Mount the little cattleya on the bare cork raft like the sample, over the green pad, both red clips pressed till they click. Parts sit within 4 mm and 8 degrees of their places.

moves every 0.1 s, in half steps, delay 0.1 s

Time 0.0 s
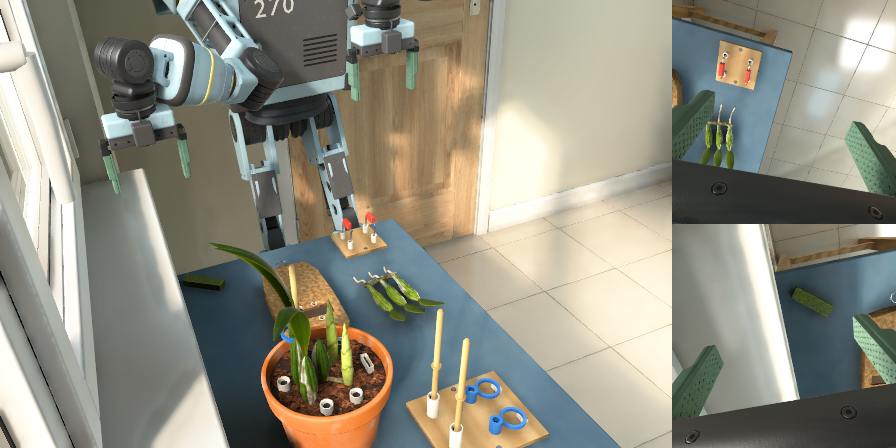C530 R414617491500600501592500540110e455590549 L520598537501600501591499540110e578542587

hold
B503502503
B511508509
B522516518
B531524526
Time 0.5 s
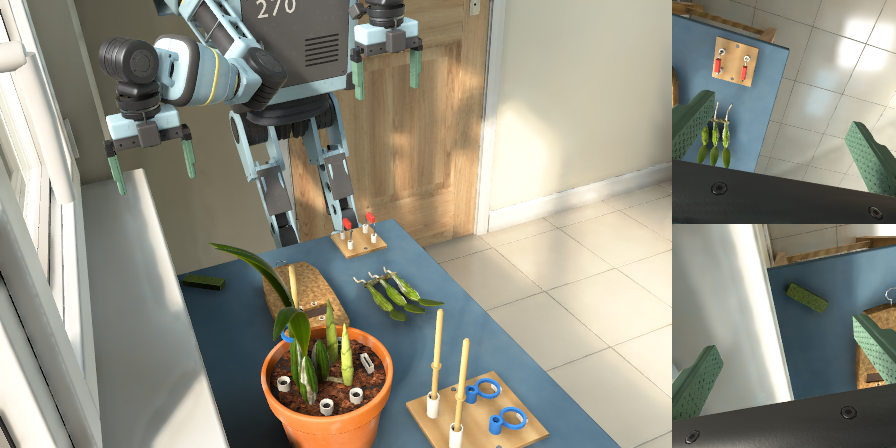C530 R421617487500600500591499542110e462590546 L526598537501600500590499543110e583542588

B538530532
B542533536
B542533536
B539531534
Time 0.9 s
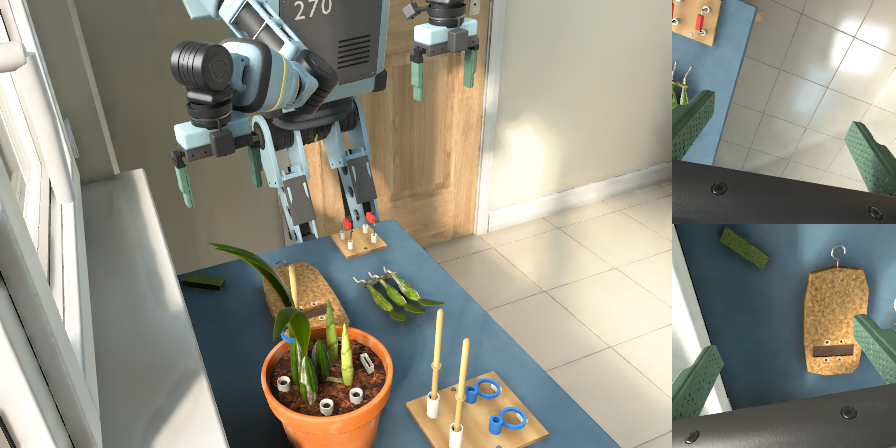C530 R457617473500600501586500552110e490590536 L556598533501600501585499552110e607542590

B533526529
B525520522
B515512513
hold
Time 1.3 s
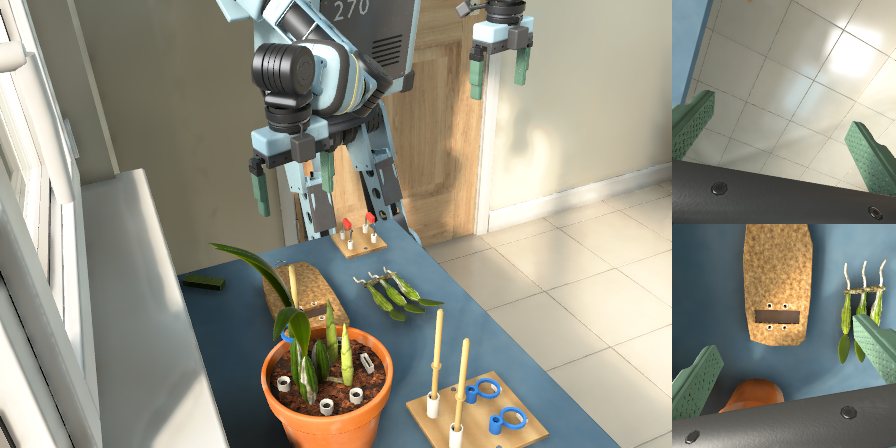C530 R482617466499600501582500557110e510590532 L577599532500600501582499558110e622542593

hold
R481510507502494501460 B500500500
R469522512503488502460
R456536518507482504460
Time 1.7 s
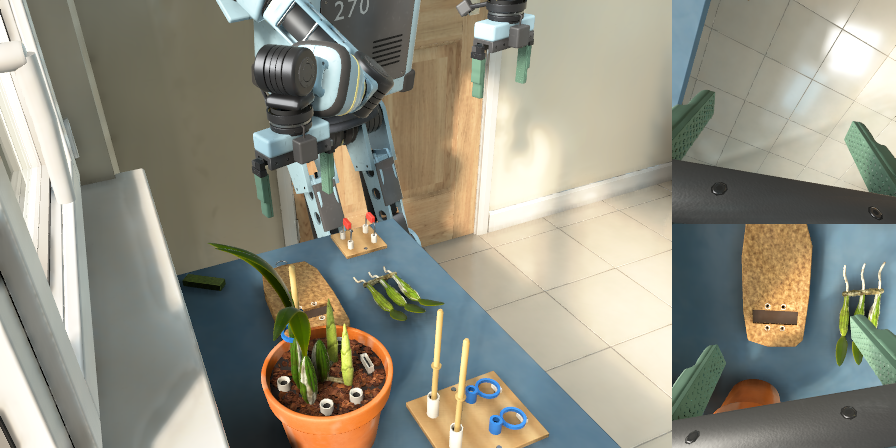C530 R478619468499600502579500561092e508592532 L576598533501600501582499558110e622542593

R438546525509476508460e471534506
R419558533512472512465e478530510
R411562535512468514500e470536515
R411564535512466514500e457546521
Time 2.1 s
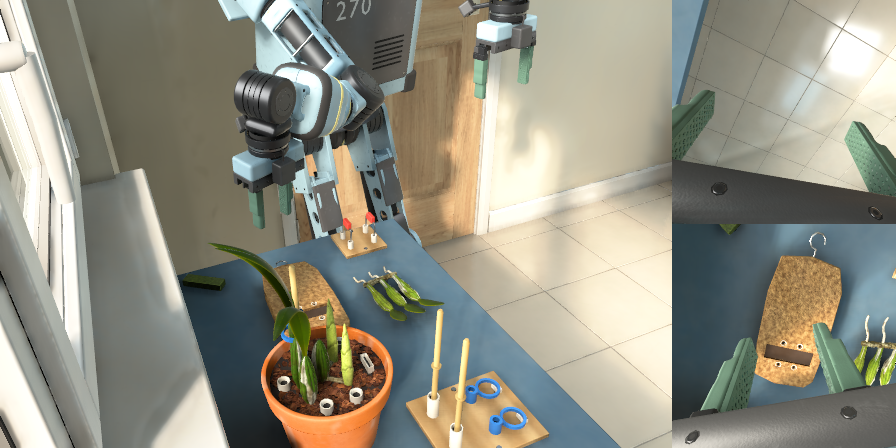C530 R462631474490599509565500576042e502599534 L576598533501600501582499558110e623542593

R411566535511466516500
R412570533511468516500
R418572532508468517500
R425570527507468516500
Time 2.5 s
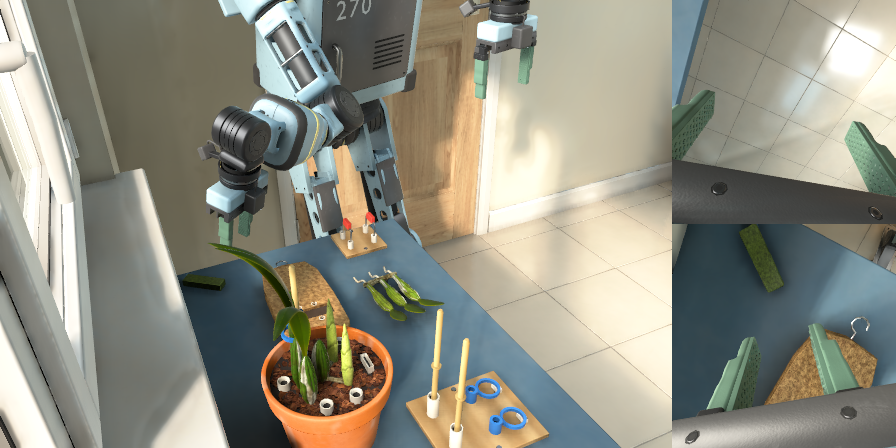C530 R443646481476596512545500589042e491610540 L576598533501600501582499558110e623542593

R437568523505472515500
R453556516504478512500
R468540511502484508500
R482520506501492505500
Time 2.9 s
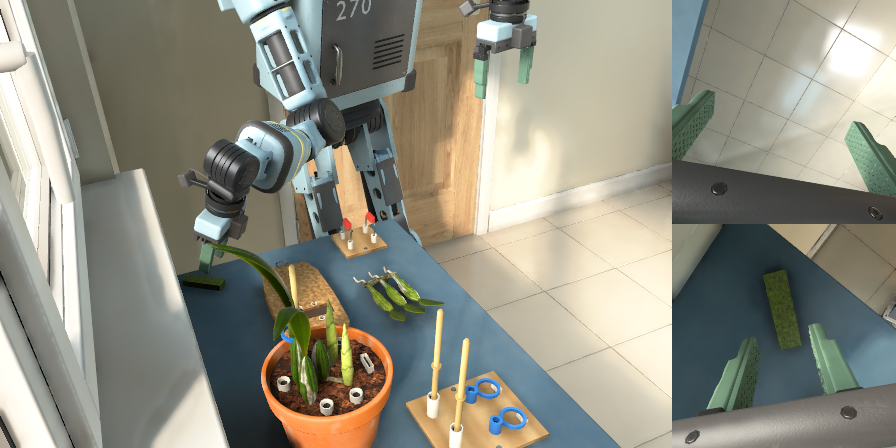C530 R432658485465593511528500596042e483617548 L576598533501600501582499558110e623542593

hold
hold
hold
hold
R499522502498502499496
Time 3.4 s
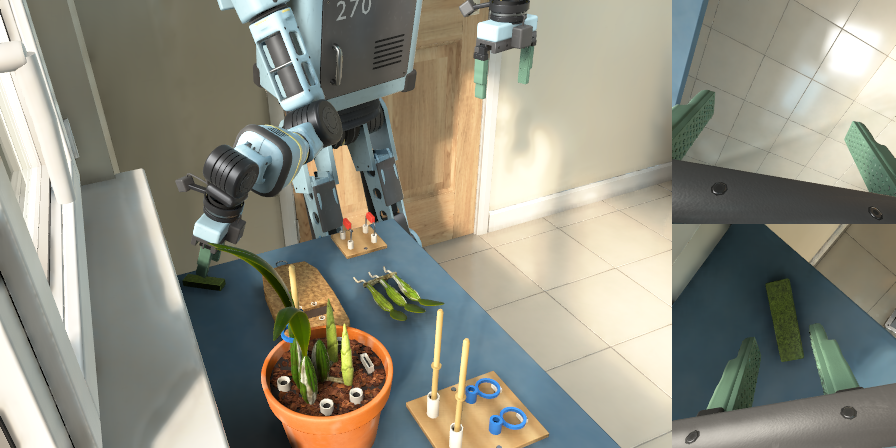C530 R432658485464593511528500596042e483617548 L576598533501600501582499558110e623542593

R498542503498504499500
R498546503
R498536499e500502500
R500522500
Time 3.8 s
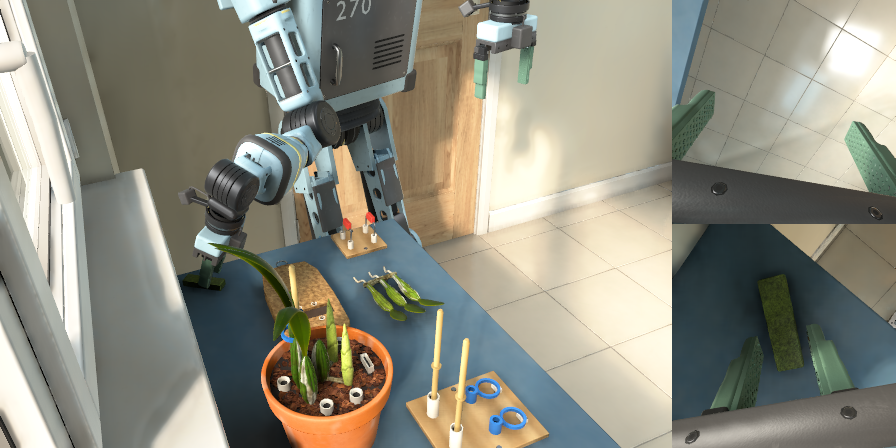C530 R431667485465593511529500596038e482618550 L576598533501600501582499558110e623542593

hold
R500500500
hold
R500500500500500500497
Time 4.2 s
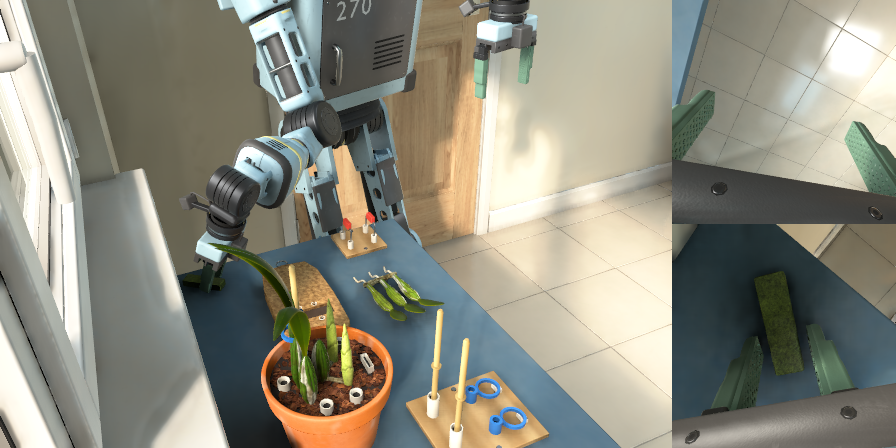C530 R431668486465593511529500596038e482618550 L576598533501600501582499558110e623542593

hold
R500500500500500500497
hold
R500500500500500500497
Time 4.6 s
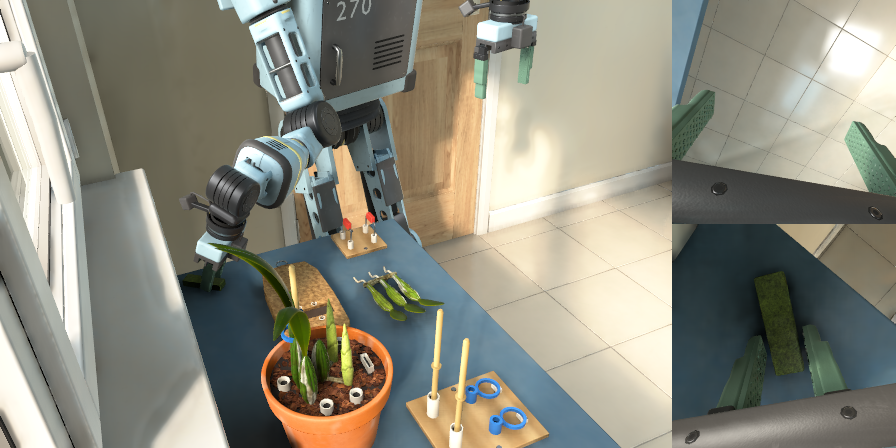C530 R431668486465593511529500596032e482618550 L576598533501600501582499558110e623543593

hold
R500500500500500500497
hold
R500500500500500500497
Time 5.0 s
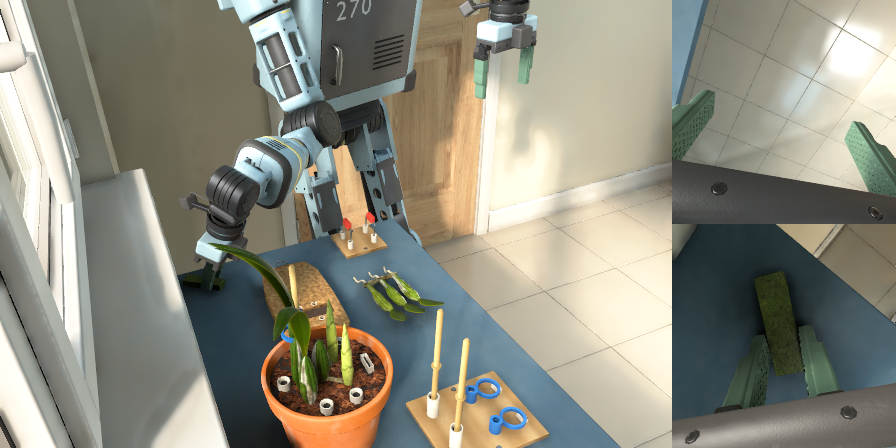C530 R431668486465593511529500596026e482618550 L576598533501600501582499558110e623543593

hold
R500500500500500500497
hold
R500496500
R500476500
R504450498502500501500
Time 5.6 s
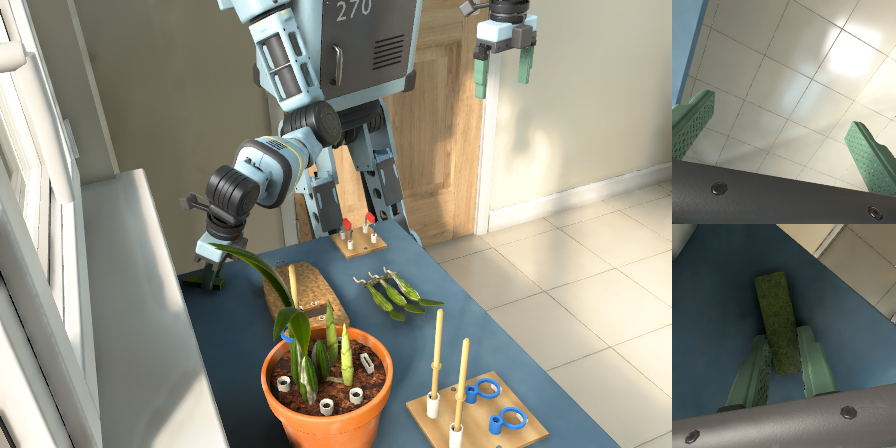C530 R431667486465593511529500596024e483618550 L576598533501600501582499558110e623543593

R521426489502496501500
R542416477500492500500
R573436460500480500500
R598466447500468500500e540478492
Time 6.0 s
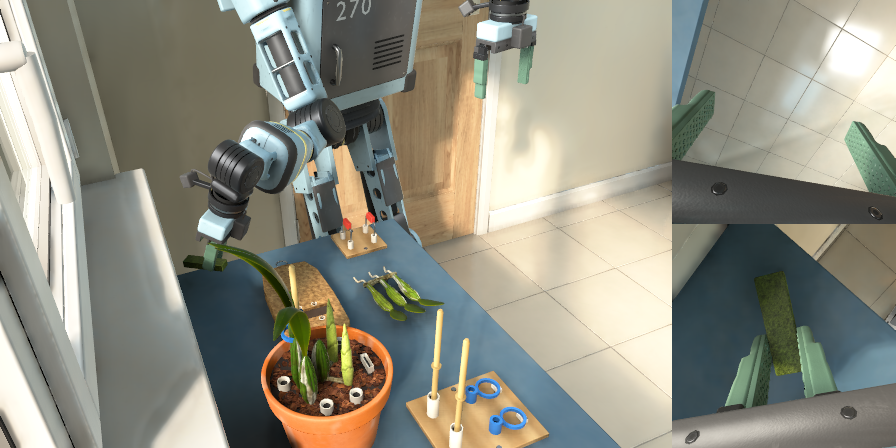C530 R438652482464593509525500597024e487615546 L576598533501600501582499558110e623542593

R610490443502462501500e541478494
R612498439500460500500e533478492
R612504439500460500500e528480489
R609506440500462500500e524478484
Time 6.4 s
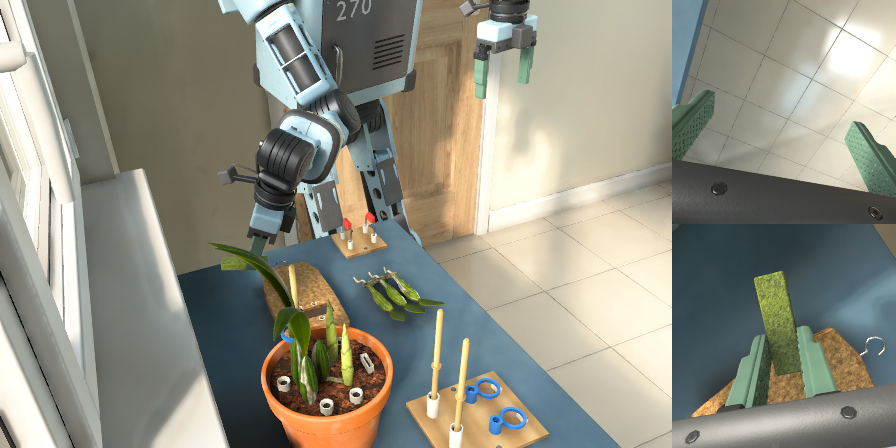C530 R461649469463593499496500600024e495610544 L576598533501600501582499558110e623542593

R604518444500464500500e519482481
R595528448498466499500e513482482
R569534463498472499500
R546528474498480499500
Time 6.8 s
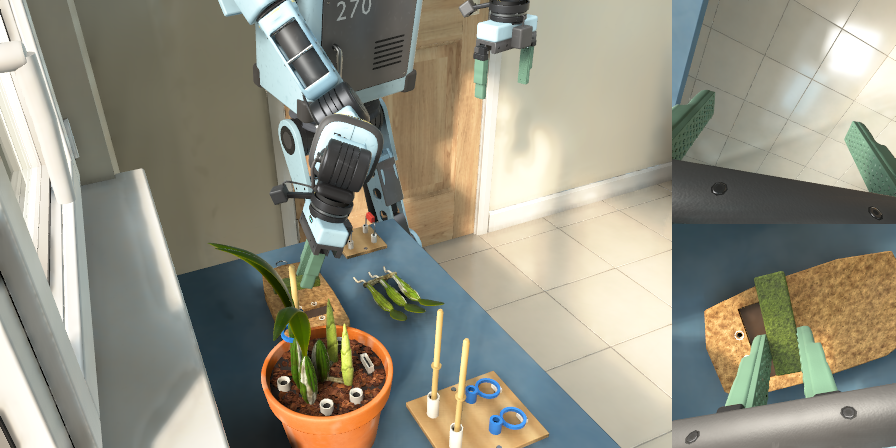C530 R483654458464593489471500596024e498606540 L576598533501600501582499558110e623542593

R522520487
R508506495
hold
hold
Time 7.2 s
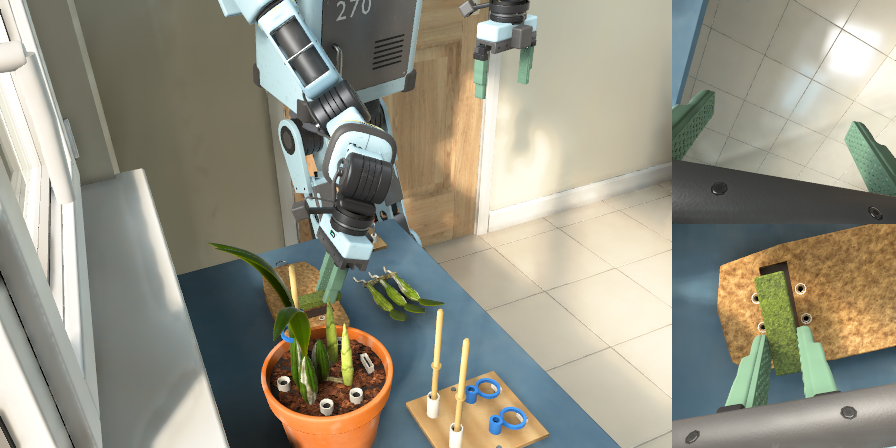C530 R487657456465593487465500594024e498606539 L576598533501600501582499558110e623542593

R488508497
R478516494500502500500
R480520495
R489520498500502500500
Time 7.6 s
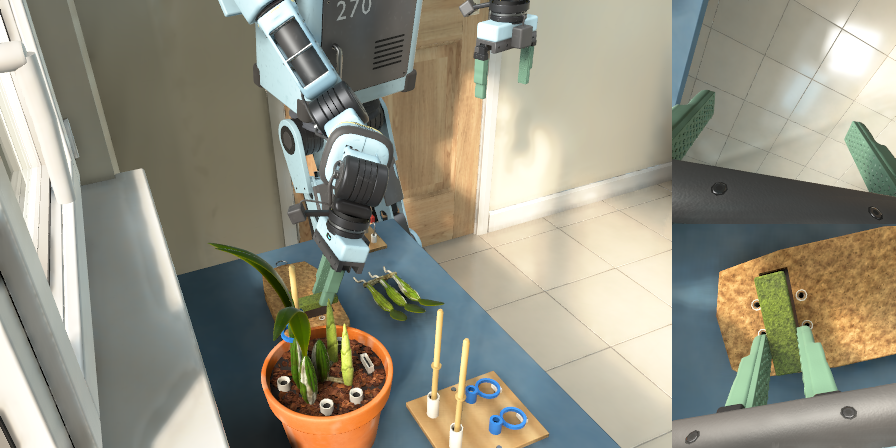C530 R485659455465593487466500594024e496607538 L576598533501600501582499558110e623542593

R496518500
R498518499500500500512
hold
R499504502
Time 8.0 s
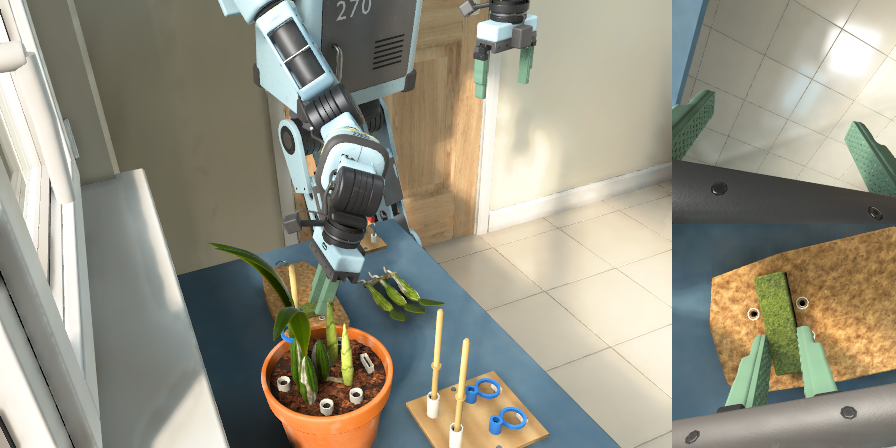C530 R484663454465593487466500594034e495607538 L576598533501600501582499558110e623542593

hold
hold
hold
R502480501
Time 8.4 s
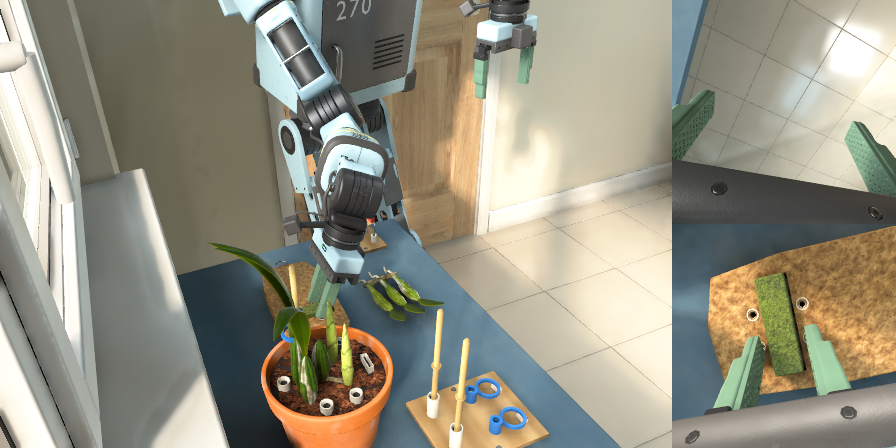C530 R484663455465593487466500594035e495607538 L576598533501600501582499558110e623542593

R505460503501504498500
R516446508500514496500
R526452516501524494500
R521470512502518497500e505494496
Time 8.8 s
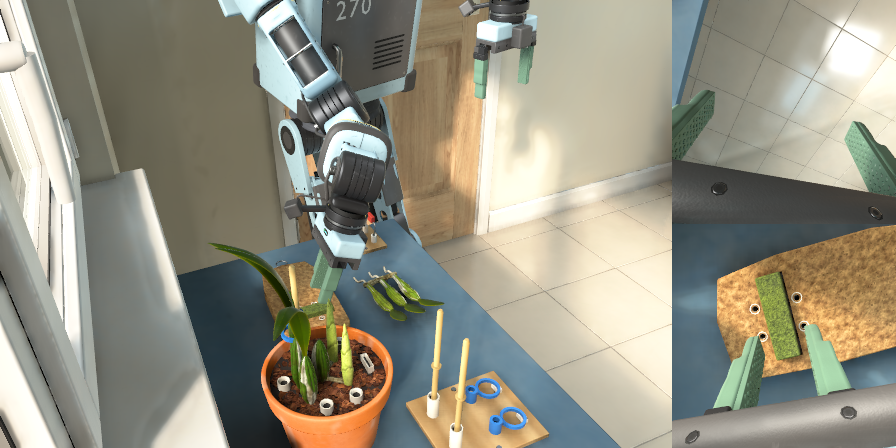C530 R487653457467594491475501597036e499605538 L576598533501600501582499558110e623542593

R509490505e474514493
Re454524491
Re451522489
Re451518489
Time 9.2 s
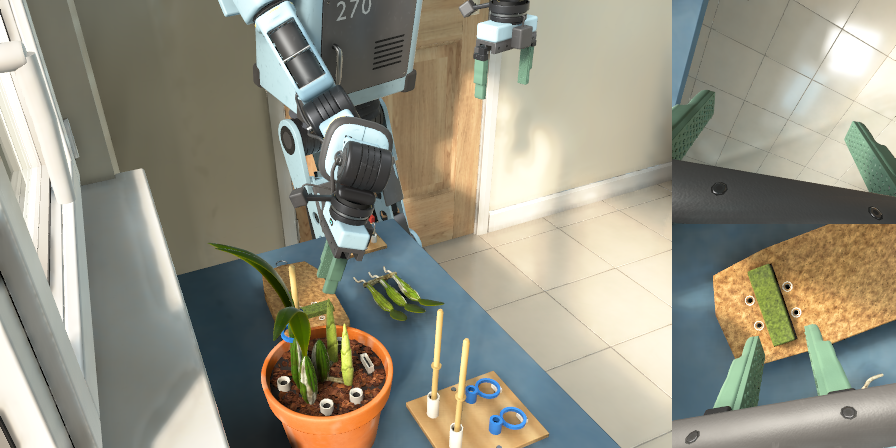C530 R488652457466594492478500598036e491608536 L576598533501600501582499558110e623542593

Re452516487
R499502502e450514486
Re451510484
Re452506483
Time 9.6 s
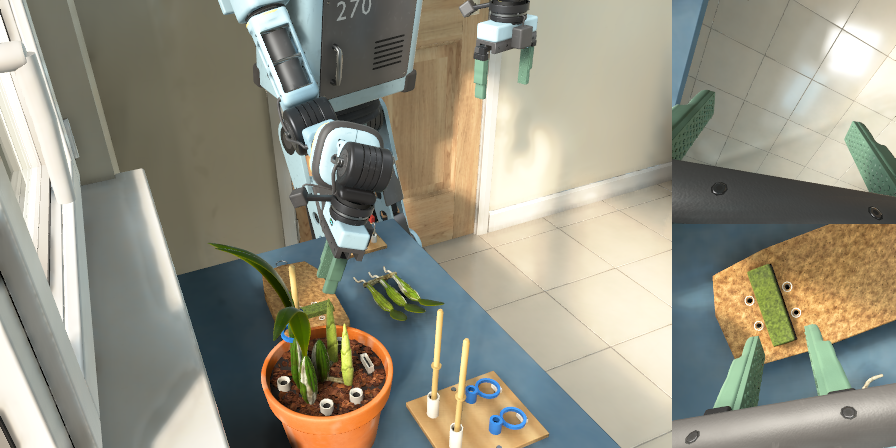C530 R488652457466594492478500598036e481611533 L576598533501600501582499558110e623542593

Re451502480
R502502501e451500480
Re452496478
R499502502e455494477
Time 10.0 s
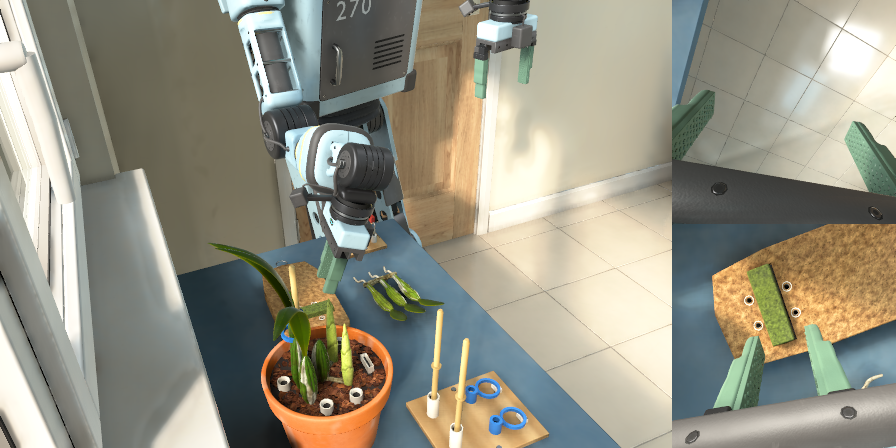C530 R488652457466594492478500598036e470611529 L576598533501600501582499558110e623542593

Re456492476
Re459488475
Re460486473
Re460482473
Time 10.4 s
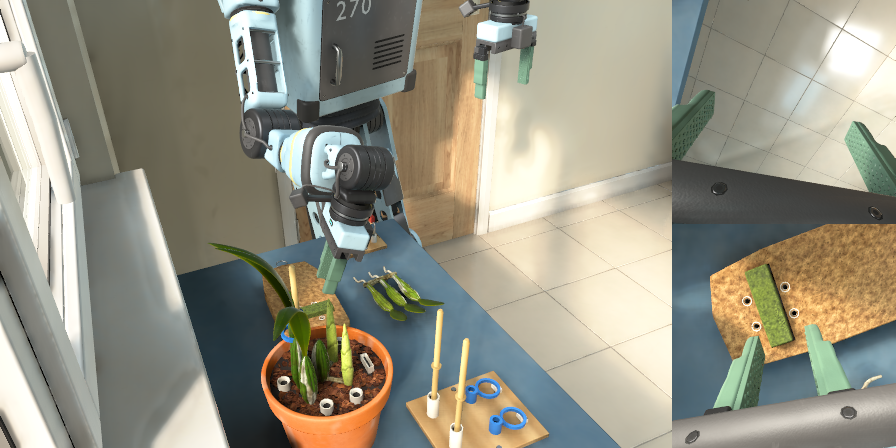C530 R488652457466594492478500598036e461609523 L576598533501600501582499558110e623542593

Re463482473
R500500500e465478472
Re467476473
Re470472472
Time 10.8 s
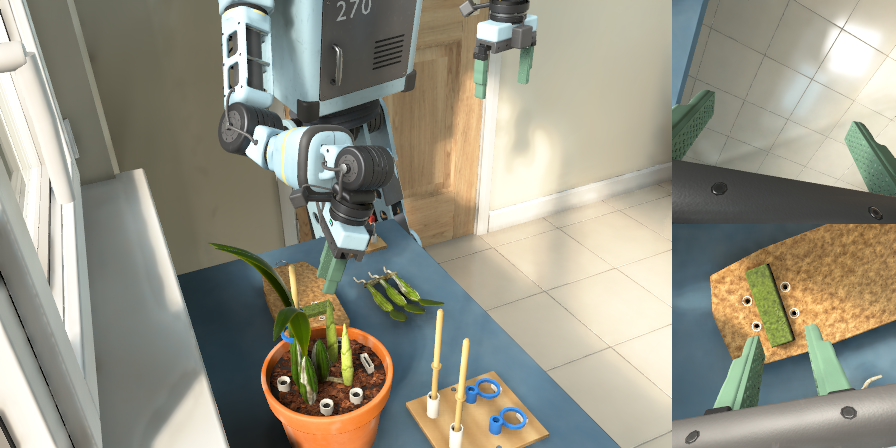C530 R488652457467594492478501598036e453604518 L576598533501600501582499558110e623542593

R498500499e473472472
R497500501502500501500e474470473
Re475468471
Re477466472
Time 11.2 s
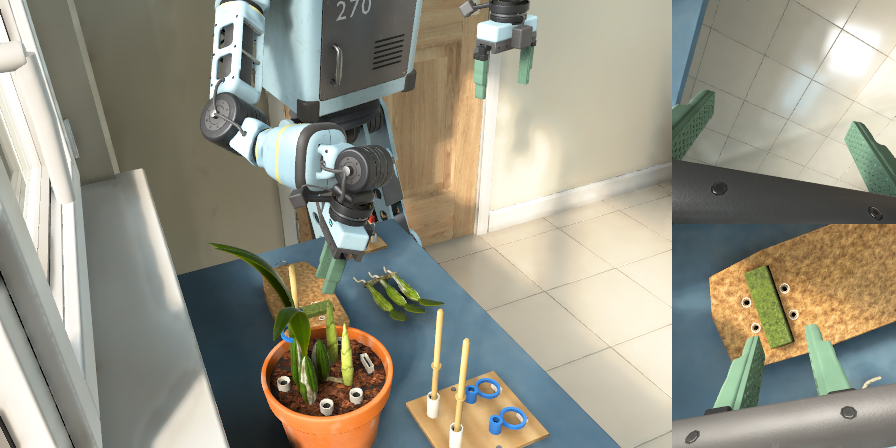C530 R488652457466594492478500597036e448598512 L576598533501600501582499558110e623542593

Re481466474
R500500500e482464475
Re486464477
Re488464477
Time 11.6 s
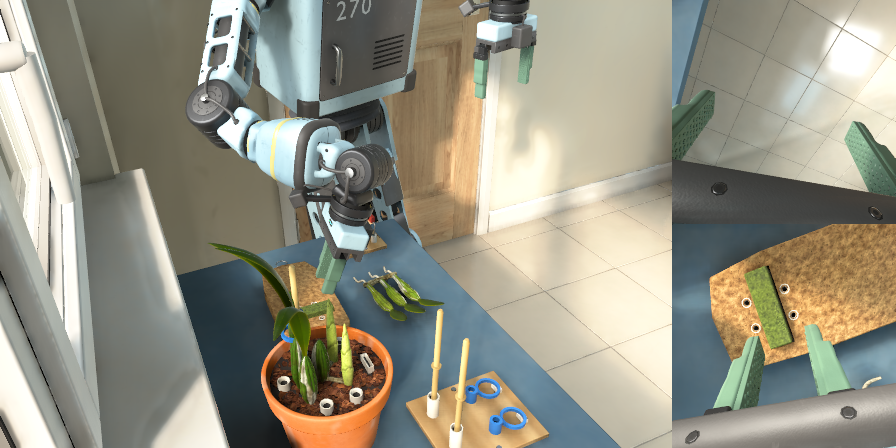C530 R488652457466594492478500597036e444590506 L576598533501600501582499558110e623542593

Re490462478
R505500503502510497540e497470482
R527496517502538489540
R548498529500562484540
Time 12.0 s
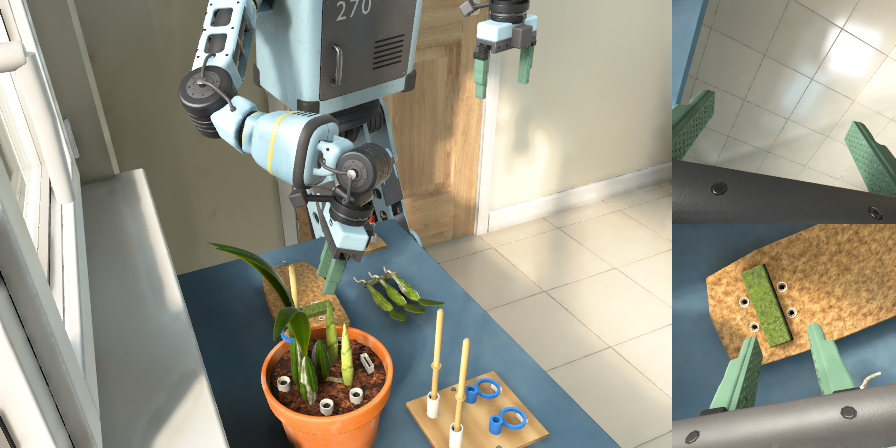C530 R490652459469595497490500599054e444585503 L576598533501600501582499558110e623542593

R559500534498570480536
R559504534495572481500
R557508533493574481500
R558512528492574483500e507524516
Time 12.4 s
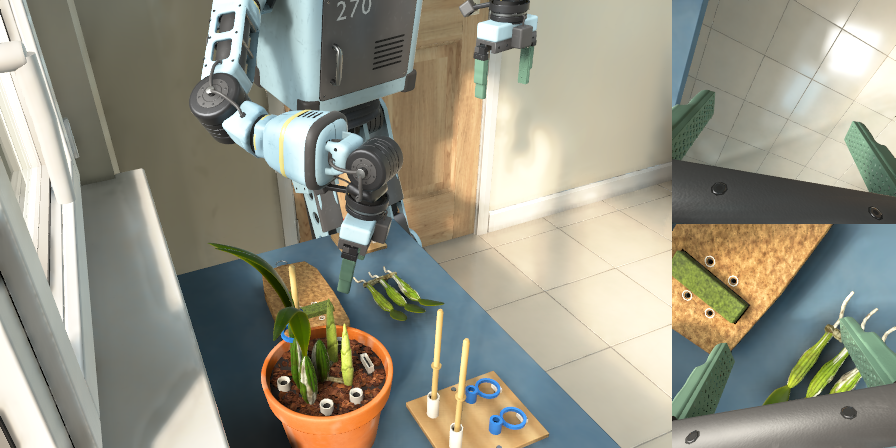C530 R503652466484599507542500591090e448590506 L576598533501600501582499558110e623542593

R557516525489574484500e506524518
R553518525488570486500
R548520522487564487500
R535520516488550493500
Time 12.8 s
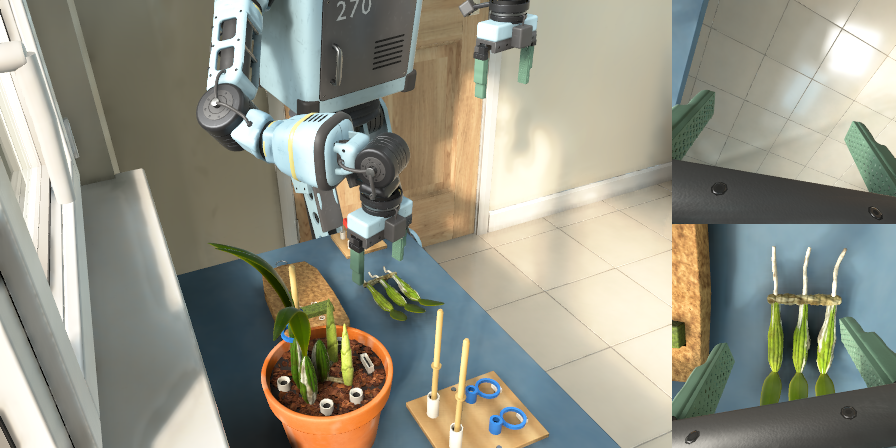C530 R514656471498600503582500558090e449596510 L576598533501600501582499558110e623542593

R519510507493528496500
R504502500
hold
hold
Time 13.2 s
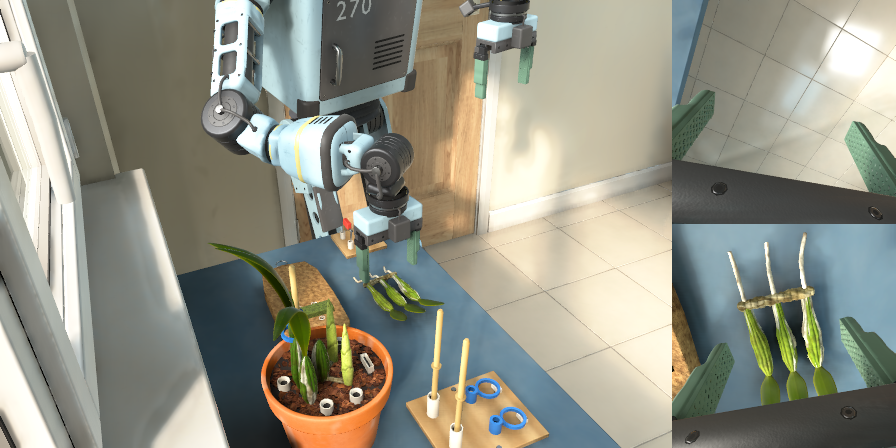C530 R516657472500600500588500547090e450598512 L576598533501600501582499558110e623542593

R506510483500502500493
R512522465
R513534468500502500500
R508542479
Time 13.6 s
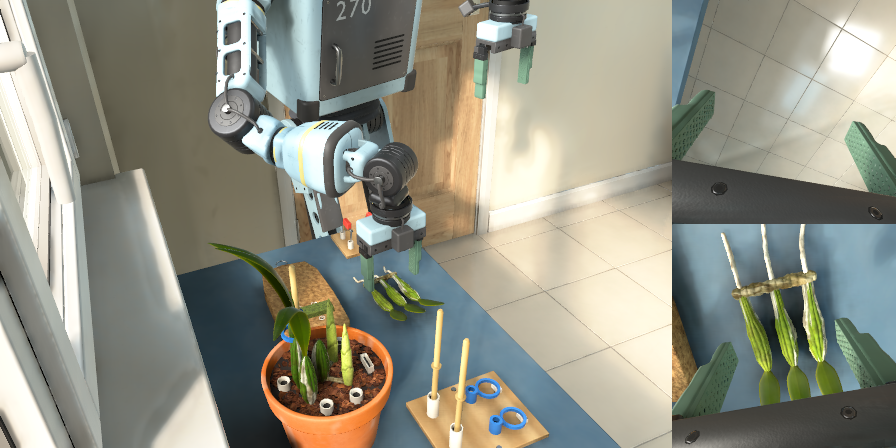C530 R518662467500600500589500546083e455597511 L576598533501600501582499558110e623542593

R502542492
R501534498
R500520500
R500508500
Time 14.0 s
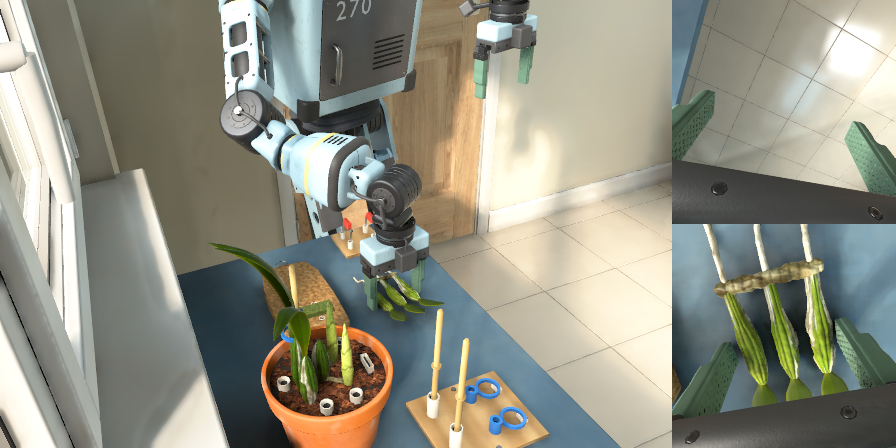C530 R518669466500600500589500546083e458599512 L576598533501600501582499558110e623542593

hold
hold
R500500500500500500497
R500500500500500500496
hold
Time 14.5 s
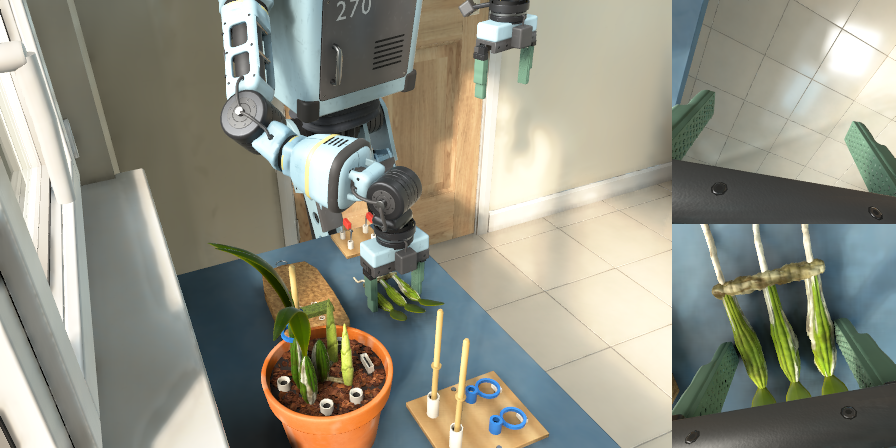C530 R518669466500600500589500546079e458599512 L576598533501600501582499558110e623542593

R500498500500500500497
hold
R500500500500500500497
hold
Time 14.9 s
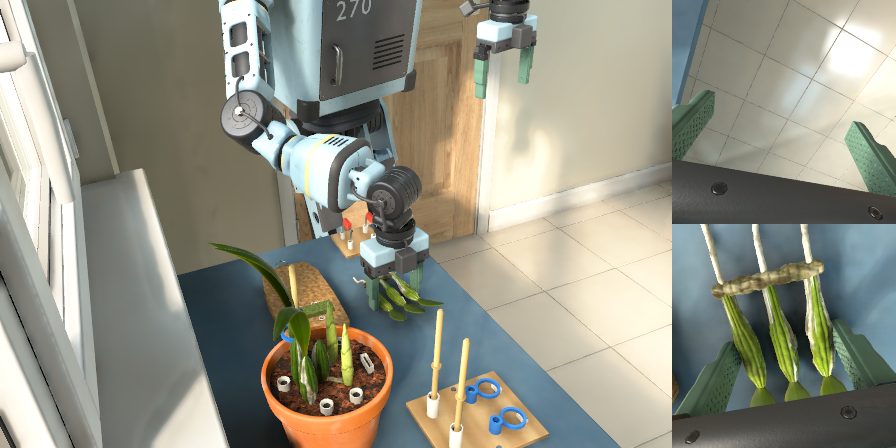C530 R518669466500600500589500546074e458599512 L576598533501600501582499558110e623542593

hold
R500498500
R500478500
R498456499
R489438498
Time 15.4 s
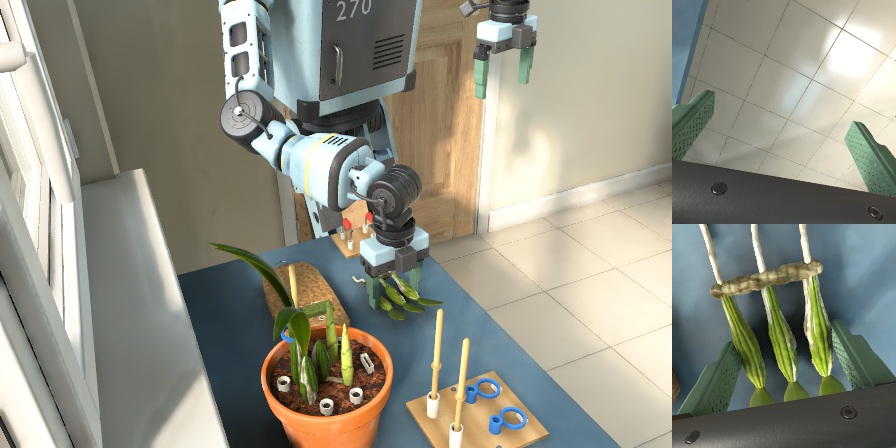C530 R518666466500600500589500546074e457598511 L576598533501600501582499558110e623542593

R479434499500496500500
R472446500500478500500
R471466498500456500500
R471480498502438501500
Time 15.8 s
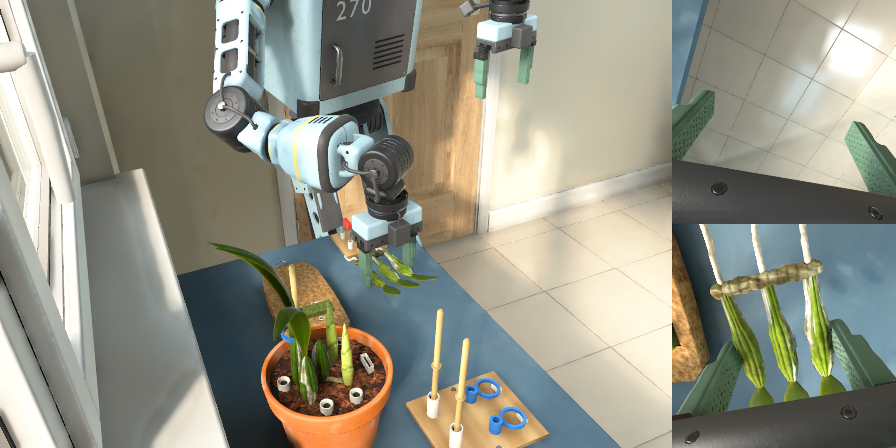C530 R514654466500600500583500555074e449595509 L576598533501600501582499558110e623542593

R469486497502430501500
R466490498500426500500
R466494498500424500500
R464496497502424501500
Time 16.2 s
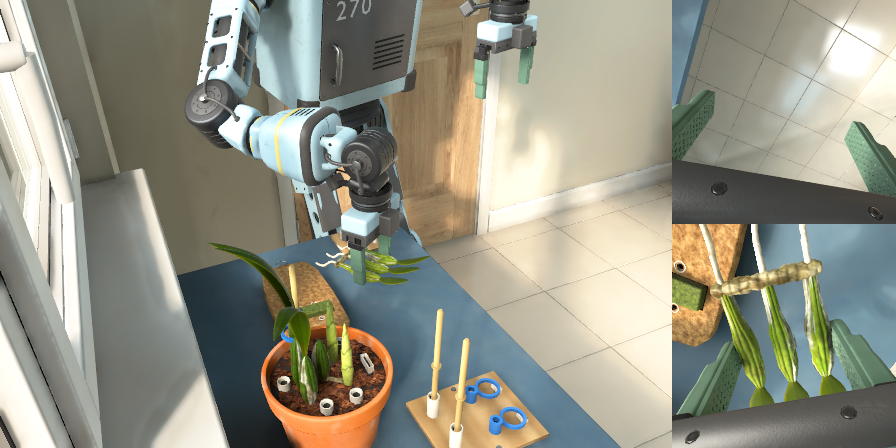C530 R507651465500600500544500590074e441591507 L576598533501600501582499558110e623542593

R464498497502424501500
R464500497501426498500
R466502498501426498500e465476495
R466504498500424500500
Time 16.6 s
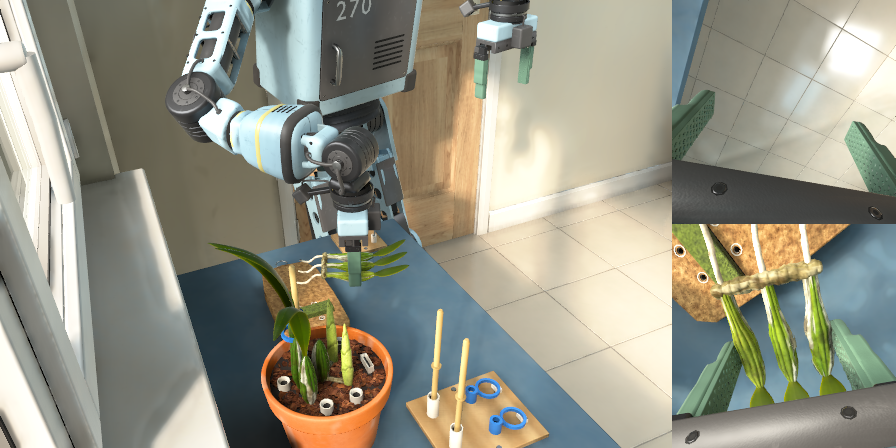C530 R499651465500600500490500599074e434586506 L576598533501600501582499558110e623542593

R466504498500424500500
R465506500502424501500
R464506497502424501500
R466508498501426498500
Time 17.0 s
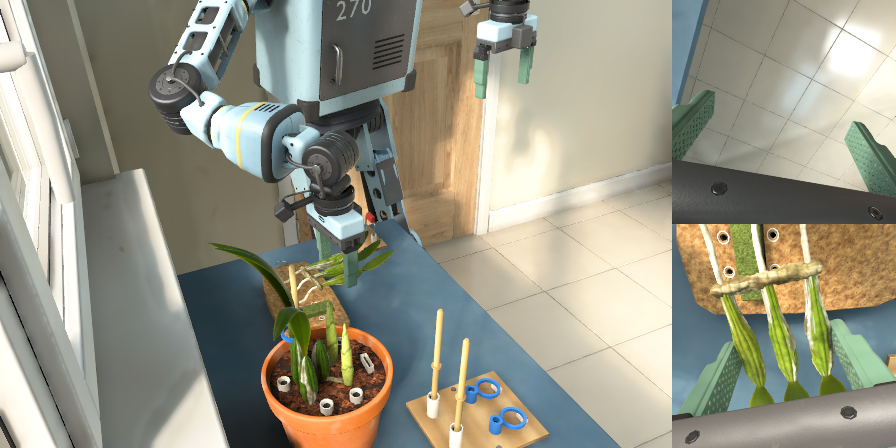C530 R492652464500600500437500578074e428582506 L576598533501600501582499558110e623542593

R466508498501426498500
R466510498500424500500
R467512496500424500500
R469516497500424500500
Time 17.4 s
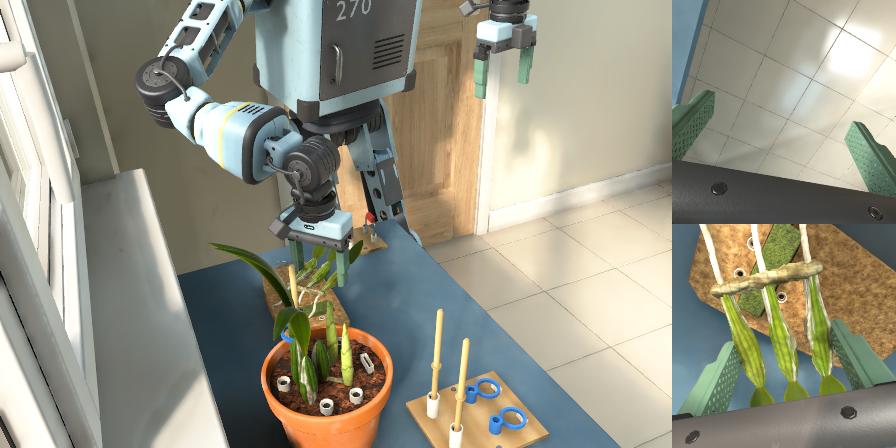C530 R485654463500600500406500533074e423579507 L576598533501600501582499558110e623542593

R471516498500424500500
R471518498500426500500
R473518498500432500500
R484512500500458500500
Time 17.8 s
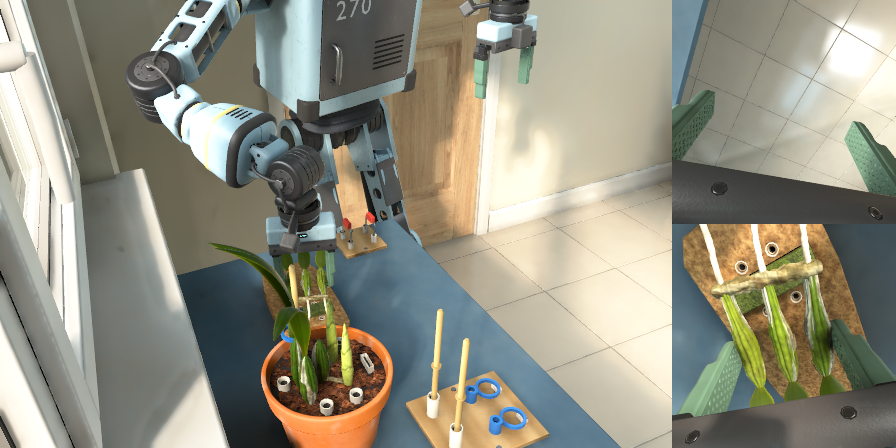C530 R478658463500600500402500478074e419578508 L576598533501600501582499558110e623542593

hold
R500500500
hold
R500500500
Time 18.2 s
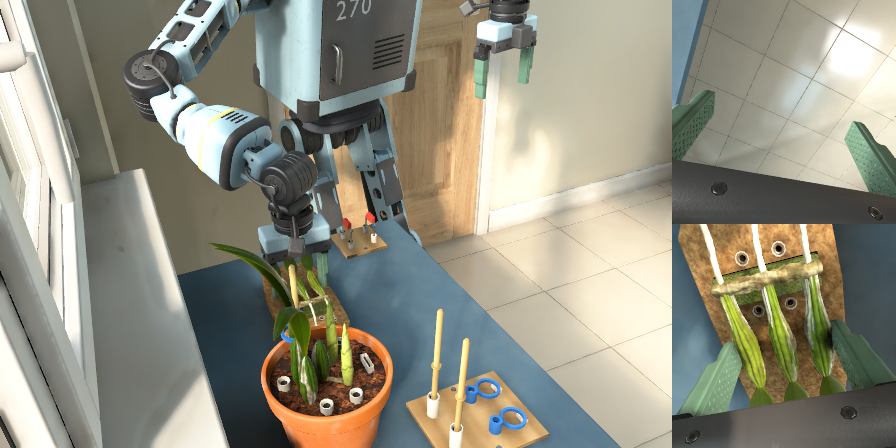C530 R477658463500600499406500466074e419578508 L576598533501600501582499558110e623542593

R499506509500498500500
R500514516
R500518512
R500518504503500499512
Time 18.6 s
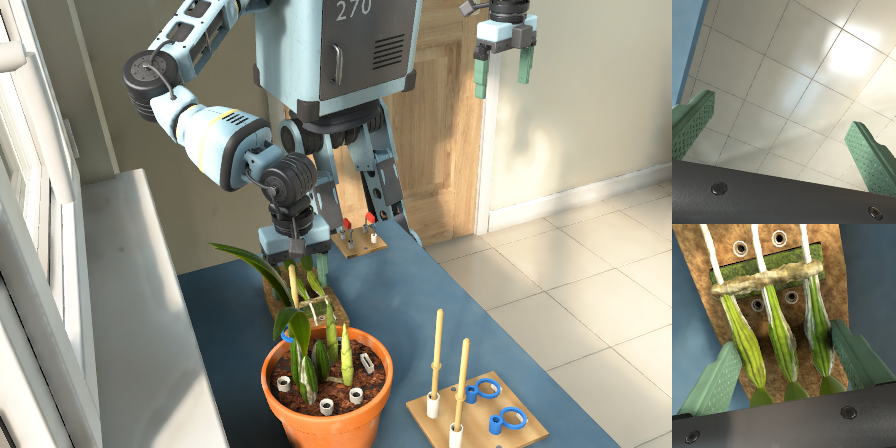C530 R477661465500600500406500465074e419578508 L576598533501600501582499558110e623542593

R500512500
R500504500500500500500
hold
hold
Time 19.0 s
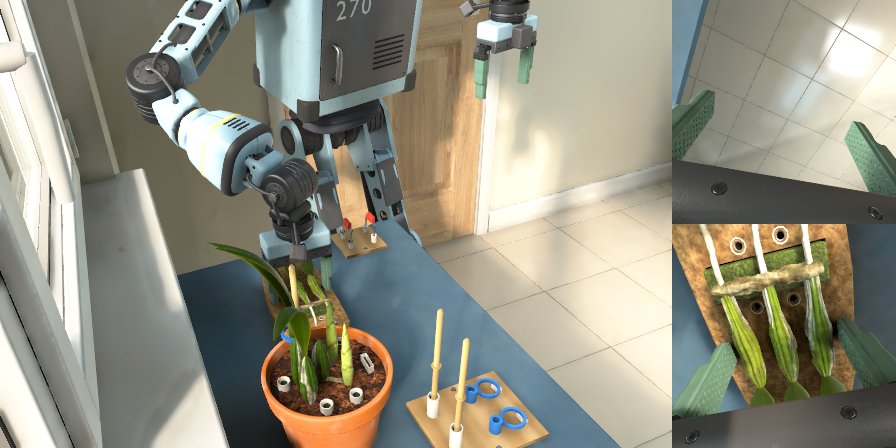C530 R477662465500600500406500465086e419579508 L576598533501600501582499558110e623542593

hold
R498480499
R501458503
R510442518
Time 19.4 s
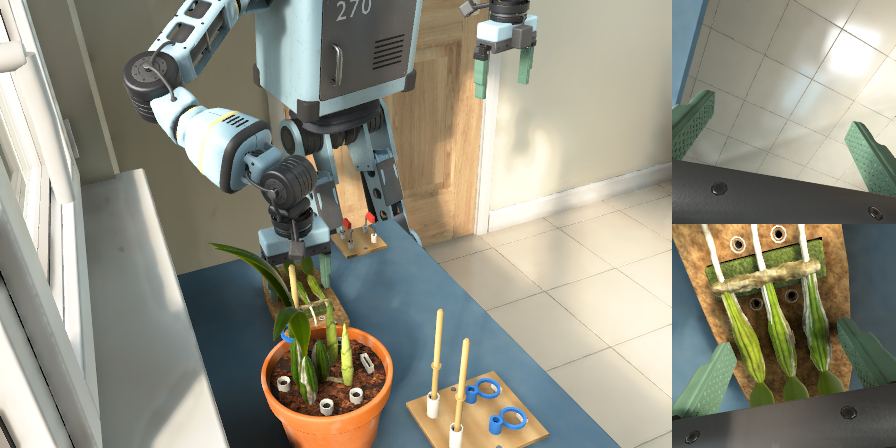C530 R477658465500600500406500465086e418577508 L576598533501600501582499558110e623542593

R520444540500498500460
R533464569500498500460
R543488594500498500460
R550500607502498501461e503510502
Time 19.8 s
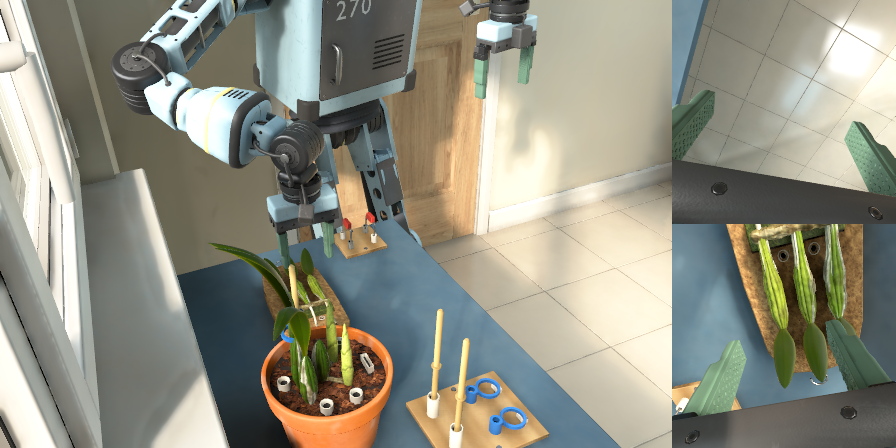C530 R483650479500600500407500464054e414575509 L576598533501600501582499558110e623542593

R551500606
R550498603500498500500
R546500598
R538500584
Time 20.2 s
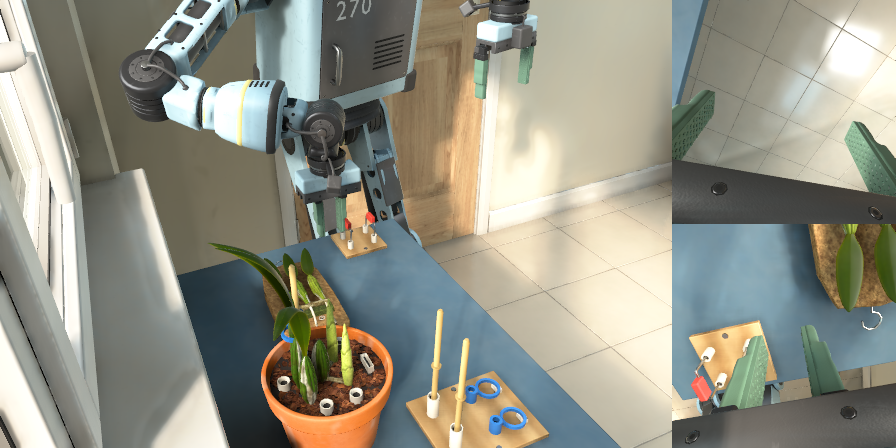C530 R494650502500600499407500463030e418580509 L576598533501600501582499558110e623542593

R531500565
R522500541
R512502523502498501500
hold
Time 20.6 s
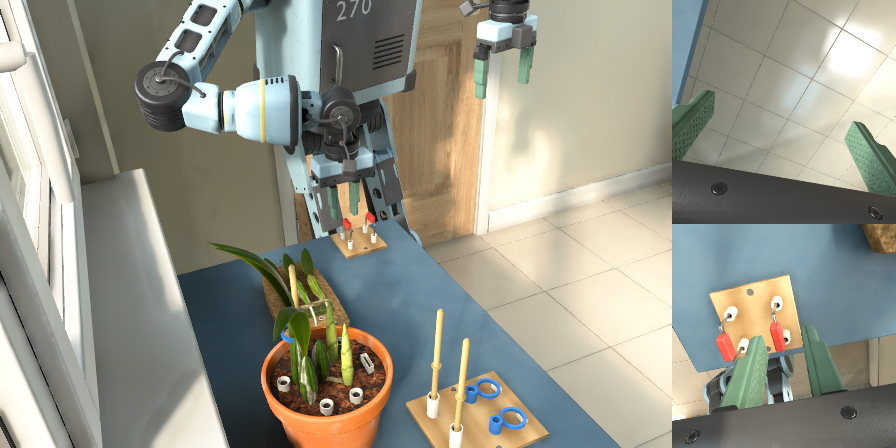C530 R498650512500600500407500463030e422584510 L576598533501600501582499558110e623542593

hold
hold
R500514504500502500494
R501530510
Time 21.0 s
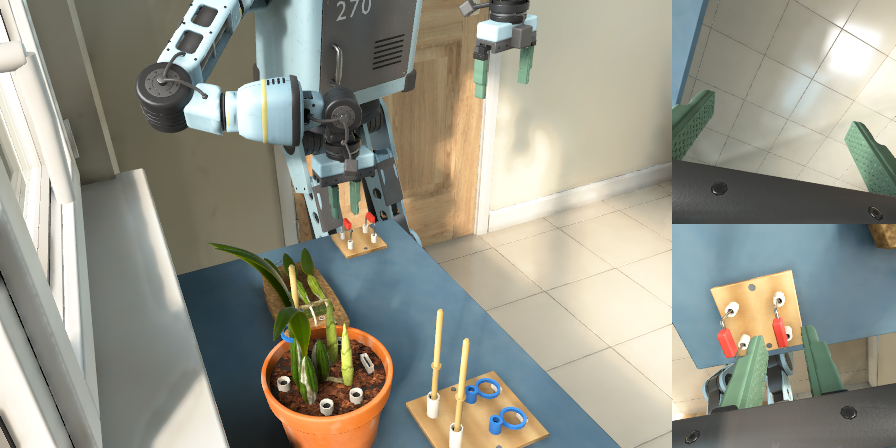C530 R498651512500600500407500463024e422584510 L576598533501600501582499558110e623542593

R499536509
R501530503
R500518500
hold
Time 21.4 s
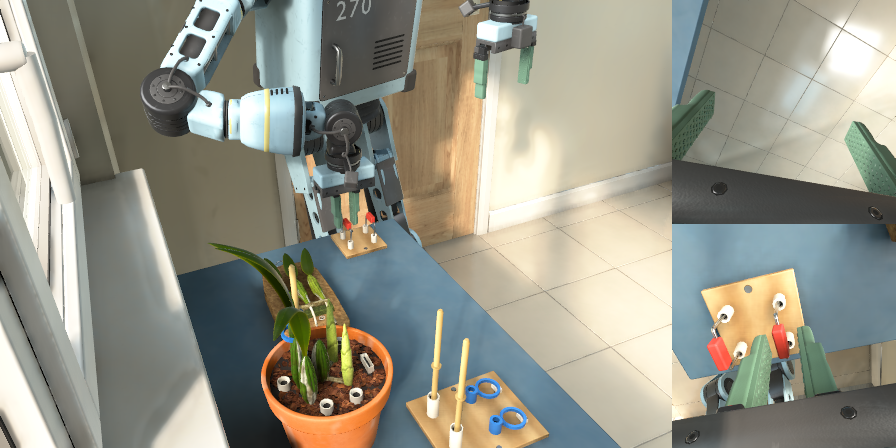C530 R498657513500600500407500463024e423587511 L576598533501600501582499558110e623542593

hold
hold
R500500500498500499476
hold
R499500502500500500500
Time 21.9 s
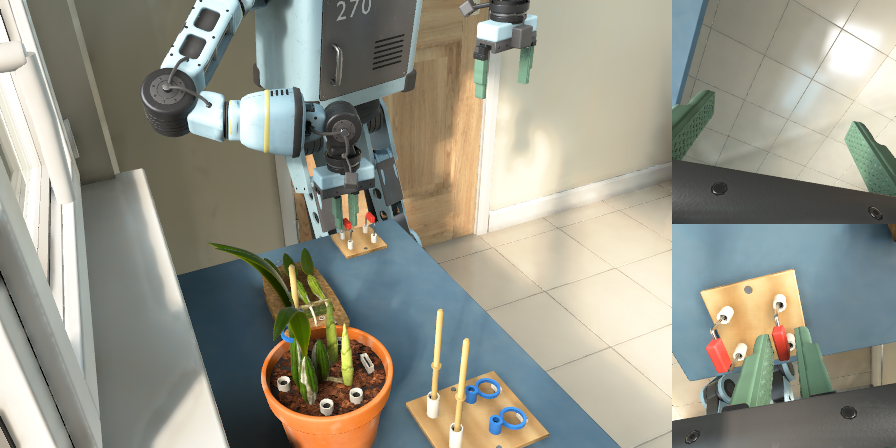C530 R498657514500600500407500463009e423587511 L576598533501600501582499558110e623542593

hold
hold
hold
R500488500
R500468500
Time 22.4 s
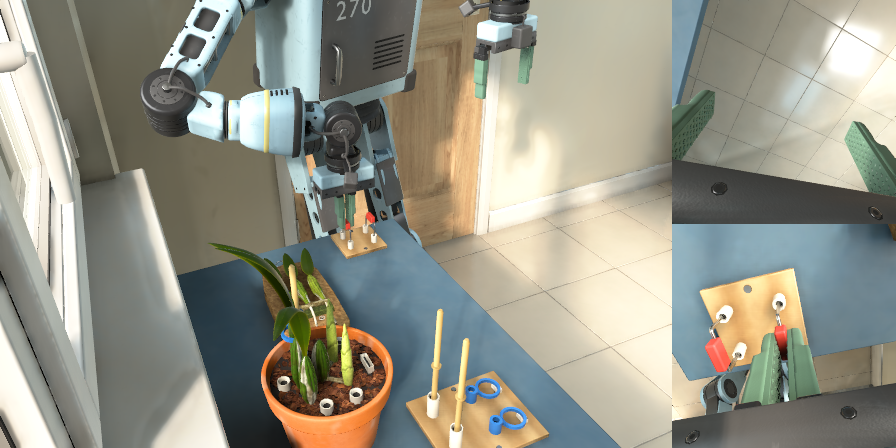C530 R498656514500600500407500463008e422587511 L576598533501600501582499558110e623542593

R500446493
R493426481
R485426456
R475450426
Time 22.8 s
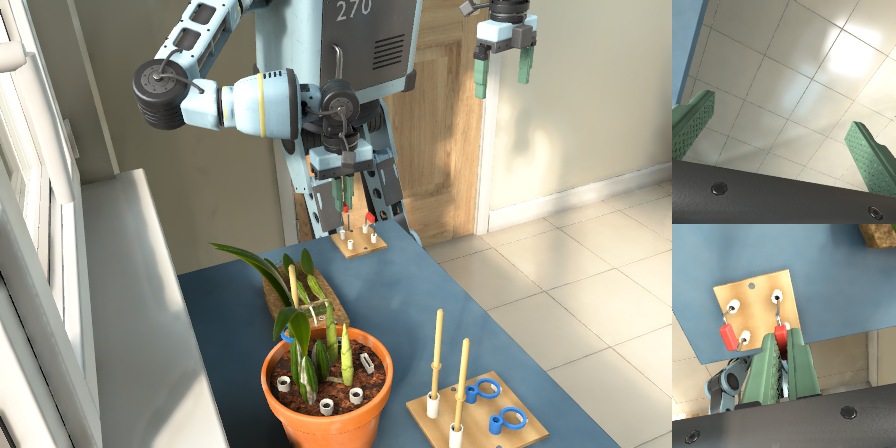C530 R497642509500600499407500463008e420580508 L576598533501600501582499558110e623542593

R468476403
R466490395501502498500
R464498394
R462500393
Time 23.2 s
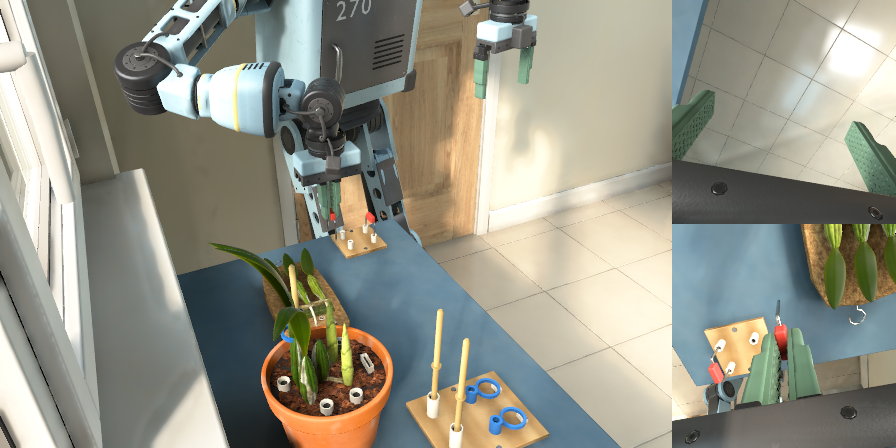C530 R490639487501600500407501464008e415573507 L576598533501600501582499558110e623542593

R464502394
R465506392497502501500
R466514398
R468522406500502500500
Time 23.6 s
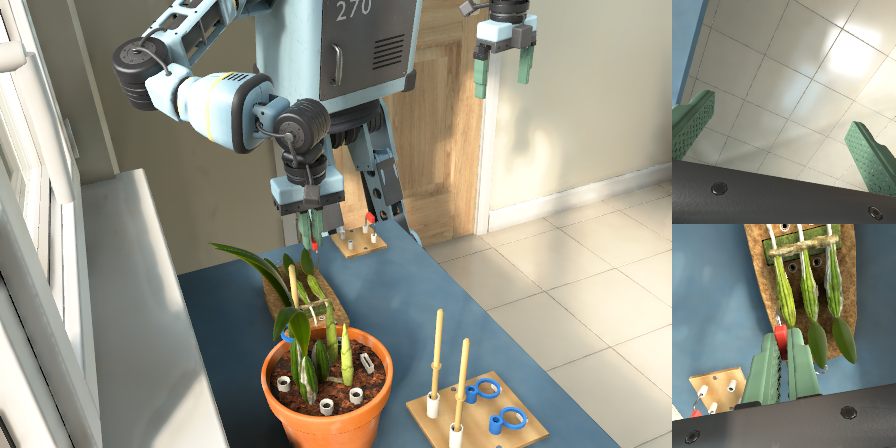C530 R482641464500600500406500465008e418572506 L576598533501600501582499558110e623542593

R475526426
R483526447
R491518469497500501500
R496508488
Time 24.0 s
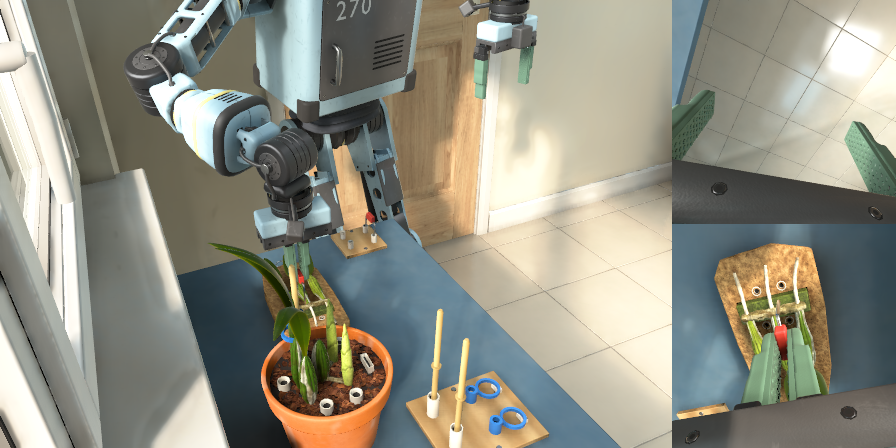C530 R478646452500600500406500465008e423574504 L576598533501600501582499558110e623542593

R499502497
hold
hold
hold
R500518500
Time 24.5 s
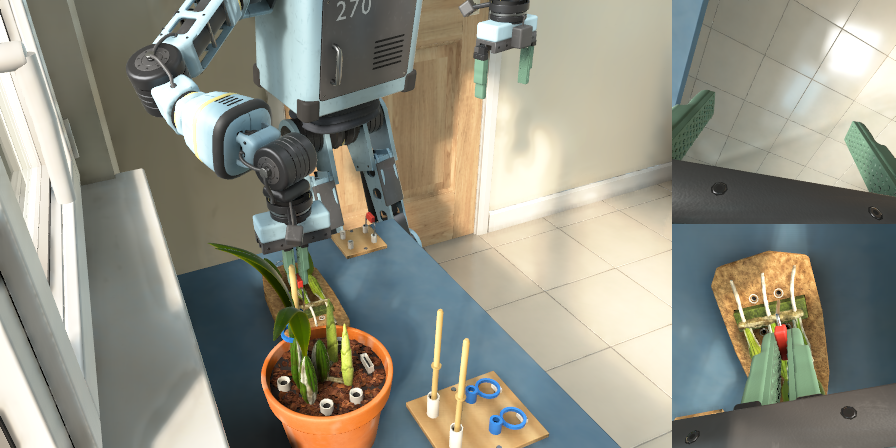C530 R478646452500600500406500465008e423574504 L576598533501600501582499558110e623542593

R500534500
R502536501
R500526500
R500524500
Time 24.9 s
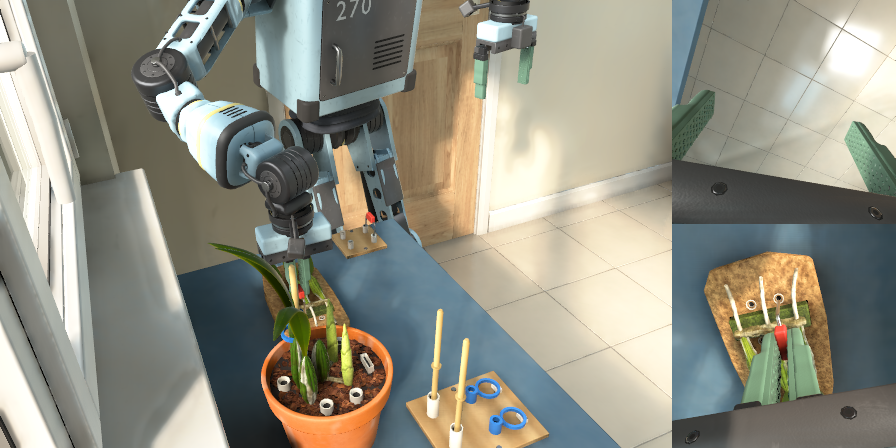C530 R478652451500600500406500465008e425577504 L576598533501600501582499558110e623542593

R499524502
R500524500
R500524500
R500524500
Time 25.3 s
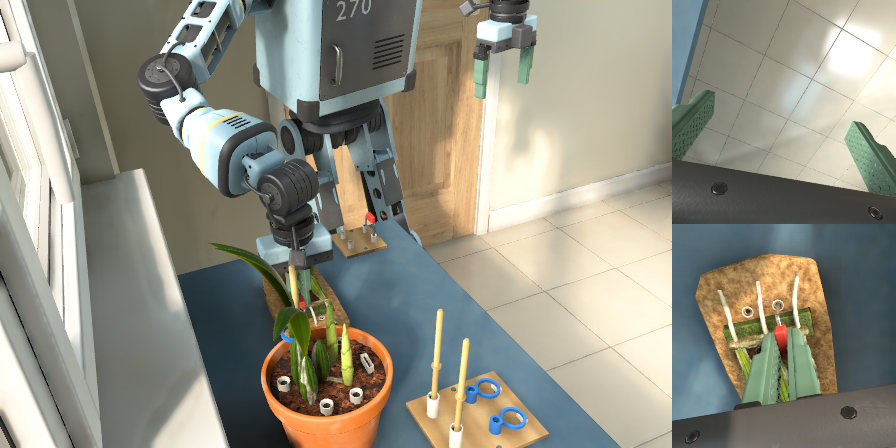C530 R478657452500600500406500465008e427579505 L576598533501600501582499558110e623542593

R500526500
R500526500
hold
hold
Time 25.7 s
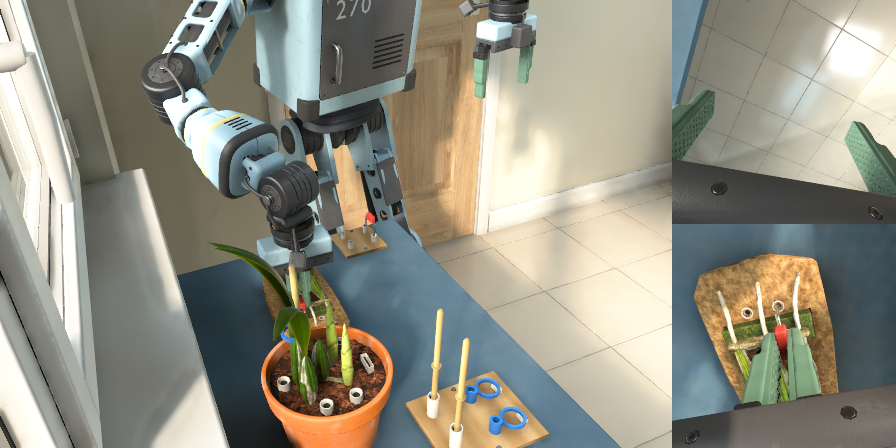C530 R478657452500600500406500465008e427579505 L576598533500600501582499558110e622543593

hold
R500516500
R500506500
R500500500
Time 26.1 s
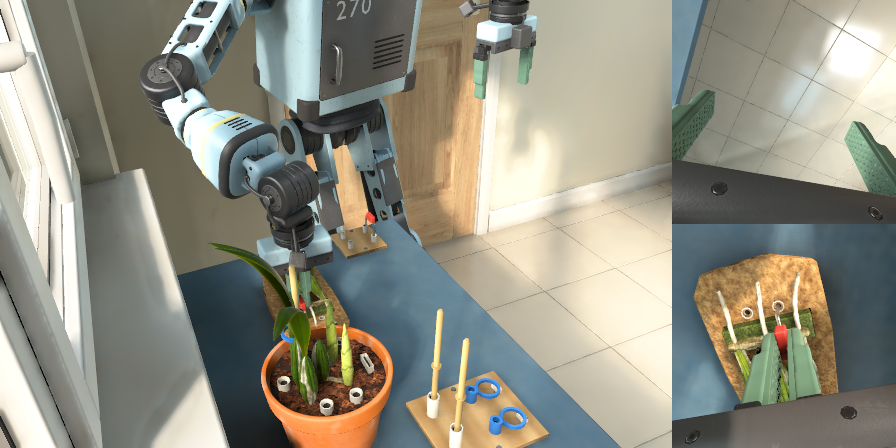C530 R478657452500600500406500465008e427579505 L576599533500600501582499558110e623543593

R500494500
hold
hold
hold
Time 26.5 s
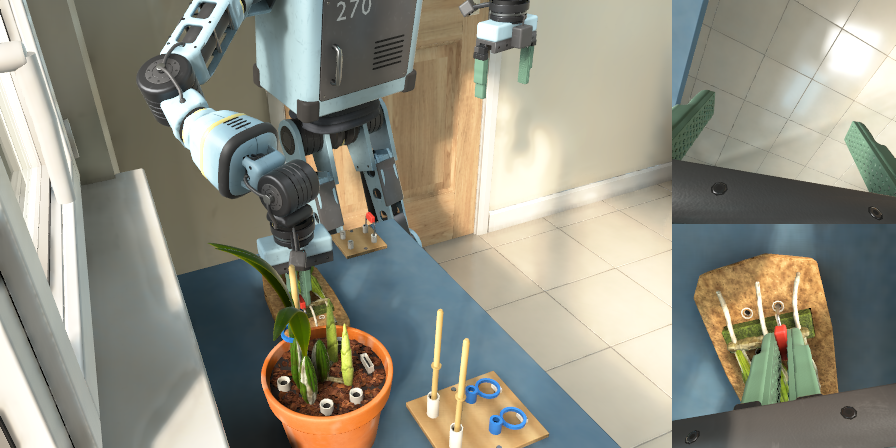C530 R478657452500600500406500465008e426579505 L576598533501600501582499558110e623542593

hold
R500502500
R500504500500502500510
hold
hold
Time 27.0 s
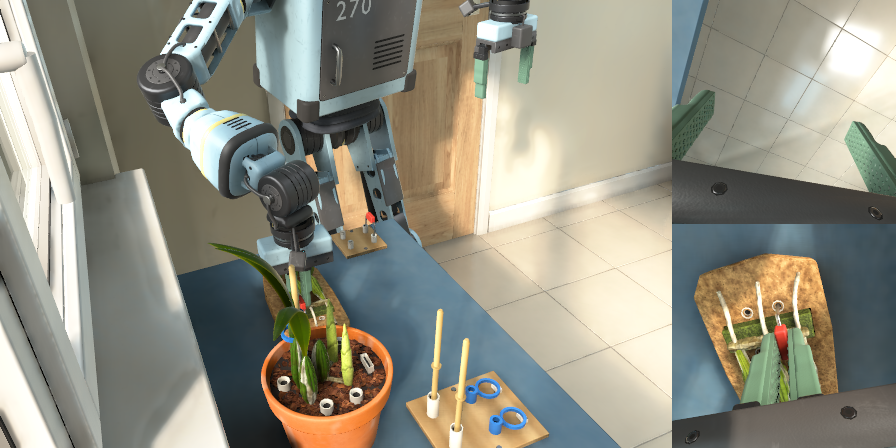C530 R478657451500600499406500466018e426579505 L576598533501600501582499558110e623542593

hold
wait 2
R501478503
R504458512502498501510
R522462544
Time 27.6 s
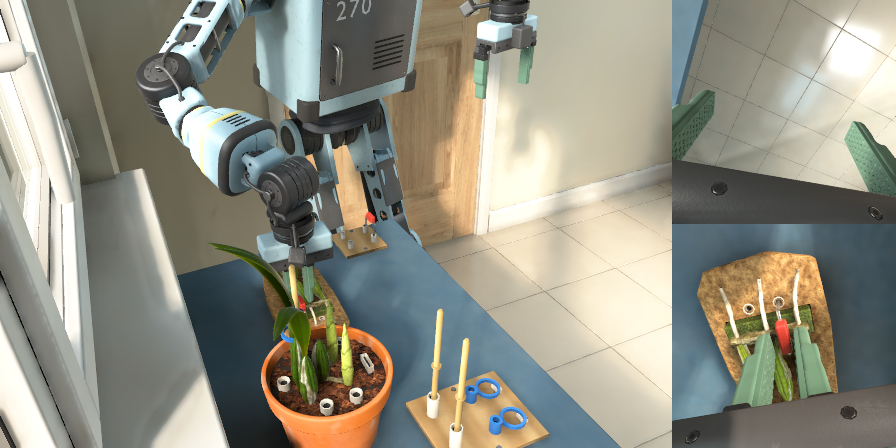C530 R478652452500600500406500466026e425577505 L576598533501600501582499558110e623542593

R542482581
R550494603e480498509
R554498608500498500500
R557502610
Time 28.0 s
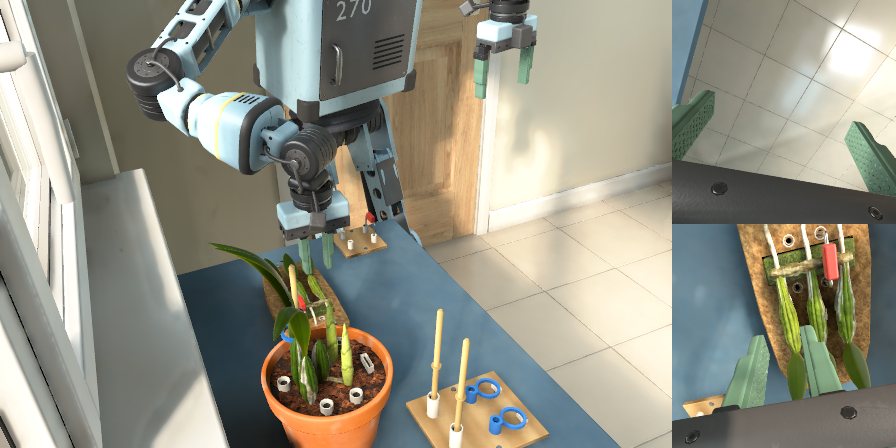C530 R488650472500600499406500465028e421577506 L576598533501600501582499558110e623542593

R556502611
R557500610
R557500610500498500500
R555500606
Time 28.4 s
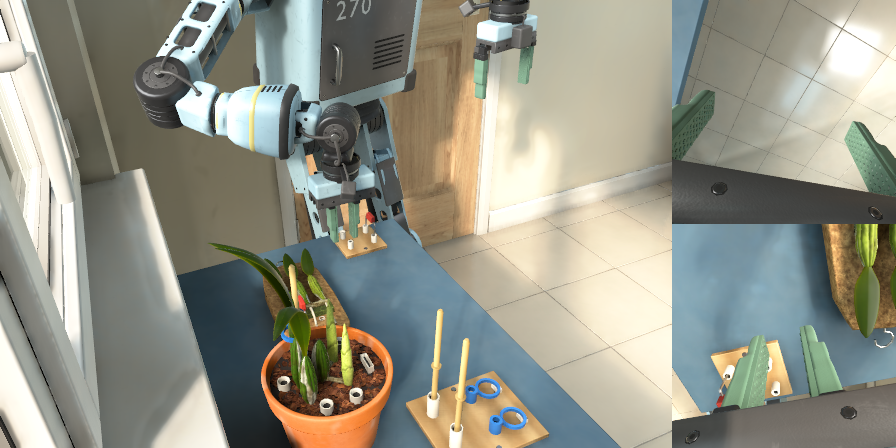C530 R501650496500600499407500464028e425583508 L576598533501600501582499558110e623542593

R551502601502498501500
R542502581
R531500561
R519500537
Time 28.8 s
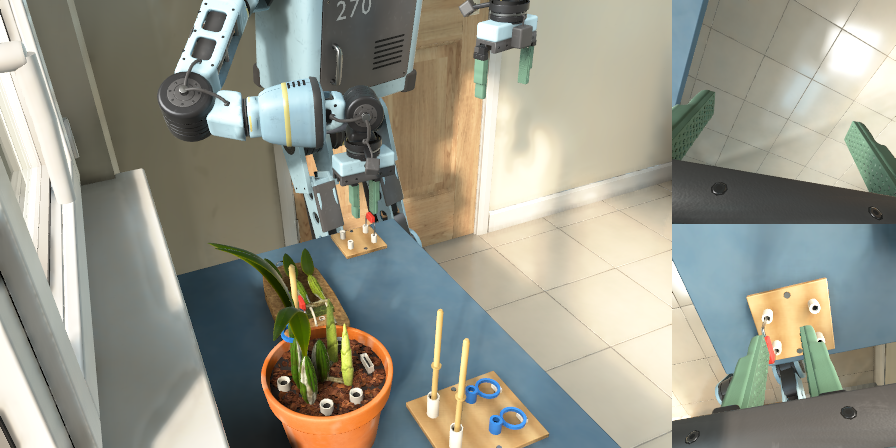C530 R509650514500600500407500463028e432590509 L576598533501600501582499558110e623542593

R509500520
R503500507
hold
hold
R500516504500500500496
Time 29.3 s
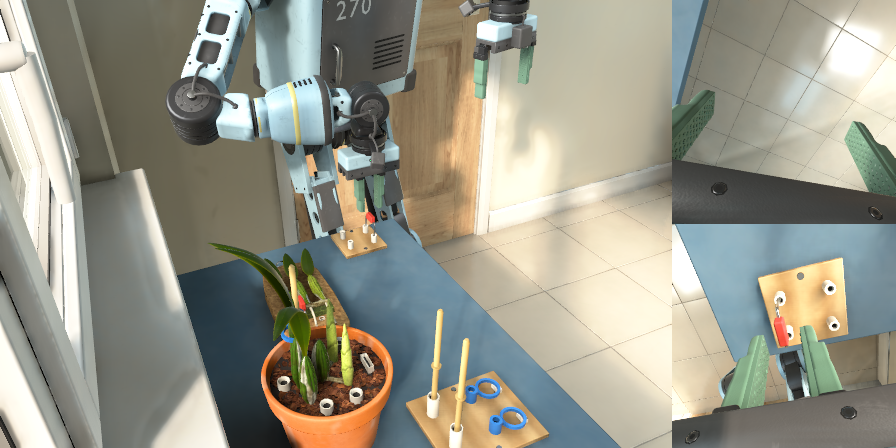C530 R511650517500600500407500463028e434591509 L576598533501600501582499558110e623542593

R499532506
R499536506
R501530503
R500518500
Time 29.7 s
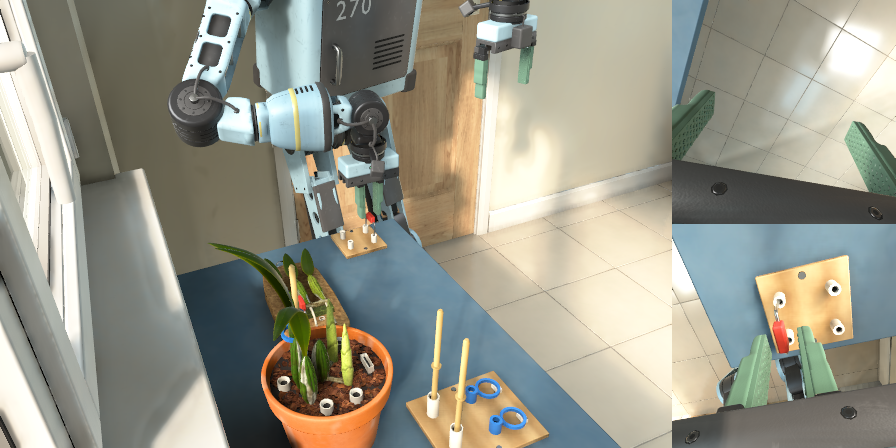C530 R511655518500600500407500463024e434593511 L576598533501600501582499558110e623542593

hold
hold
hold
R500500500500500500476
hold
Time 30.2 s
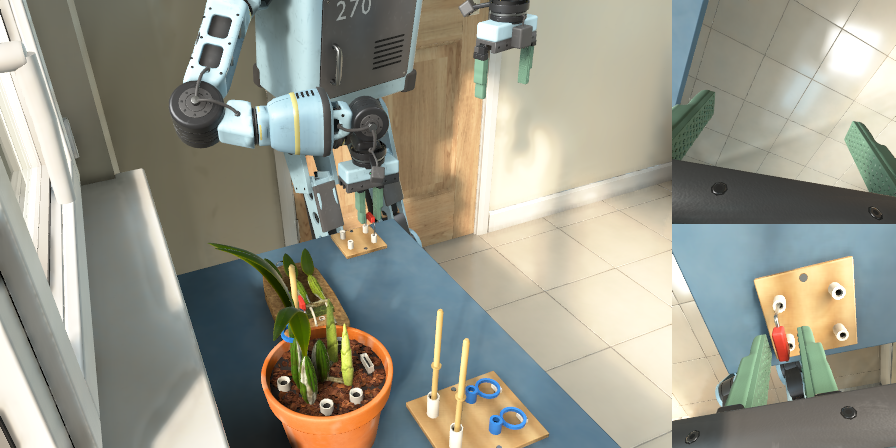C530 R511657518500600500407500463024e434593511 L576598533501600501582499558110e623542593

hold
hold
R500488500
R500468500
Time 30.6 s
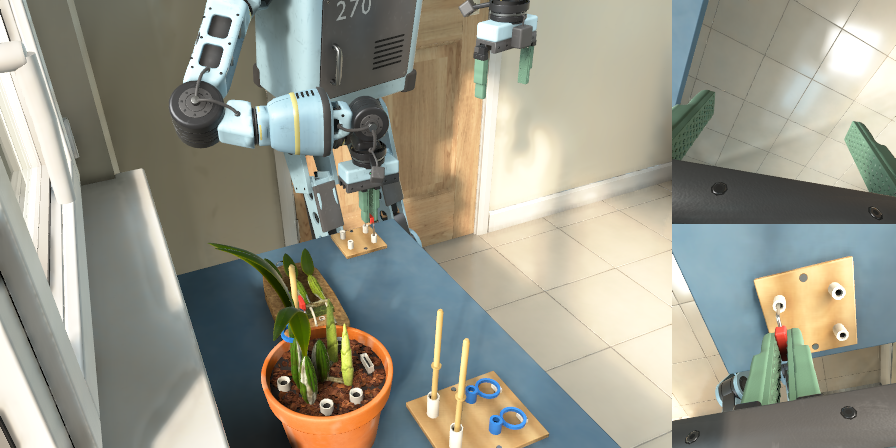C530 R511657518500600500407500463008e434593511 L576598533501600501582499558110e623542593

R497442493
R492422479
R481426451
R467452419500502500500
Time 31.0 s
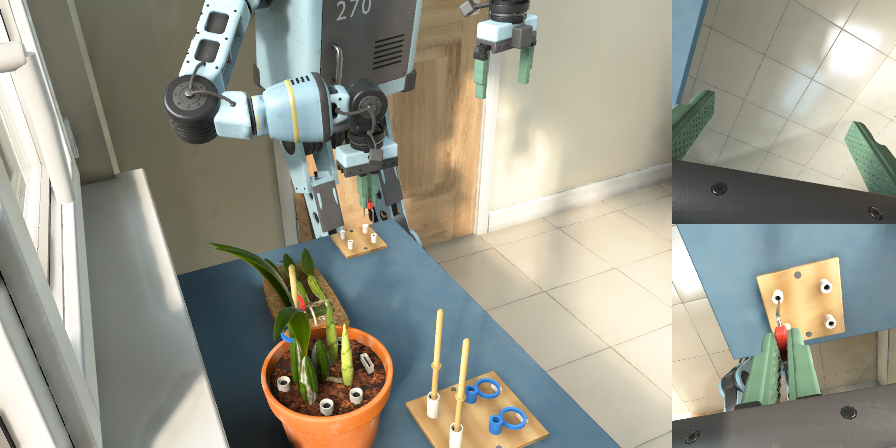C530 R509643515500600500407500463008e431586507 L576598533501600501582499558110e623542593

R458478400
R455494393
R454498390
R454500390500502500500
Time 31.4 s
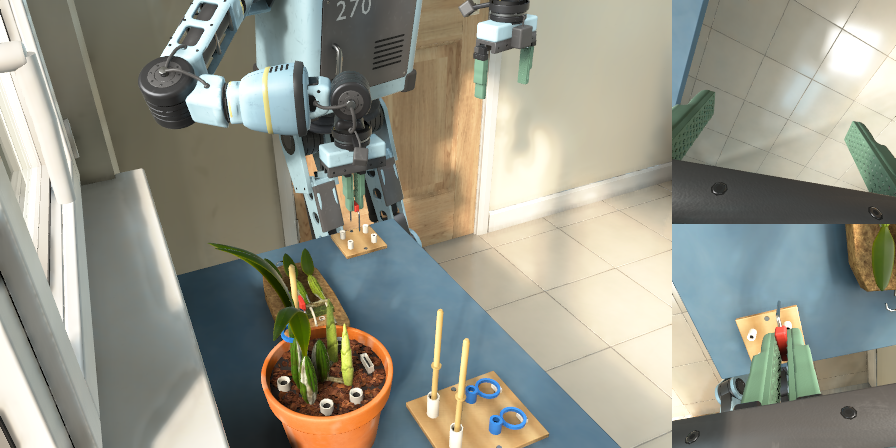C530 R501639493500600500407500464008e424578505 L576598533501600501582499558110e623542593

R456502391
R456506391
R458512395498502499500
R460522403
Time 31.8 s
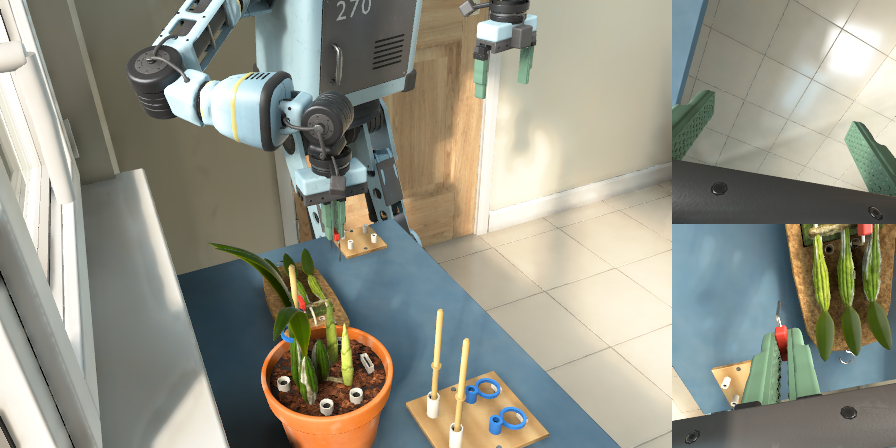C530 R491640470500600501406500465008e423575504 L576598533501600501582499558110e623542593

R468526422
R477526446
R487520467
hold
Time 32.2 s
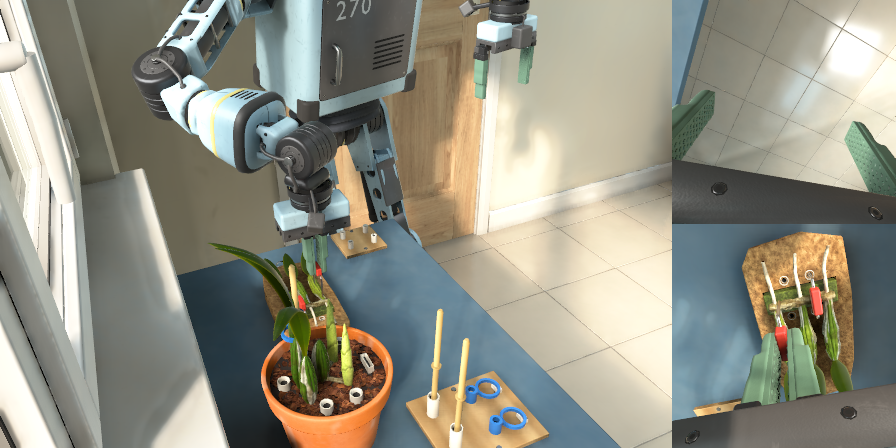C530 R485645455500600500406500466008e427576503 L576598533501600501582499558110e623542593

hold
hold
hold
R500518500
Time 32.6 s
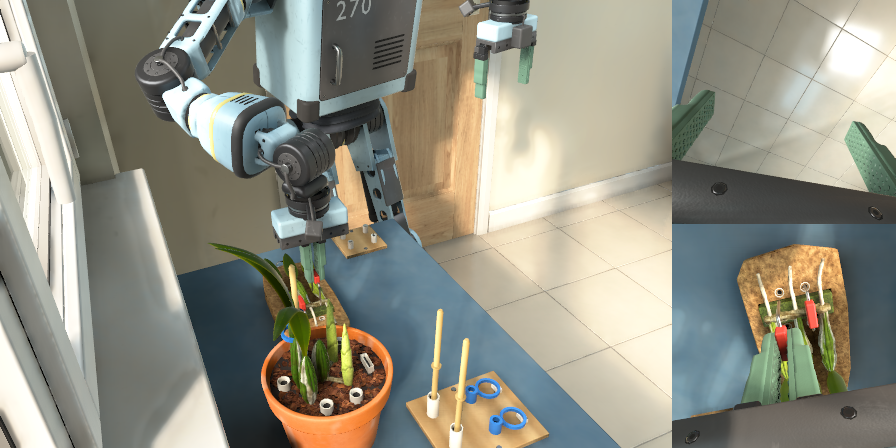C530 R485646454500600500406500466008e427576503 L576598533501600501582499558110e623542593

R501534498
R501536498
R500528500500502500500
R500524500
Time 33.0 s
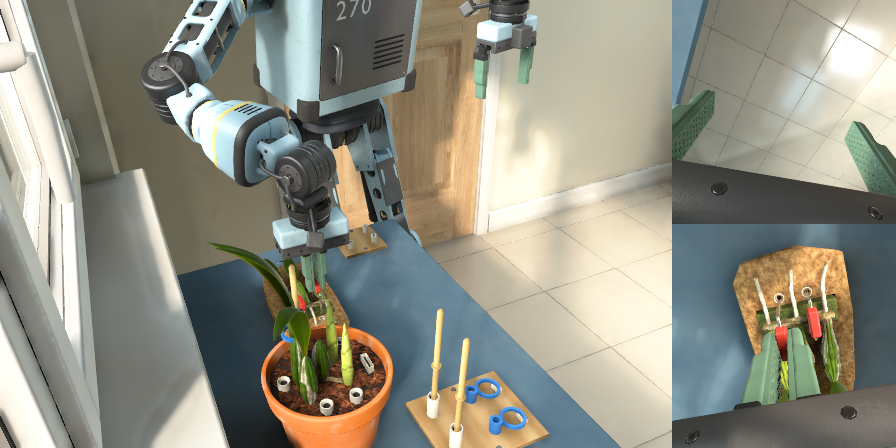C530 R485652453500600500406500466008e429579504 L576598533501600501582499558110e623542593

R500524500
R500524500
R500524500
R500524500
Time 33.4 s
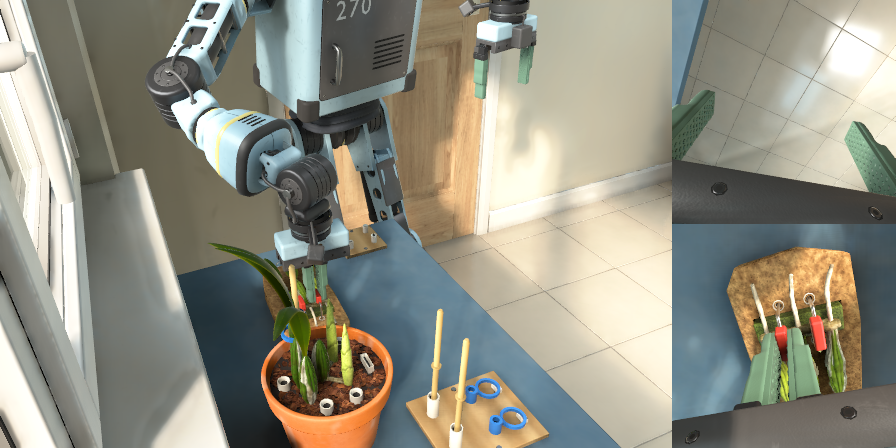C530 R485657454500600500406500466008e430581504 L576598533501600501582499558110e623542593

R500526500
R500528500
hold
hold
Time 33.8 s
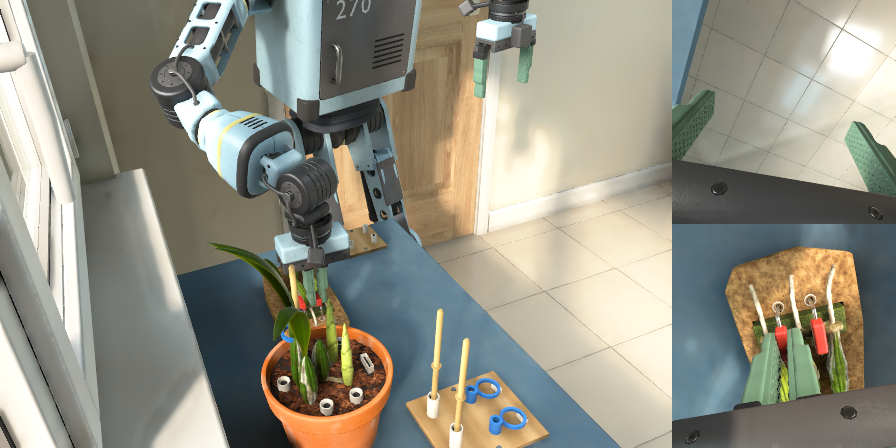C530 R485657454500600500406500467008e431581504 L576598533500600501582499558110e622542593

hold
R500518500
R500508500
R500500500
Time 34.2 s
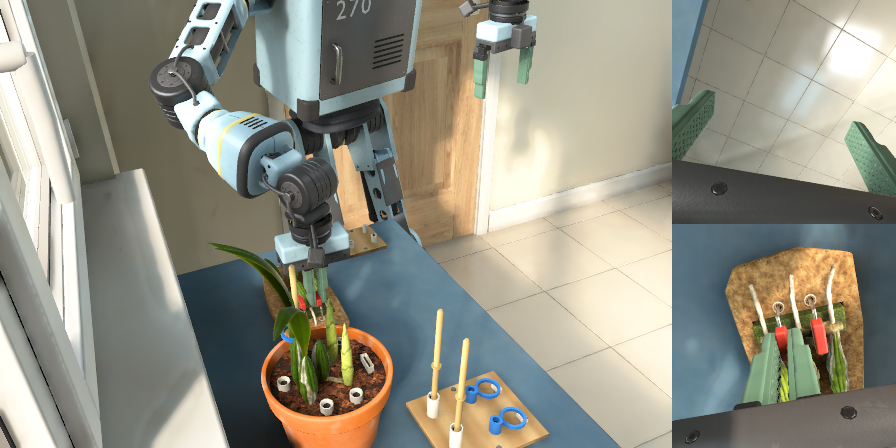C530 R485657454500600500406500466008e430581504 L576599533500600501582499558110e623543593

R500496500
R500494500
hold
hold
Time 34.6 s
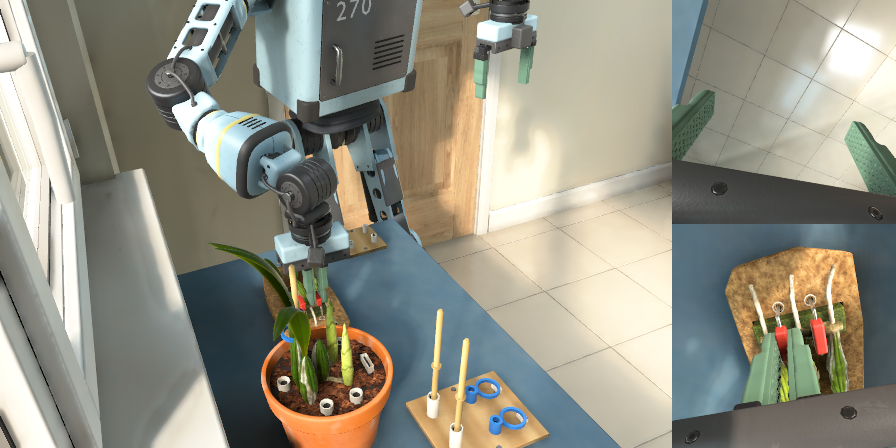C530 R485657453500600500406500466008e430580504 L576598533501600501582499558110e623542593

hold
R500502500
R502504501500500500510
R501504503
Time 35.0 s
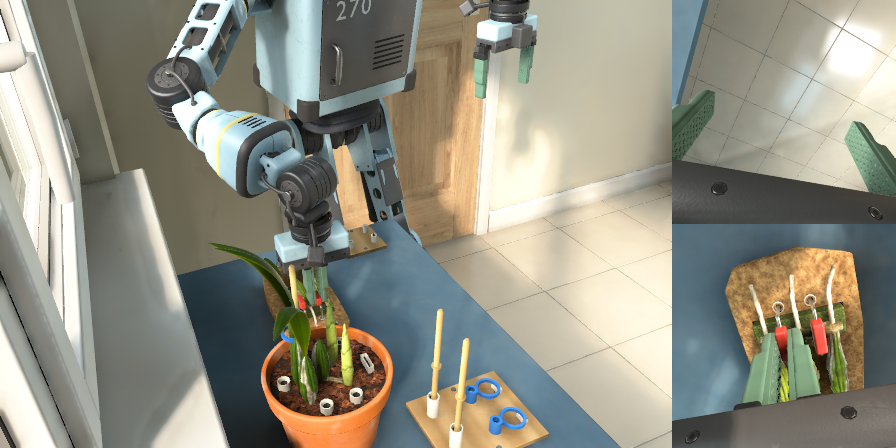C530 R485657453500600500406500466011e430581504 L576598533501600501582499558110e623542593

R499502502
hold
hold
hold
R500480500
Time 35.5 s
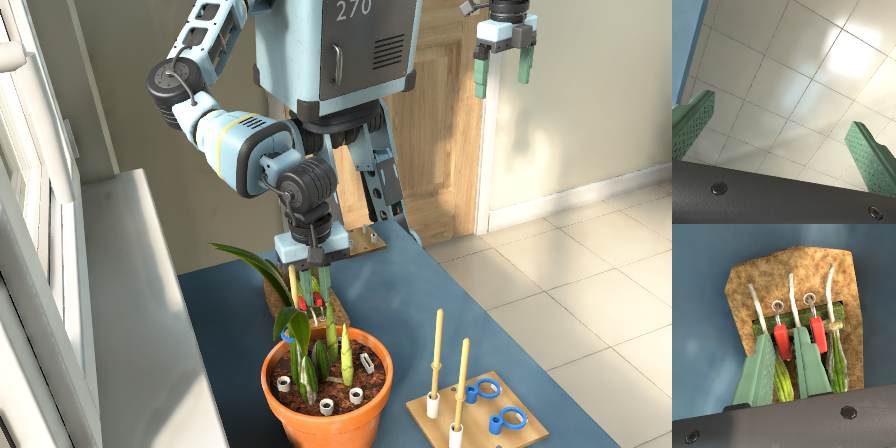C530 R485657454500600500406500466018e430581504 L576598533501600501582499558110e623542593

R501454503
R502426515
R504414533502500501540
R510420560502500501540
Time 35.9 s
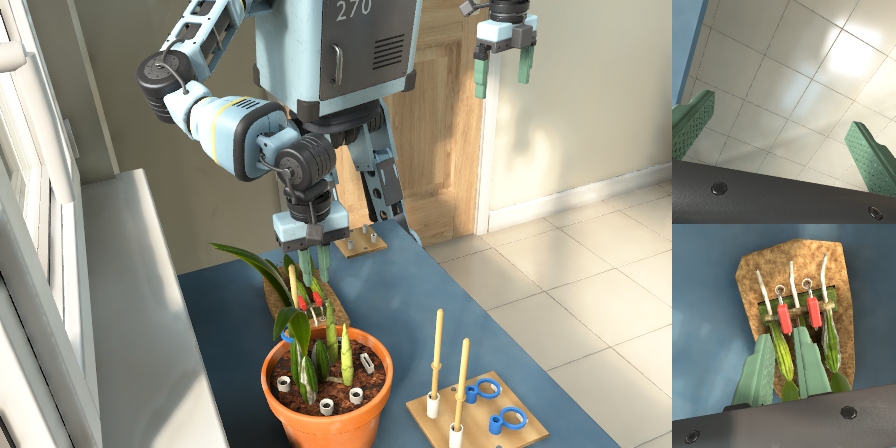C530 R485643457500600499406500466024e425575504 L576598533501600501582499558110e623542593

R516438589500500500540
R517454606501500498540
R519462607503500499540e470480507
R516470596502500501540
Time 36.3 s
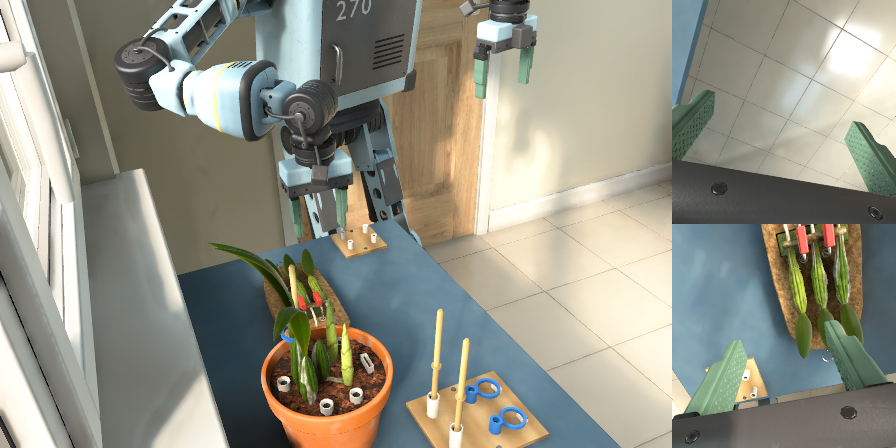C530 R489631477501600499406501466081e416570506 L576598533501600501582499558110e623542593

R514476581502500501529
R511482556
R506490532
R502496515
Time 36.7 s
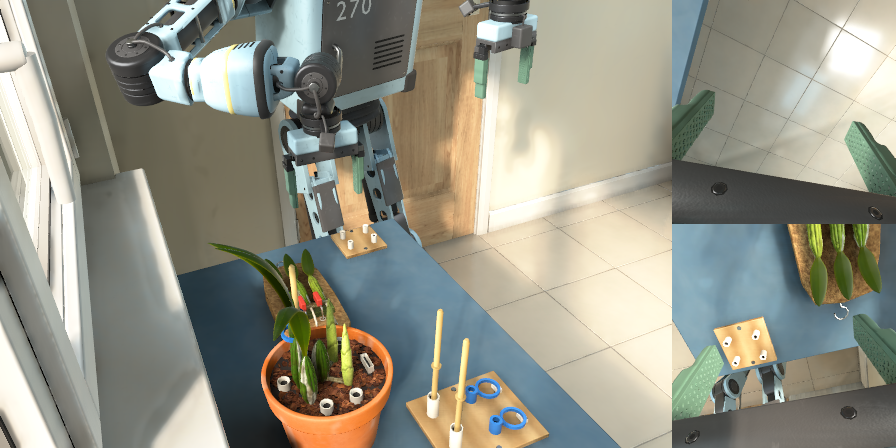C530 R491627490500600500406500466110e415569506 L576598533501600501582499558110e623542593

hold
hold
hold
hold
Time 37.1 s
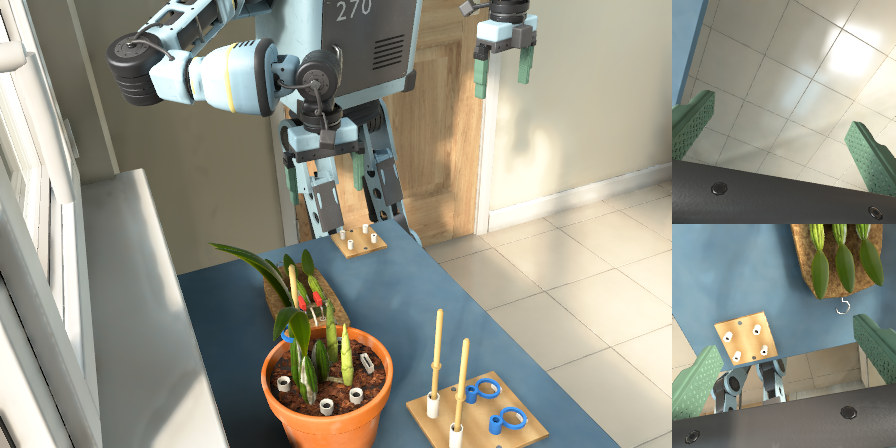C530 R491627491500600500406500466110e415569506 L576598533501600501582499558110e623542593

hold
hold
hold
hold
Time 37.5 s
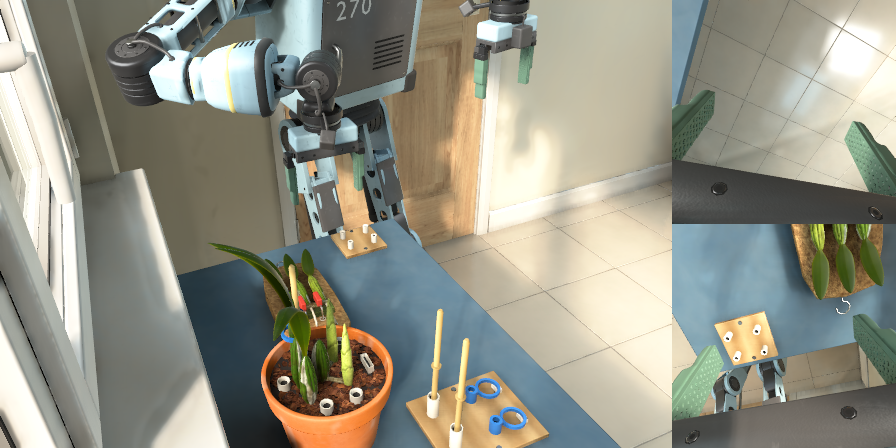C530 R491627491500600500406500466110e415569506 L576598533501600501582499558110e623542593

hold
hold
hold
hold
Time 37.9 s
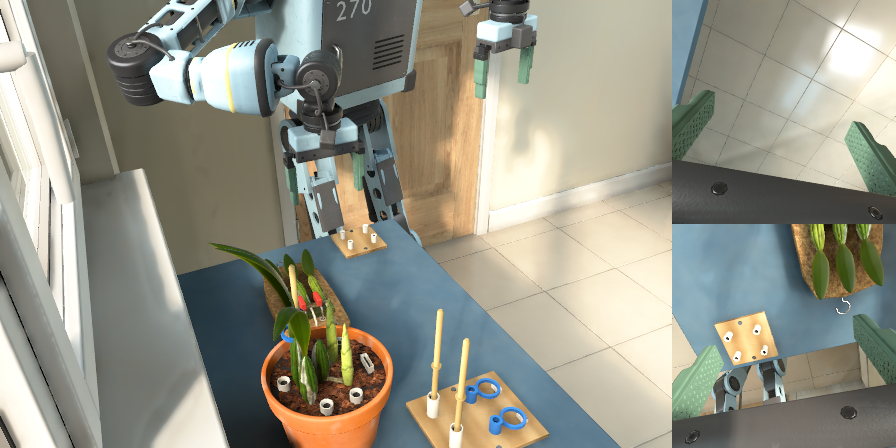C530 R491627491500600500406500466110e415569506 L576598533501600501582499558110e623542593

done
